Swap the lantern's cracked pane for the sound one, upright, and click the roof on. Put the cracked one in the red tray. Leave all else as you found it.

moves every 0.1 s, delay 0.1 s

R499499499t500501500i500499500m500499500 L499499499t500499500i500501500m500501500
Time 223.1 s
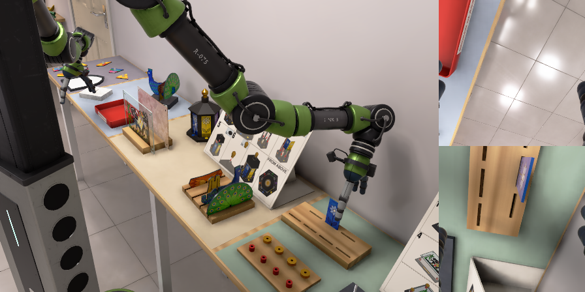C531 R591671467500600500560500580126t500425646i512574647m488574647e519599462 L354671644500600500440500420126t500575645i512426647m488426647e370599573

R498499503499499494500t500509500i500491500m500491500 L503497501501503498500t500491500i500509500m500509500
R495497510497498485500t500512500i500488500m500488500 L509494504501507495500t500488500i500512500m500512500
R489490520496498474500t500511499i500489499m500489499 L517490507502511491500t500489500i500511500m500511500
R482479529498500465500t500510499i500490499m500490499 L522486509503515488500t500489500i500511500m500511500
R476467536503505461500t500511500i500489500m500489500 L527483510504519486500t500489500i500511500m500511500
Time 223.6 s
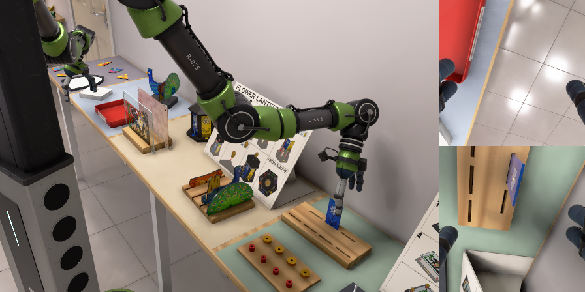C531 R590669473524597497557488581102t500439645i512559647m488559647e503609463 L359669646508600502432507427104t500561646i512440647m488440647e371600573

R471457542511510461500t500512500i500488500m500488500 L531480511505523485500t500489500i500511500m500511500
R468452546519516465500t500512500i500488500m500488500 L536477510506527485500t500489500i500511500m500511500
R466452548527520471500t500512500i500488500m500488500 L540474509506530486500t500489500i500511500m500511500
R464455550533524479500t500501500i500499500m500499500 L543473507506533487500t500489500i500511500m500511500
R461460552538526487500t500511500i500492500m500492500 L544472505506534489500t500496500i500503500m500503500
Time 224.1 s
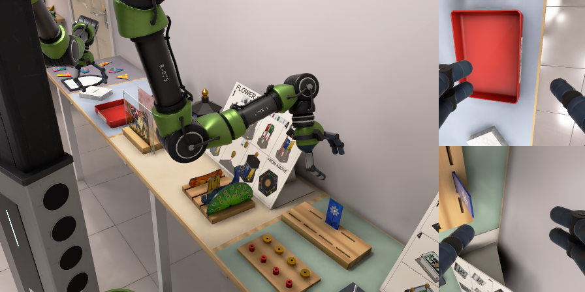C531 R577649492567574508557442558071t500455646i512543647m488543647e476618457 L374659651530596501413527459069t500544646i512457647m488457647e374601571

R458465554541528496500t500504500i500497500m500497500 L544473503507535492500t500483497i500513498m500513498
R455472555541529505500t500505500i500495500m500495500 L545474501507536495500t500497500i500502500m500502500
R452478555539529513500t500511498i500491499m500491499 L547476499507537498500t500483497i500514498m500514498
R450484555536528521500t500523494i500482497m500482497 L549478497507537501500t500505501i500497501m500497501
R449489555532526526500t500498500i500501500m500501500 L550481496507536503500
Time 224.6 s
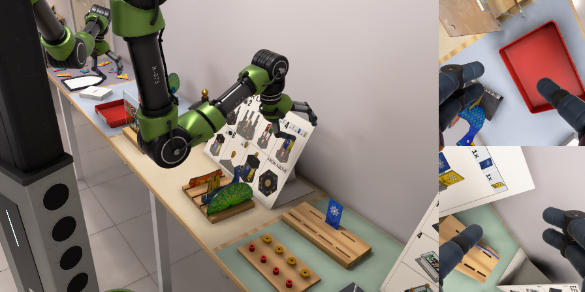C531 R558638515569571518572432492044t500471644i512532646m488532646e469618455 L394649652534594493407535511045t500530644i512468646m488468646e381602569

R448492556527524530500i500506501m500506501 L551484495506535505500
R448494556522522533500 L552488493506535506500
R448496557517520535500 L553491492506535506500
R450496558512519535500 L553494490506535506500
R451496559507518535500 L552496489505535505500
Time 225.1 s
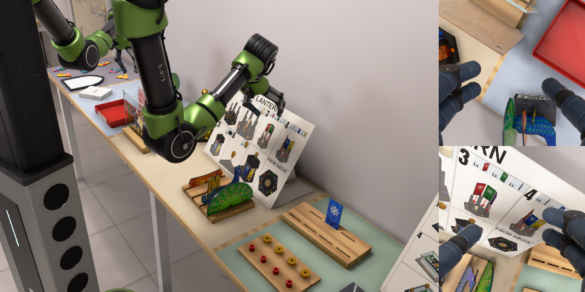C531 R536636539539589523583476450059t500461645i512538647m488538647e474617461 L415644649520597486423525559060t500539646i512462647m488462647e391602566

R454496562503517533500 L552497487504535505500
R457497565500516531500 L551499486504536504500
R461498568497516528500 L551501484504537503500
R465498570495516524500 L550504483503537502500
R469498572494515519500 L549505483503537501500
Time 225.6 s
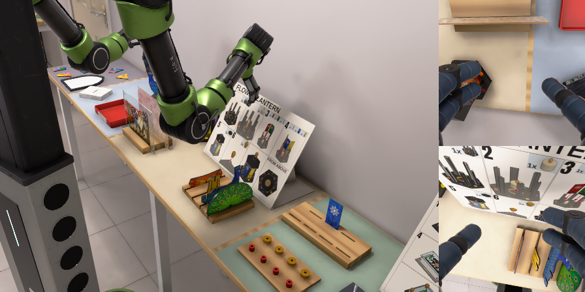C531 R520635563507598517573507432060t500461645i512538647m488538647e481614474 L435644645507599484458517589060t500539646i512462647m488462647e398603563

R471499573493515514500 L548506483503536500500
R473500574492514508500 L545506483503535500500
R474500574492514504500 L541506483503532499500
R475499569493512500500 L537505485503528499500
R477498562495510496500 L531505487503524499500
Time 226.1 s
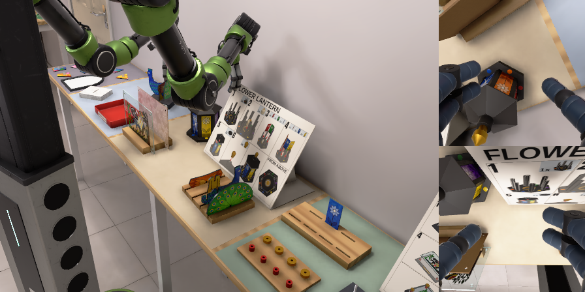C531 R508636594493600505556508417060t500461645i512538647m488538647e486603497 L454647638498599487507513599060t500539646i512462647m488462647e404603558

R480497551496508495500 L525504489503520499500
R484497540497506495500 L520503491503515499500
R489497527499504496500 L514502493502510499500
L508500495501506499500
hold
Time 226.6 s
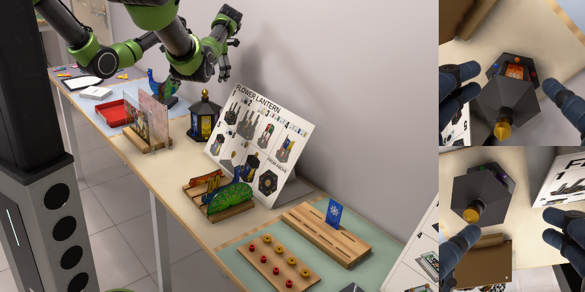C531 R501635613500600500548500412060t500461645i512538647m488538647e483590515 L464649635496600491532509594060t500539646i512462647m488462647e406603556

L501499498
hold
R499499499
hold
hold
L499499498
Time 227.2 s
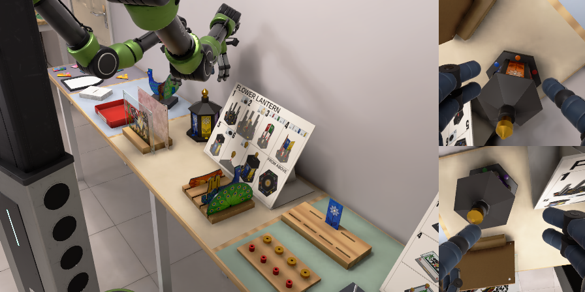C531 R500635613500600501548500412060t500461645i512538647m488538647e483590515 L464649635497600491533509594060t500539646i512462647m488462647e406604556

R499498498 L499498498
hold
hold
R500499498
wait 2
B500502498
B500509494
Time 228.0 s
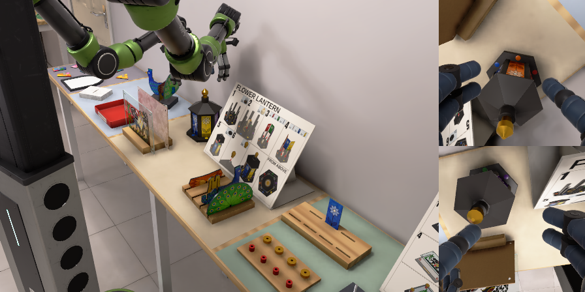C531 R500635613500600501548500412060t500461645i512538647m488538647e483590515 L464649635497600491533509594060t500539646i512462647m488462647e406604556

B500520487
B500530480
B501539473
B502547469
B502553465
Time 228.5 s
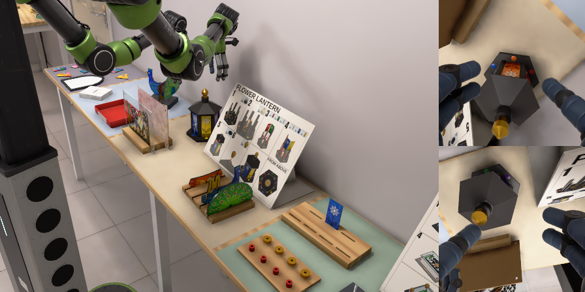C531 R499635615500600501540501408060t500461645i512538647m488538647e473590520 L464649640496600492541509591060t500539646i512462647m488462647e400604567

L499500500 B502556462
B502558459
L500499498 B502558459
B502557461
B502554463
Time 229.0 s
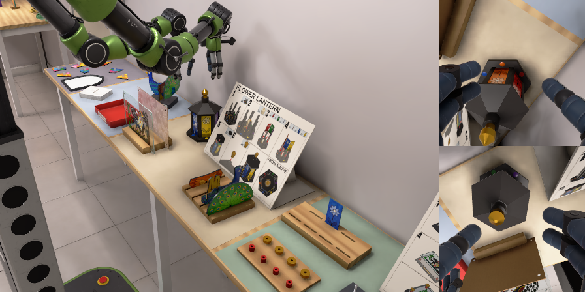C531 R496635620500600500527500404060t500461645i512538647m488538647e459590527 L466649649495600492553509584060t500539646i512462647m488462647e393604583

B501549466
B501542471
B501534477
B500525483
B500515490
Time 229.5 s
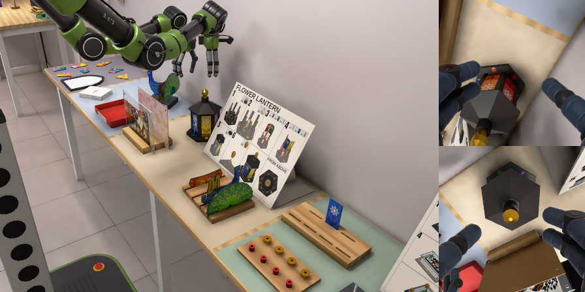C531 R495635625501600500516500401060t500461645i512538647m488538647e447590537 L467649657494600493562509578060t500539646i512462647m488462647e387604600

hold
hold
hold
hold
hold
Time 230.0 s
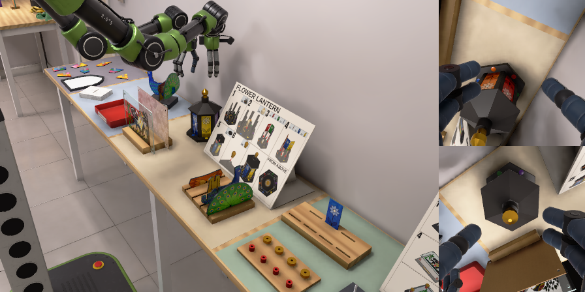C531 R495635624500600501515501401060t500461645i512538647m488538647e445590538 L468649657494600493563509577060t500539646i512462647m488462647e387604603

R493512501t500502500i500498500m500498500
R487525501t500510500i500490500m500490500
R483541500500501500500t500505500i500496500m500496500
R483549499t500517497i500487498m500487498
R487553498t500505500i500495500m500495500
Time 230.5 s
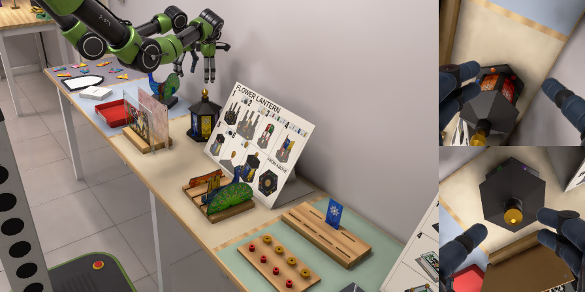C531 R490647625500600500514500401044t500470645i512530646m488530646e442593537 L468649658494600493563509577060t500539646i512462647m488462647e387604603

R492551498t500512497i500490498m500490498 L500499498
R495543499t500498501i500501501m500501501
R498533499t500497502
R499519499t500495502i500503501m500503501
hold
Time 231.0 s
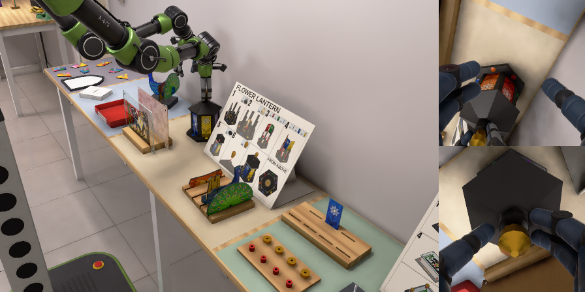C531 R489664625500600500514500401037t500473646i512527647m488527647e442592538 L468649657494600493563509577060t500539646i512462647m488462647e387604603

Rt500499500
hold
R499499498
hold
Rt500505500i500495500m500495500
hold
Rt500505500i500495500m500495500
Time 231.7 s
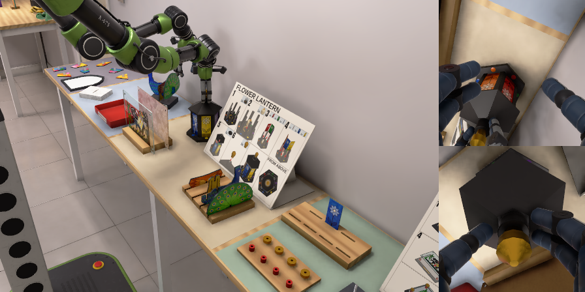C531 R489665625500600500514500401036t500473646i512526647m488526647e442592538 L468649657494600493563509577060t500539646i512462647m488462647e387604603

Rt500505500i500495500m500495500
Rt500505500i500495500m500495500
Rt500505500i500495500m500495500
Rt500501500i500499500m500499500
Rt500512495i500492497m500491497
Rt500523489i500483493m500482493
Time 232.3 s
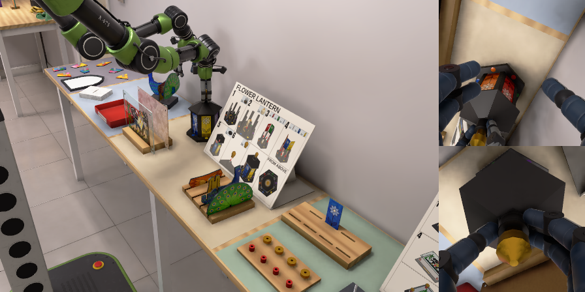C531 R489664625500600500514500401023t500479646i512519647m488520647e442592538 L468649657494600493563509577060t500539646i512462647m488462647e387604603

Rt500531483i500476489m500475489
R499497499i500477490
R499495498t500529485i500477490
R499493498
R499491498
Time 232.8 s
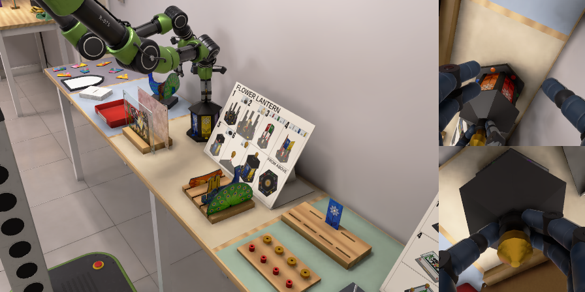C531 R489664625500600500514500401019t500482644i512518646m488519646e441593538 L468649658494600493563509577060t500539646i512462647m488462647e387604603

R499491498
R499491499
R499492499
hold
hold
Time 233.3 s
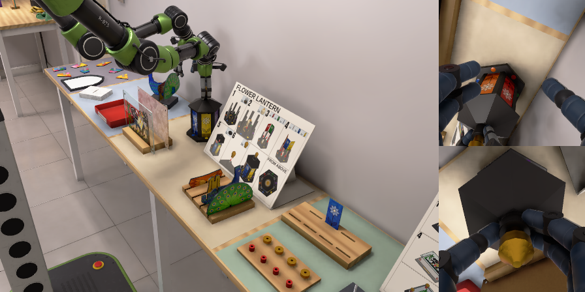C531 R489661625500600500514500401019t500482644i512518646m488519646e441593537 L468649657494600493563509577060t500539646i512462647m488462647e387604603

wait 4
R500498498
hold
hold
hold
R498485495500500501500 Lt500496500i500505500m500505500
R497471491500500502500 L500499497t500488500i500512500m500512500
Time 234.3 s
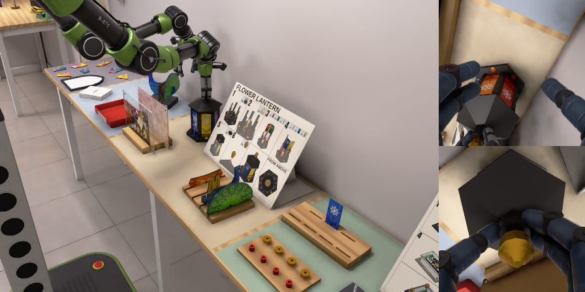C531 R489660625500600500514500401019t500482644i512518646m488519646e441594537 L468649657494600493563509577058t500538646i512463647m488463647e387604603

R494460478501499505500 L503501487501501500500t500488500i500512500m500512500
R491457464501499507500 L506503474501502500500
R490462446501498506500 L509507460502504499500t500490497i500509498m500509498
R493469434 L512509449502505498500t500496500i500504500m500504500
R499482426499500499500 L513512441502508497500t500489497i500509498m500509498
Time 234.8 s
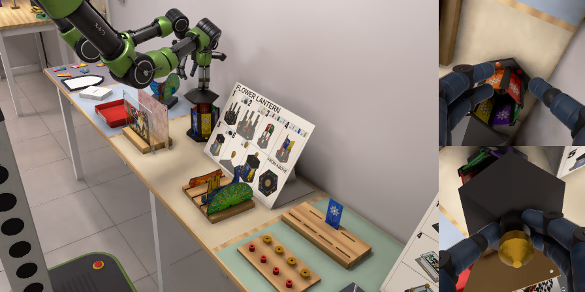C531 R486645610494600502516503401019t500482644i512518646m488519646e437603525 L471651647495600495566507575028t500523644i512477646m488477646e385606597

R505494425499501497500 L514513438501511497500t500480492i500517495m500517495
R507505431498501496500 L513514441500513499500t500502501i500499500m500499500
R508510440498501496500 L512512449498513501500i500494502m500494502
R506512453498501497500 L509510460498512503500
R505510465499501498500 L507507470498510503500
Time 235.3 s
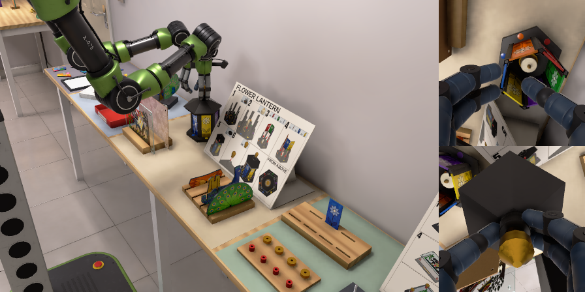C531 R489646582499600501514501401019t500482644i512518646m488519646e430612508 L477657624494600496577507563025t500521645i512479646m488479646e384608589

R502506479499501498500 L504504482
hold
hold
hold
R499499500t500527486i500476490m500475489
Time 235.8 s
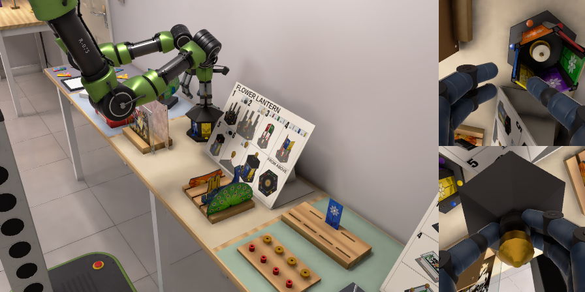C531 R490647577500600500513500401019t500482644i512518646m488519646e428613505 L478658619492600495580509559027t500523645i512478647m488478647e385608588

hold
hold
R499499500
hold
R499499501
hold
R499499500
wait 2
L499509498t500495500i500505500m500505500
L500520496
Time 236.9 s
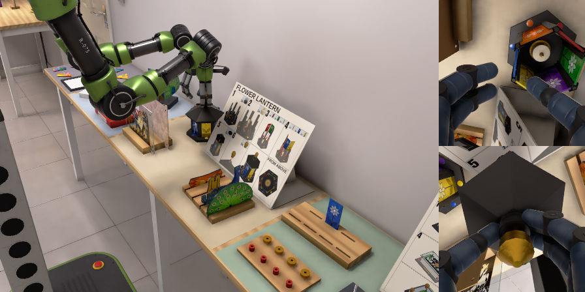C531 R490648577500600500514500401019t500482644i512518646m488519646e428613505 L478658619492600495580509559028t500523645i512478647m488478647e385608588

L501532495500501500500t500495500i500505500m500505500
L501538496t500496499i500504499m500504499
L501539497t500488495i500510496m500510496
L500536498t500496499i500503499m500503499
L499530499t500502501i500499501m500499501
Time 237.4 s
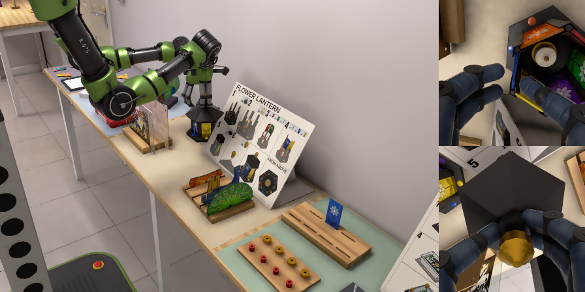C531 R490648577500600500514500401019t500482644i512518646m488519646e428613505 L479670618492600495581510558011t500514644i512486646m488486646e385608588

L499522499t500506503i500496502m500496502
L499513499
hold
hold
hold
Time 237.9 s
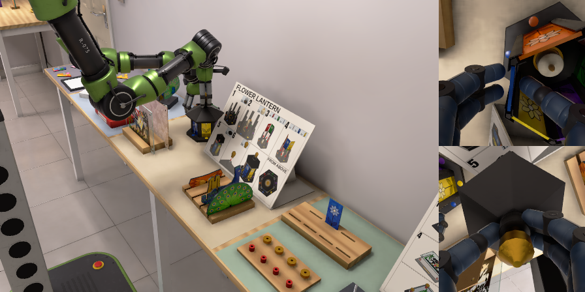C531 R490648577500600500514500401019t500482644i512518646m488519646e428613505 L479679618492600495581509558014t500516646i512485646m488485646e386607588

hold
Lt500495500i500504500m500504500
hold
Lt500494500i500505500m500505500
Lt500494500i500505500m500505500
Lt500494500i500505500m500505500
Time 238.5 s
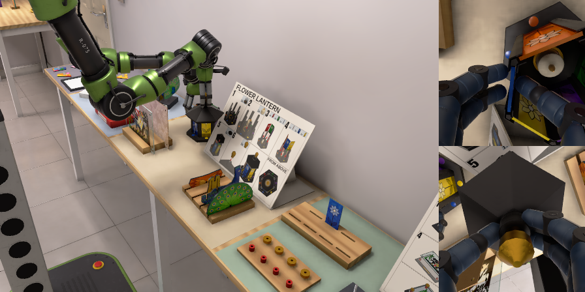C531 R490648577500600500514500401019t500482644i512518646m488519646e428613505 L479680618492600495581509558005t500511646i512489646m488489646e386607588

L499499500t500497500i500505500m500505500
Lt500498499i500501500m500501500
Lt500492496i500505497m500505497
L499498500t500486493i500509495m500509495
L499496500t500483491i500512494m500512494
L499490500
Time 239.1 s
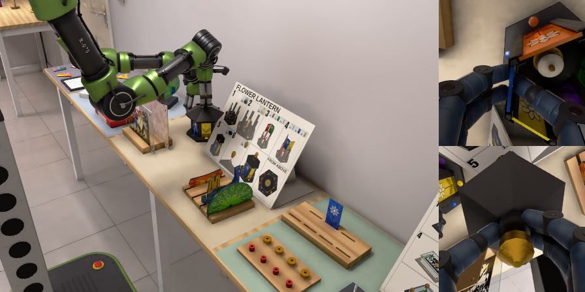C531 R490648577500600500514500401019t500482644i512518646m488519646e428613505 L479679618492600495581509558000t500507645i512492646m488492646e386607588

L498483499t500485492
L499472499
L499461499
L499452500
Rt500527487i500476489m500474488 L499445500
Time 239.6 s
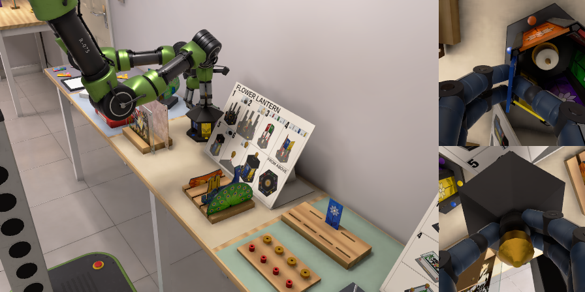C531 R490648577500600500514500401019t500482644i512518646m488519646e428613505 L479671618493600495581509558000t500507645i512492646m488492646e385608587

L498446500
L498452500
L498465499
L499480499
hold
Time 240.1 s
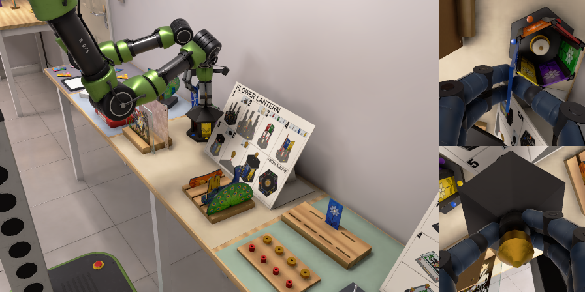C531 R490648577500600500514500401019t500482644i512518646m488519646e428613505 L479650618493600495581509558000t500507645i512492646m488492646e386608588

hold
L499498500
hold
L498498502
L493493509499496499500
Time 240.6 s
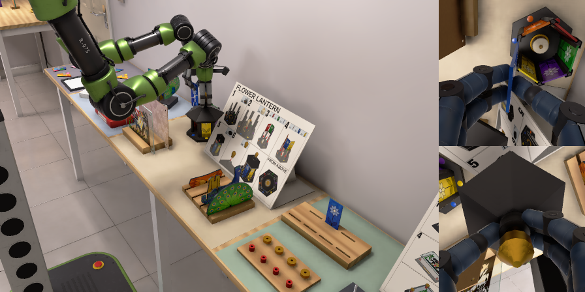C531 R490648577500600500514500401019t500482644i512518646m488519646e428613505 L479649618492600495581509558000t500507645i512492646m488492646e386607588

L485489520499491499500
L473489535498484499500
L462493547497477498500
L452498555497472497500
L445501558497469497500
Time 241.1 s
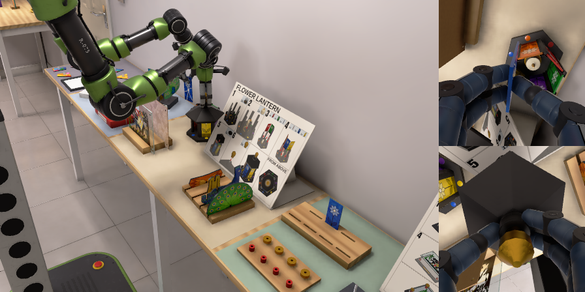C531 R490648577500600500514500401019t500482644i512518646m488519646e428613505 L470646630496599491568510573000t500507645i512492646m488492646e383609591

L440503557497467496500
L437504555496465496500
L434506551496464495500
L431507546496462494500t500486493
L428509540495461494500
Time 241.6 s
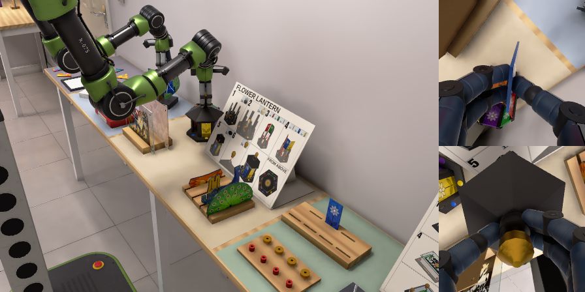C531 R490648578500600500514500401019t500482644i512518646m488519646e428613505 L445648653509599486526512596000t500507645i512492646m488492646e369613595

L425511535493459493500
L422515527490457494500
L421519519486456494500
L421521511481459497500
L422521505478463499500
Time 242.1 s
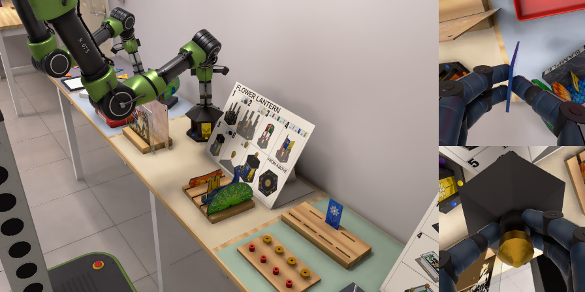C531 R490648578500600500514500401019t500482644i512518646m488519646e428613505 L413654666528594483468526591000t500507645i512492646m488492646e355617592

L427518500478469500500
L435515497480474501500
L448511495483480501500
L461507495487486501500
L477503496492492501500
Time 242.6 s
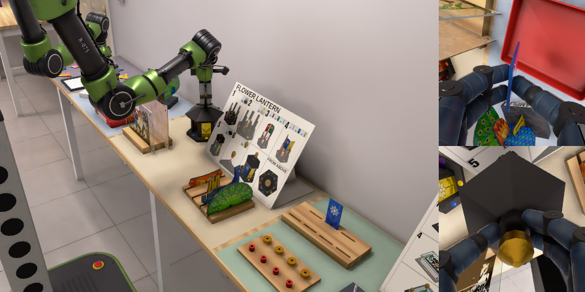C531 R490648578500600500514500401019t500482644i512518646m488519646e428613505 L386661666539587470436549560000t500507645i512492646m488492646e348618591

Rt500526488m500474487
hold
hold
hold
L499499499500500500500
L499501499499500499500
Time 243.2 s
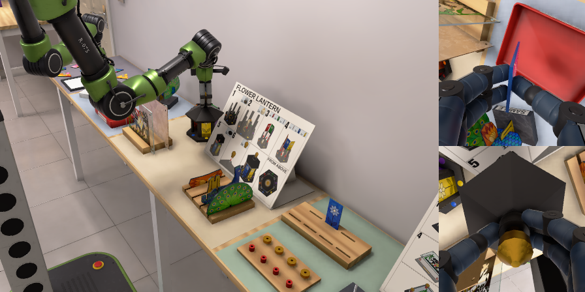C531 R490648578500600500514500401019t500482645i512518646m488518646e428613505 L382661665540586468433551554000t500507645i512492646m488492646e347617592

L500513503494499492500
L501528507488498485500
L502544512483497478500
L502552513481497475500
L502554510484497479500
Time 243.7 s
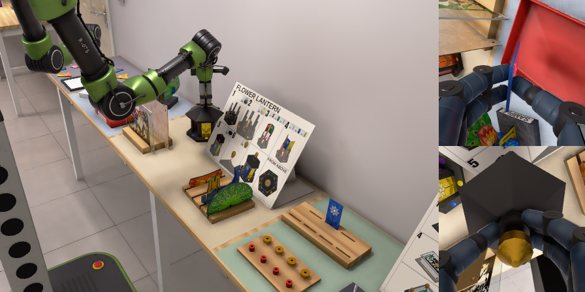C531 R490648578500600500514500401019t500482645i512518646m488518646e428613505 L383674668557568455446573542000t500507645i512492646m488492646e347615601

L501550506490498485500
L500541502t500487494i500513494m500512494
L499530499499499497500
L500518498
hold
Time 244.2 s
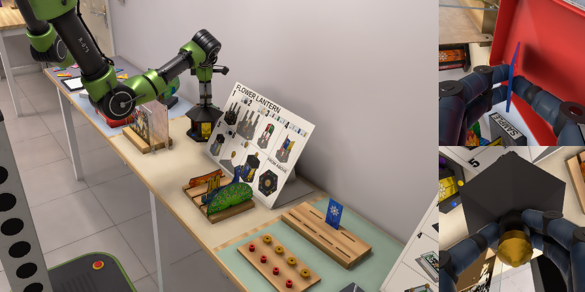C531 R490648578500600500514500401019t500482645i512518646m488518646e428613505 L384690670567555450456583533000t500507645i512492646m488493646e346612612

hold
hold
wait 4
L500498498
hold
hold
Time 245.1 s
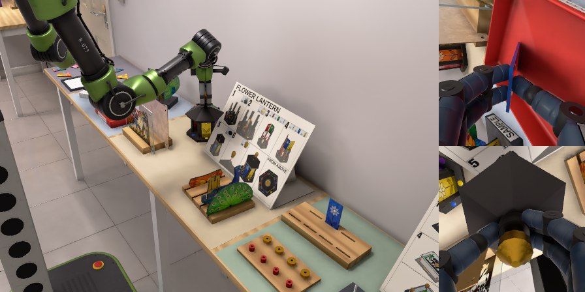C531 R490648578500600500514500401019t500482645i512518646m488518646e428613505 L384691670567556450455583533000t500507645i512492646m488493646e346611612

hold
Lt500490496i500510496m500509496
L499499499t500497499i500503499m500503499
L498498499t500501500i500499500m500499500
L497497500t500502500i500498500m500498500
L494493503t500503500i500497500m500497500
L491487507t500504500i500496500m500496500
L490477511502504500500t500509500i500492500m500492500
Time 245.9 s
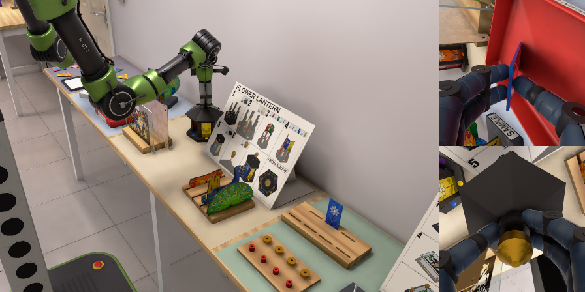C531 R490648578500600500514500401019t500482645i512518646m488518646e428613505 L383690671567556450455583533004t500511646i512490646m488490646e346612612

L495468512504510499500
L512459509508521498500
L532452503511531497500
L548449496515538498500
L557450489518540499500
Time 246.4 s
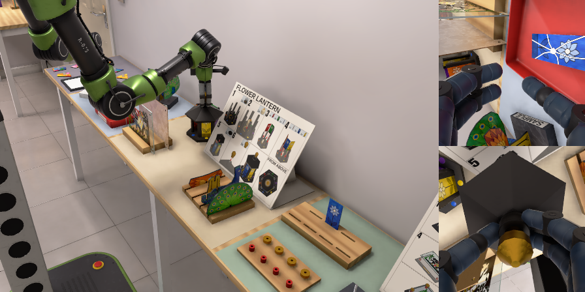C531 R489648578501600500514500401019t500482645i512518646m488518646e428613505 L386675674554560441468580551019t500519646i512482646m488482646e348611614

L561453483521540500500
L563458478523538501500
L565463474528535503500
L567469472533531504500
L569476472537527503500
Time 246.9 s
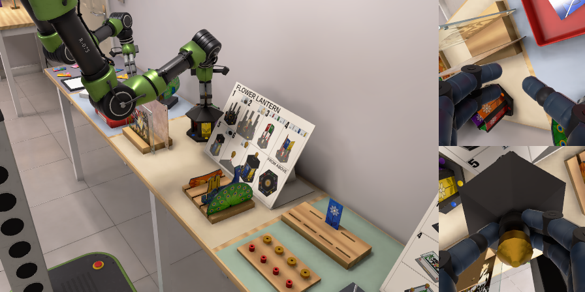C531 R490648578500600500514500401019t500482645i512518646m488518646e428613505 L412658668517582445504555583020t500519646i512482646m488482646e359611609

L569482473537525502500
L563486475532525502500
L554488477524525502500
L542491480516522503500
L531493485510517502500
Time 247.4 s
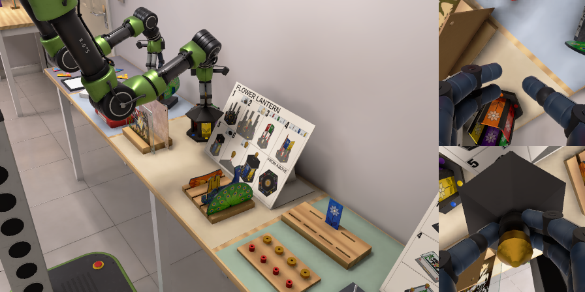C531 R490648577500600500514500401019t500482645i512518646m488518646e428613505 L438652658499599485537514592020t500519646i512482646m488482646e367613597

L518496490505511502500
hold
hold
hold
hold
hold
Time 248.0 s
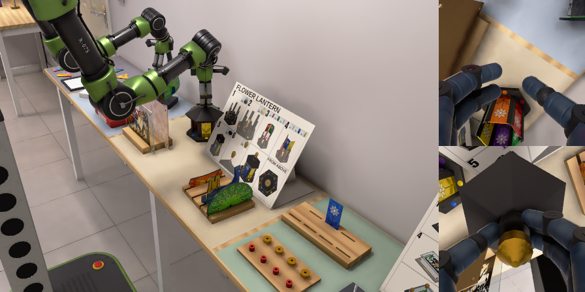C531 R490648578500600500514500401019t500482645i512518646m488518646e428613505 L444650656495600491548510587020t500519646i512482646m488482646e370613596

hold
L499500499
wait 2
B500498499
B501494497
L499499499 B501487495
B502480492
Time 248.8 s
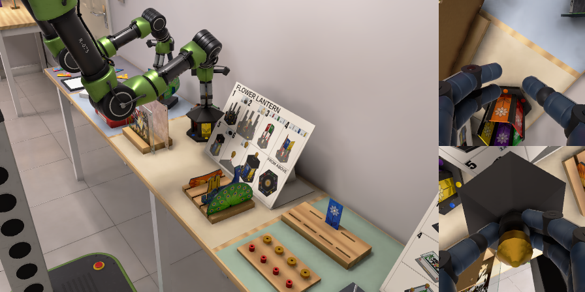C531 R491648576501600500513500401019t500482645i512518646m488518646e429613504 L446651654495600491549510587020t500519646i512482646m488482646e371613595

L501498497501500500500 B503473488
B504467485
L501499497 B504461483
B504455481
B504450478
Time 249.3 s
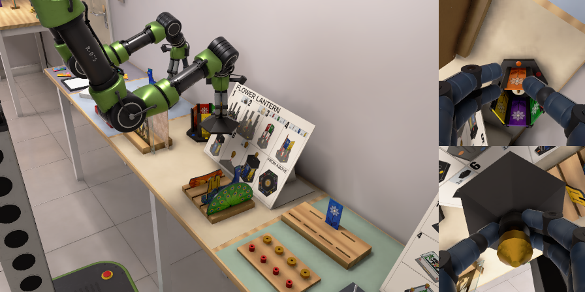C531 R505648554500600500508500400019t500482645i512518646m488518646e438613488 L464651635495600492553509584020t500519646i512482646m488482646e384613581

B505446476
B505443475
B505439473
B505436471
B506433471
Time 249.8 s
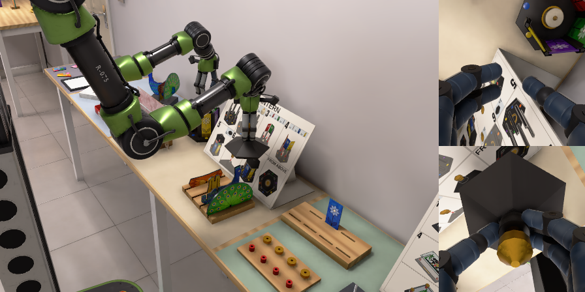C531 R527648515500600500498500400019t500482645i512518646m488518646e453613456 L494651599494600492561510579020t500519646i512482646m488482646e408613554

B506432471
B506431470
B506431469
B506432470
B505434471
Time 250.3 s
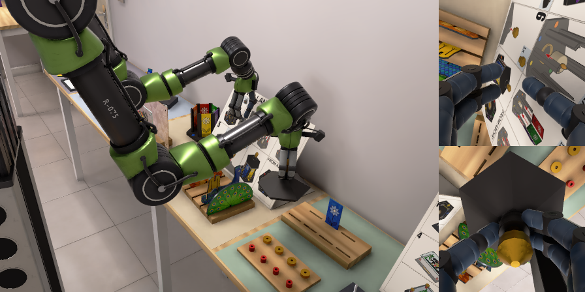C531 R550648459500600500485500401019t500482645i512518646m488518646e470613407 L528651547493600494571509570020t500519646i512482646m488482646e439613510

B505436472
B505438473
B505441474
B505445476
B505450478
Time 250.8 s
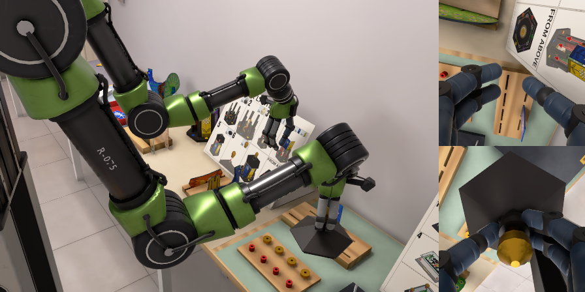C531 R563648413500600500475500403019t500482645i512518646m488518646e478613369 L550651502493600494577509563020t500519646i512482646m488482646e458613475

B505455480
B504460482
B503466485
B502473488
B502479491
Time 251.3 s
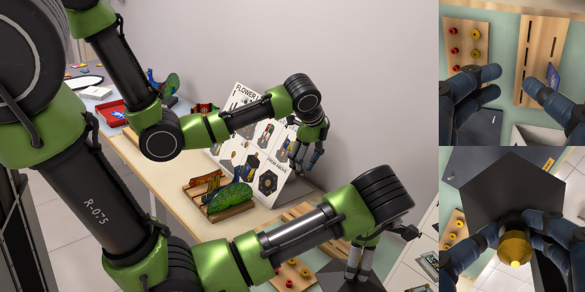C531 R569648383500600500469500405019t500482645i512518646m488518646e481613345 L562650473492600495581509558020t500519646i512482646m488482646e468613452

B502486494
B501493497
hold
hold
hold
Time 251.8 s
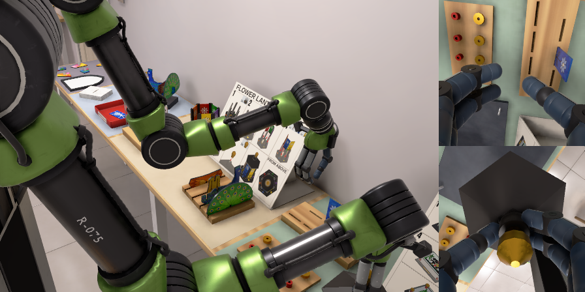C531 R569648378500600500468500405019t500482645i512518646m488518646e482613341 L564651468492600495582509557020t500519646i512482646m488482646e470613448

hold
hold
hold
L508503503500499500500
L517508507499498501500
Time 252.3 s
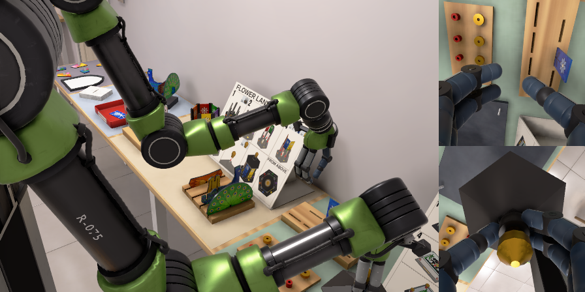C531 R569648378500600500468500405019t500482645i512518646m488518646e482613341 L564651469492600495582509557020t500519646i512482646m488482646e470613448

L528513512
L534516514499498501500
L535517515500499500500
L532516513501500499500
L526513511
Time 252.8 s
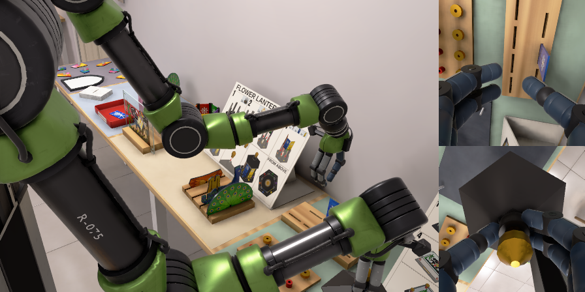C531 R569648379500600500468500405019t500482645i512518646m488518646e482613341 L577658474491599494580511558020t500519646i512482646m488482646e483606451

L519509508501500498500
L511504505501500498500
hold
hold
hold
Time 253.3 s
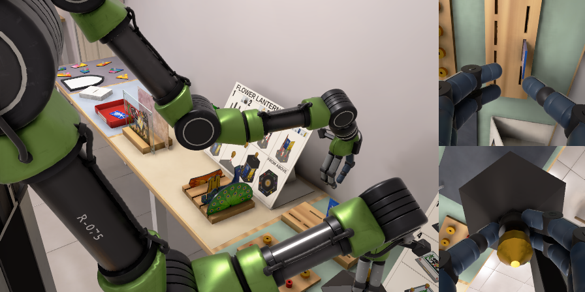C531 R569648378500600500468500405019t500482645i512518646m488518646e482613341 L583660477492600495581509558020t500519646i512482646m488482646e488604452

hold
L502509500
L506520500
L509531500
L509537500
L507539499500499499500
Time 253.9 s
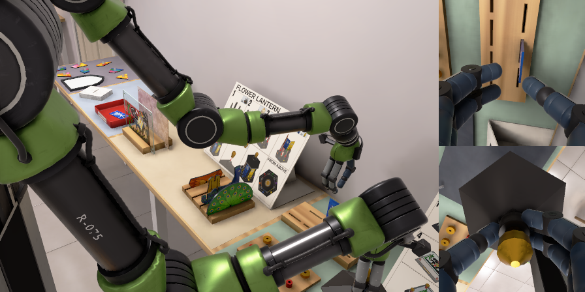C531 R569648378500600500468500405019t500482645i512518646m488518646e482613341 L585668477492600495581510558020t500519646i512482646m488482646e491601453

L503536499
L501529499
L499522500
L499513500
hold
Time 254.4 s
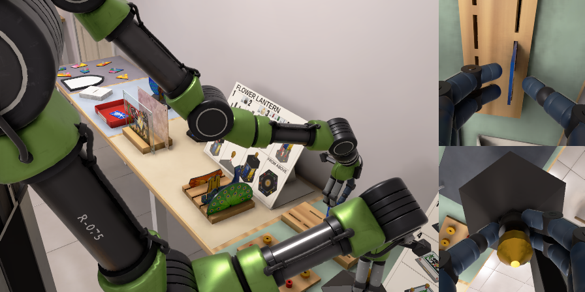C531 R569648378500600500468500405019t500482645i512518646m488518646e482613341 L587680477492600494580509559020t500519646i512482646m488482646e495598454

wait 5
L498498500
hold
hold
hold
Lt500495500i500504500m500503500
Li500505500m500504500
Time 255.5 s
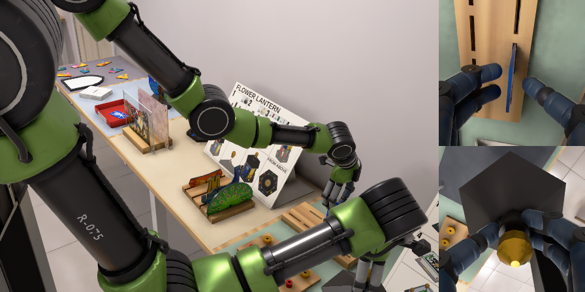C531 R569648378500600500468500405019t500482645i512518646m488518646e482613341 L587682477493600495580509559020t500519646i512482646m488482646e496598454

Lt500494500
Lt500494500i500505500m500504500
Lt500494500i500505500m500504500
Lt500494500i500505500m500504500
Lt500495500i500505500m500504500
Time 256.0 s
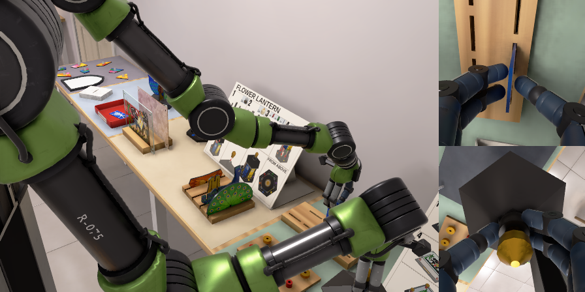C531 R569648378500600500468500405019t500482645i512518646m488518646e482613341 L587682477493600495580509559004t500510646i512489647m488488646e496598454

Lt500498500i500502500m500504500
Lt500500499i500500499m500504500
Lt500495497i500504498m500502499
Lt500488495i500508497m500505498
Lt500483492i500512495m500509495
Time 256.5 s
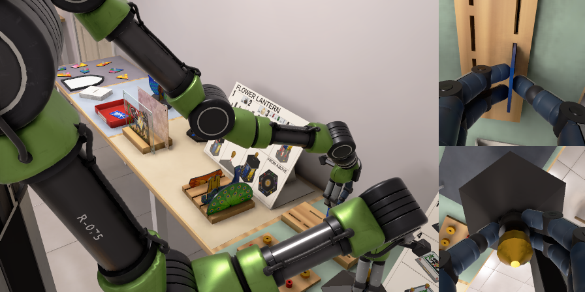C531 R569648378500600500468500405019t500482645i512518646m488518646e482613341 L587682477493600495580509559000t500508645i512491646m488491647e496598454

Lt500483492i500513495m500511495
Lt500485492i500514494m500512494
L498498499
L498496499
L498494499
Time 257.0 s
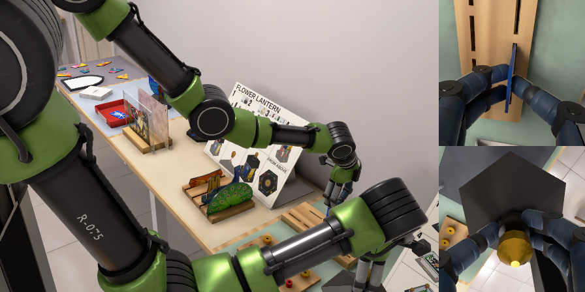C531 R569648378500600500468500405019t500482645i512518646m488518646e482613341 L587682477493600495580509559000t500506645i512491647m488491646e495598454

L499490500
L498486500
L499480500
L498475499
L499473499
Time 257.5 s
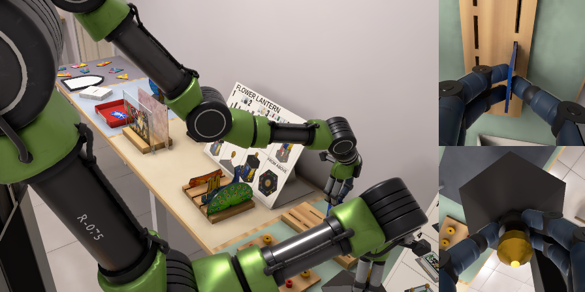C531 R569648378500600500468500405019t500482645i512518646m488518646e482613341 L587678477493600495580509559000t500506645i512491647m488491646e494599453

L499475499
L499483500
hold
hold
hold
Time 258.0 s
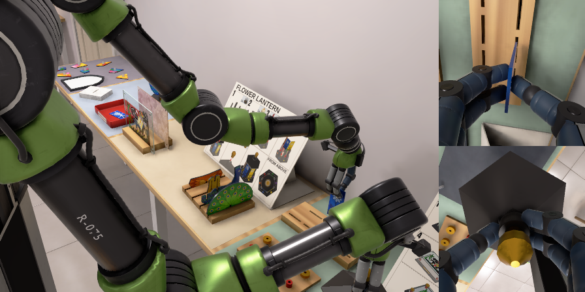C531 R569648378500600500468500405019t500482645i512518646m488518646e482613341 L587670477493600495580509559000t500506645i512491647m488491646e492601453

hold
hold
L499487492500501501500
L500475484500502501500
L501465469501504502500
L501460456501505502500
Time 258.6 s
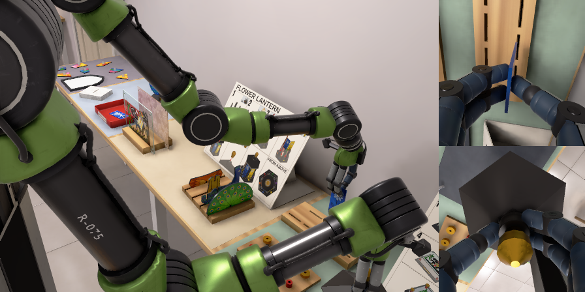C531 R569648379500600500468500405019t500482645i512518646m488518646e482613341 L587665474492600495581510558000t500506645i512491647m488491646e492601451

L500458443501506503500
L497457436501506503500
L494458432501506503500
L490459431501505502500
L487460431500506500500
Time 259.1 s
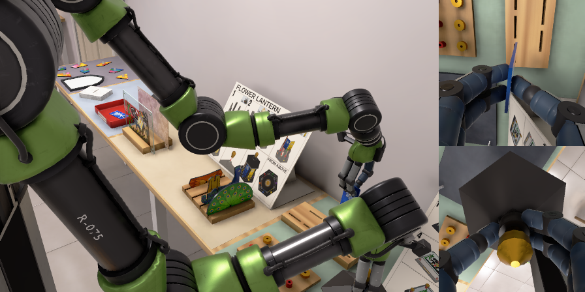C531 R569648378500600500468500405019t500482645i512518646m488518646e482613341 L587650453489599497585511552000t500505645i512491647m488491646e492601443

L485462433499508498500t500486493
L485466438498515497500
L485471446498522498500
L487477457499524498500
L490482469499521499500
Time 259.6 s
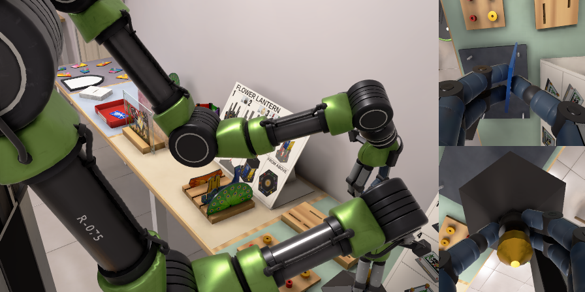C531 R569648378500600500468500405019t500482645i512518646m488518646e482613341 L582633423491600499594509533000t500506645i512491647m488491646e488603432

L494489481499514499500
hold
hold
hold
hold
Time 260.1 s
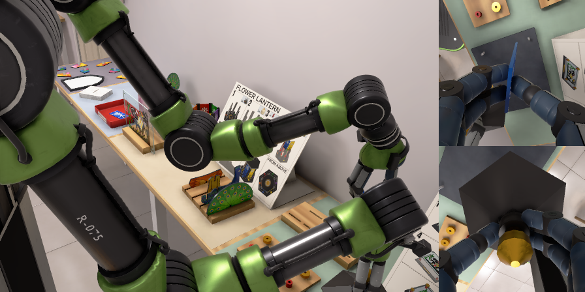C531 R569648378500600500468500405019t500482645i512518646m488518646e482613341 L580630417492600500598508518000t500506645i512491647m488491646e488603431

hold
Rt500526488i500475488m500474487
hold
L498500501
hold
hold
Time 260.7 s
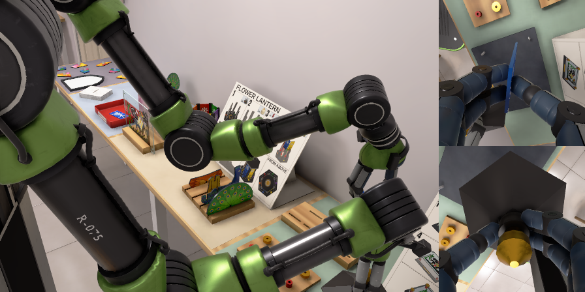C531 R569648378500600500468500405019t500482645i512517646m488518646e482613341 L580630417492600499598508518000t500506645i512491647m488491646e488603431

hold
hold
B500504501
Lt500487494i500514494m500513494 B499509504
L499499502 B498516507
L498499504500500500500 B497523509
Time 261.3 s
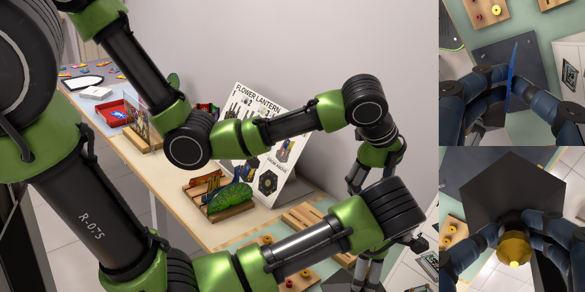C531 R569648381500600500469500405019t500482645i512517645m488518646e482613343 L579630420492600500598508519000t500506645i512491647m488491646e487604433

B496529511
B495535514
B494540517
B494545518
B493550520
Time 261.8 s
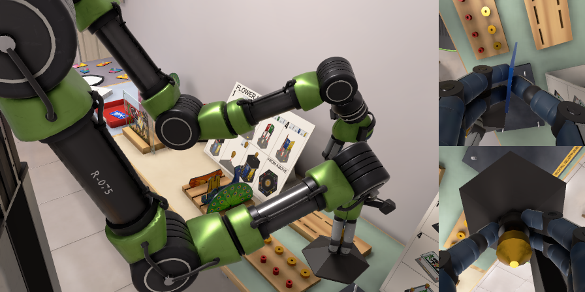C531 R564648408500600500474500403019t500482645i512517645m488518646e479613362 L572630447492600499597508524000t500506645i512491647m488491646e480604453

B492555522
B492558524
B492561525
B491564526
B490567527
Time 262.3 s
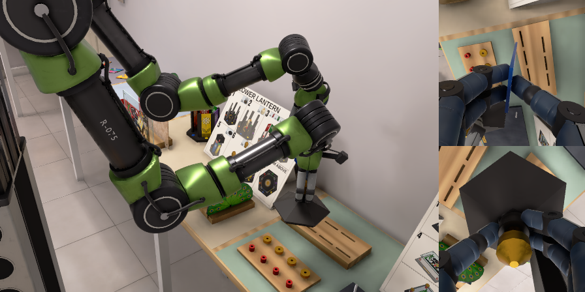C531 R552648451500600500483500402019t500482645i512517645m488518646e472613397 L557630491492600499594508532000t500506645i512491647m488491646e465603487

B490568528
B490568528
B489568528
B489568528
B490567527
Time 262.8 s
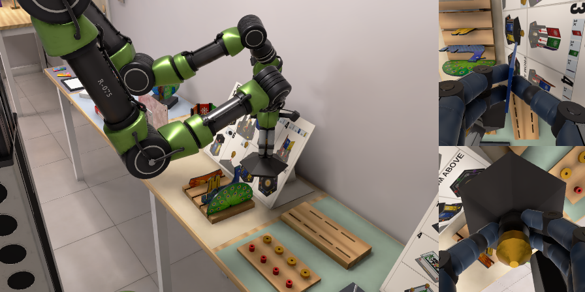C531 R531648505500600500494500400019t500482645i512517645m488518646e456613446 L531630546492600497590508543000t500506645i512491647m488491646e438603535

B491565526
B491563525
B492560525
B492557523
B493552521
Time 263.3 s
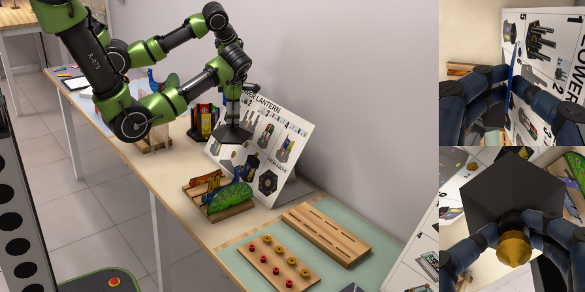C531 R511648545500600500503500400019t500482645i512517645m488518646e444613475 L507630585492600497586508551000t500506645i512491647m488491646e418603562

B493547519
B494542518
B495538515
B496532513
B497525510
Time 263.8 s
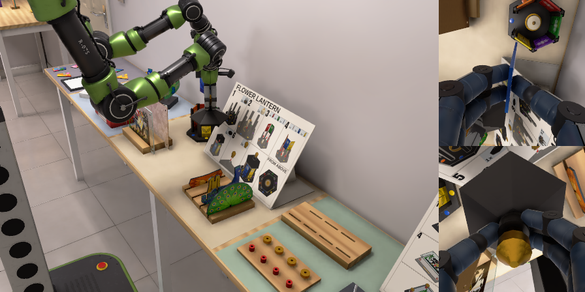C531 R493648573501600500510500400019t500481645i512517645m488518646e430613501 L486630613493600496582508557000t500506645i512491647m488491646e398603586

B498519508
B498513505
hold
hold
hold
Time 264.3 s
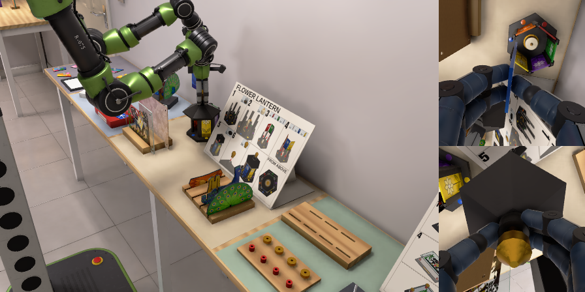C531 R487648582501600500512500401019t500481645i512517645m488518646e425613510 L480630622493600496581508558000t500506645i512491647m488491646e391603594

hold
hold
hold
hold
hold
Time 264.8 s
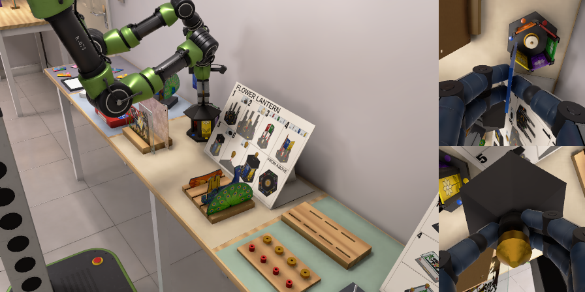C531 R487648582500600500512500401019t500481645i512517645m488518646e425613510 L480630621493600496581508558000t500506645i512491647m488491646e391603594

hold
hold
L499512497
L498526496500499500500
L496540494
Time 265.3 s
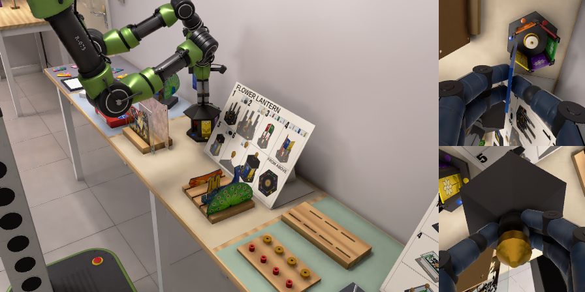C531 R488648581500600500512500401019t500481645i512517645m488518646e425613510 L480632621493600496581508558000t500506645i512491647m488491646e391604594

L496545493
L497541493500499499500
L497533494
L498519496
Lt500487494m500514493
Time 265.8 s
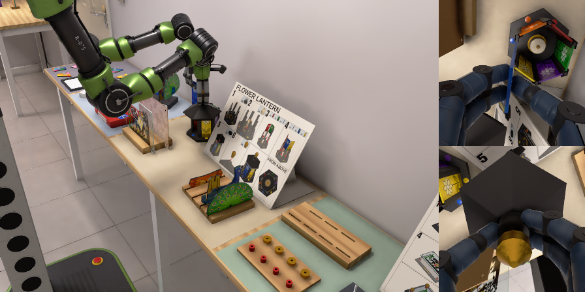C531 R487648581500600500512500401019t500481645i512517645m488518646e425613510 L480649618493600496580508559000t500506645i512491647m488491646e386607592

L499503499
hold
hold
hold
L499500500501500500500
L498502500
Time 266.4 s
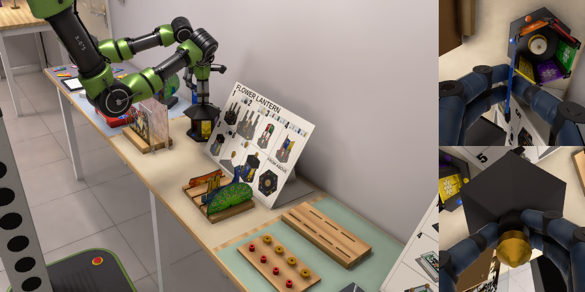C531 R487648581500600500512500401019t500481645i512517645m488518646e425613510 L480651618493600496580508560000t500506645i512492647m488491646e385607592

L498504500
L498506500501500500500
L499506500
L499505500
L499504500
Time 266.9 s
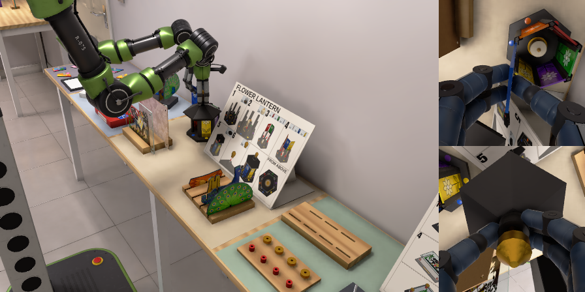C531 R487648581500600500512500401019t500481645i512517645m488518646e425613510 L479653618493600497580507560000t500506645i512492646m488491646e385607592

L499505500
L499505500
hold
hold
hold
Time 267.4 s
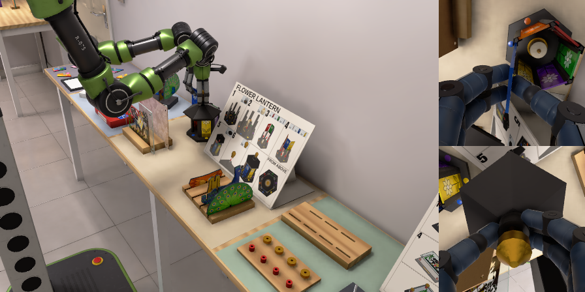C531 R487648581500600500512500401019t500481645i512517645m488518646e425613510 L479655618493600498580507560000t500506645i512492646m488491646e385607592

L499508499
L499517499
L498527499
L498533499
L498537500
L499538500
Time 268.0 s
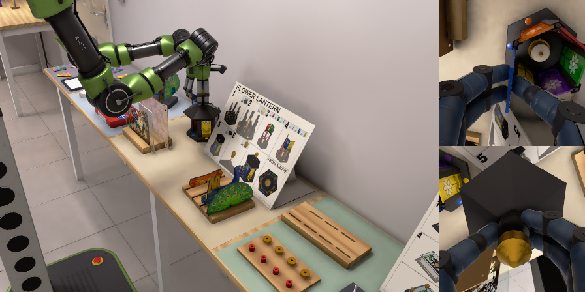C531 R487648581500600500512500401019t500481645i512517645m488518646e425613510 L479663618493600497580508560000t500506645i512492646m488491646e384608592

L499535499
Ri500476489 L499531499
L499524499500501499500
L498517500
L498509500
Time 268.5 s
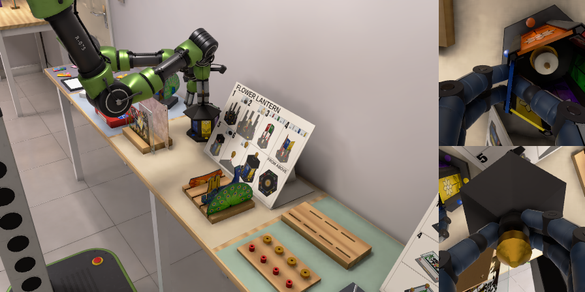C531 R487648581500600500512500401019t500482645i512517645m488518646e425613510 L479678618493600497580507559000t500506645i512492647m488491646e385607592

hold
L499501499
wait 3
L499500500t500493497i500507497m500507497
L499499500t500501500i500501500m500501500
Lt500502500i500499500m500499500
L499496500t500503500i500497500m500497500
L499485500t500503500i500496500m500496500
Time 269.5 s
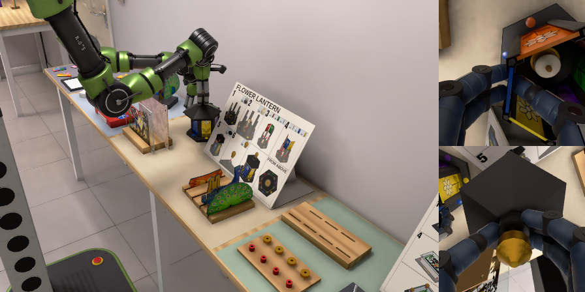C531 R487648581500600500512500401019t500482645i512517645m488518646e425613510 L479680618493600497580507559001t500508646i512490647m488490646e385607592

R499498502 L498472502500499500500t500508500i500494500m500494500
R500497511501499500500 L496460513500497500500i500496500m500496500
R501495524 L493455528500494500500t500505500i500498500m500499501
R501494539502498500500 L489455544500492500500
R501493551 L486457555500490499500
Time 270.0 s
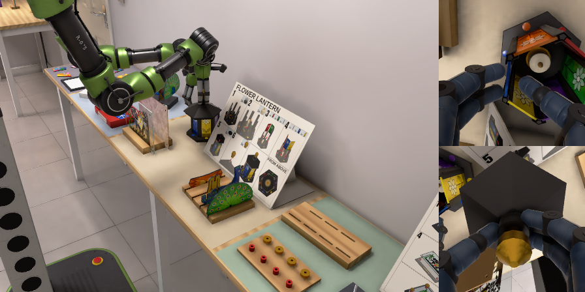C531 R488647586500600501513501401019t500482645i512517645m488518646e427611514 L478667623494600497578507562014t500516646i512485647m488485647e384608594

R499496561500499500500 L482462562499488500500
R497500566499499500500 L480466563498488501500
R498508566 L480473559497489501500
R499517562500500499500 L481478552497491501500
R501525550 L484484541499494500500
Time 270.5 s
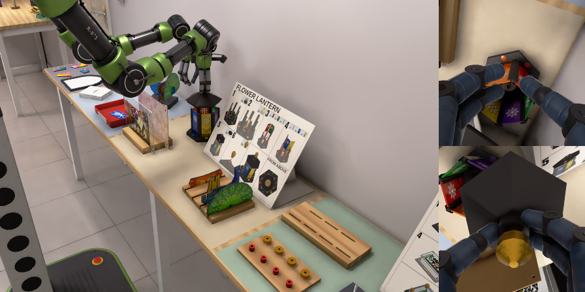C531 R488647609500600500514500401019t500481645i512517645m488518646e433604527 L472653646494600494568508573014t500516646i512485647m488485647e384606602

R502529537502501498500 L488488530500496500500
R502529522 L492493517
R501525510
R500516502
hold
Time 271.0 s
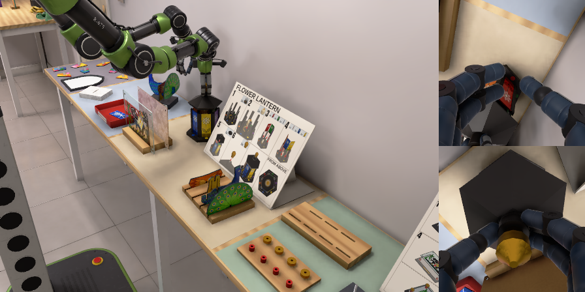C531 R489660625501600501514501401019t500481645i512517645m488518646e438596539 L467649659495600492563509577014t500516646i512485647m488486647e384605607

hold
R499500498
hold
R499499499
hold
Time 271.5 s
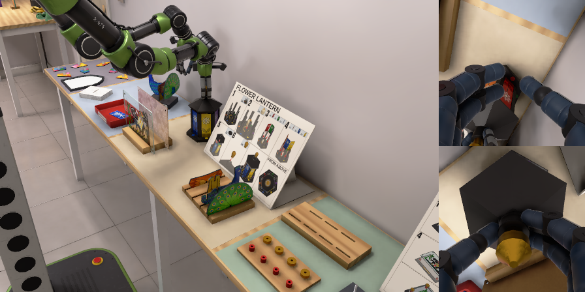C531 R489661625501600502514501401019t500481645i512517645m488518646e437596538 L467649659494600493563509577014t500516646i512485647m488486647e384605607

hold
L500498498
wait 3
R500501498
R500504498
R500506498
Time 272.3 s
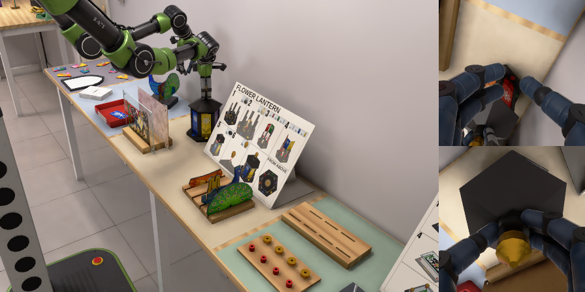C531 R489662625501600502514501401019t500481645i512517645m488518646e437596538 L467649659494600493563509577014t500516646i512485647m488486647e384604607

R499507499
R499507499
R498508498
R499508498
R499509498
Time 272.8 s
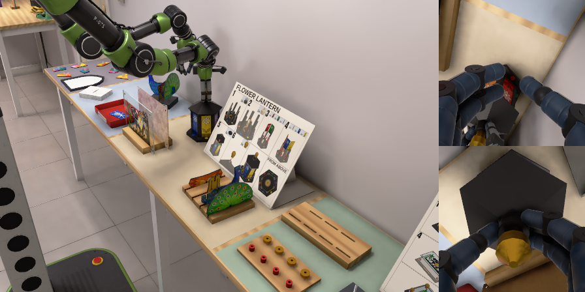C531 R489665625501600502514502401019t500481645i512517645m488518645e438595539 L467648659494600493563509577014t500516646i512485647m488486647e384604607

R499511498 L500500499
R499513498
Rt500529484i500478491m500477491
R499511497499500501500
R499504498
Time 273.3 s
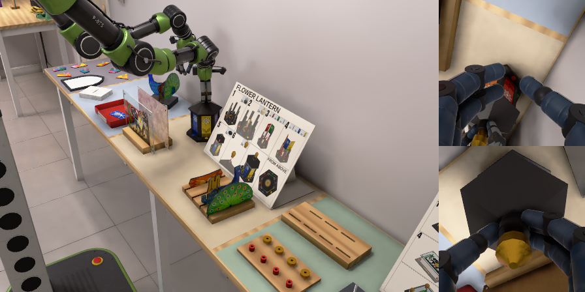C531 R489665625502600502513502401019t500482644i512518645m488519645e438595539 L467648658495600493563509577014t500516646i512485647m488486647e385604607

R500498498
R500495498
R500494498
R500494498
hold
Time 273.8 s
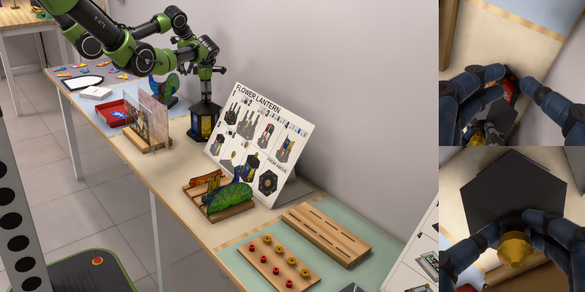C531 R489665625501600501514501401019t500482644i512518646m488519646e438595539 L468649659494600493563509577014t500516646i512485647m488486647e384604607

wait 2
R500496498t500522490i500482493m500482493
Rt500508497i500494498m500494498
R500495498t500499500i500501500m500501500
R500493498t500498500i500502500m500502500
R500489499t500498500i500503500m500503500
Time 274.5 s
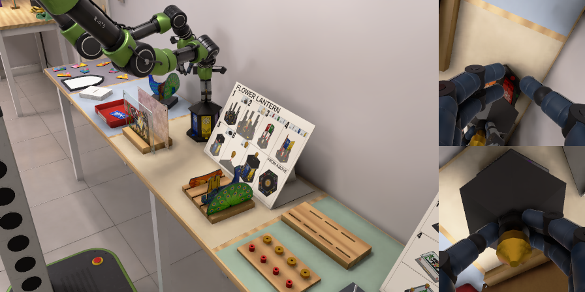C531 R489665625501600501513501401022t500480645i512519646m488520646e438595539 L467649659494600493563509577014t500516646i512485647m488486647e384605607

R499485498t500497500i500504500m500503500
R499477498t500488500i500512500m500512500
R499467497m500510500
R497457490i500509500
R494452479m500503500
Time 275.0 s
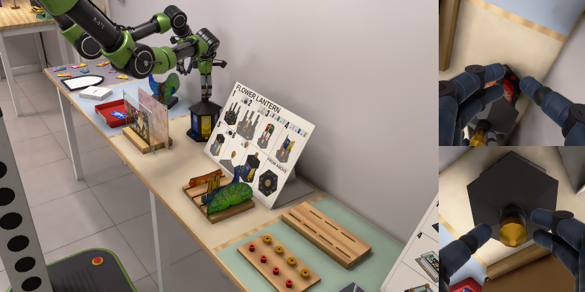C531 R489655625501600502513502401045t500468645i512530646m488531646e437597537 L467649659494600493563509577014t500516646i512485647m488486647e384604607

R491455465t500498501
R489461456i500501501
R489471455
R490478460
R493487474
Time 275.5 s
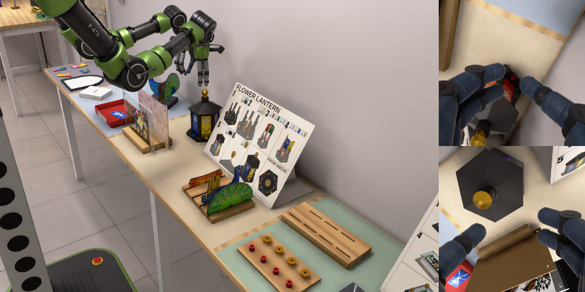C531 R486639612502600502513502401050t500466646i512533647m488533646e433604529 L467649658494600493563509577014t500516646i512485647m488486647e384604607

hold
hold
hold
R499499499
hold
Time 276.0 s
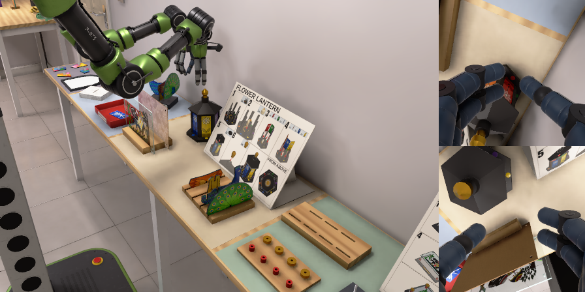C531 R484636606501600501513501401050t500465646i512533647m488533646e431606525 L467649659494600493563509577014t500516646i512485647m488486647e384604607

hold
hold
hold
hold
hold
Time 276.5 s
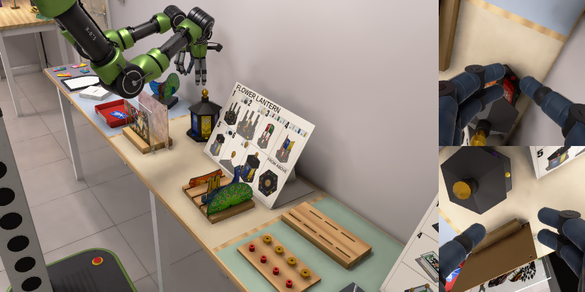C531 R484636606501600501513501401050t500465646i512533647m488533646e431606525 L467649658494600493563509577014t500516646i512485647m488486647e384604607

hold
hold
hold
hold
hold
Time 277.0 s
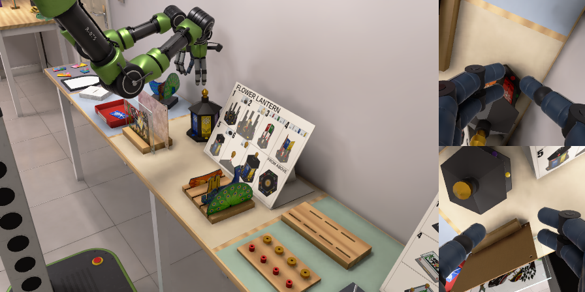C531 R484636606501600501513501401050t500465646i512533647m488533646e431606525 L467649659494600493563509577014t500516646i512485647m488486647e384604607

done
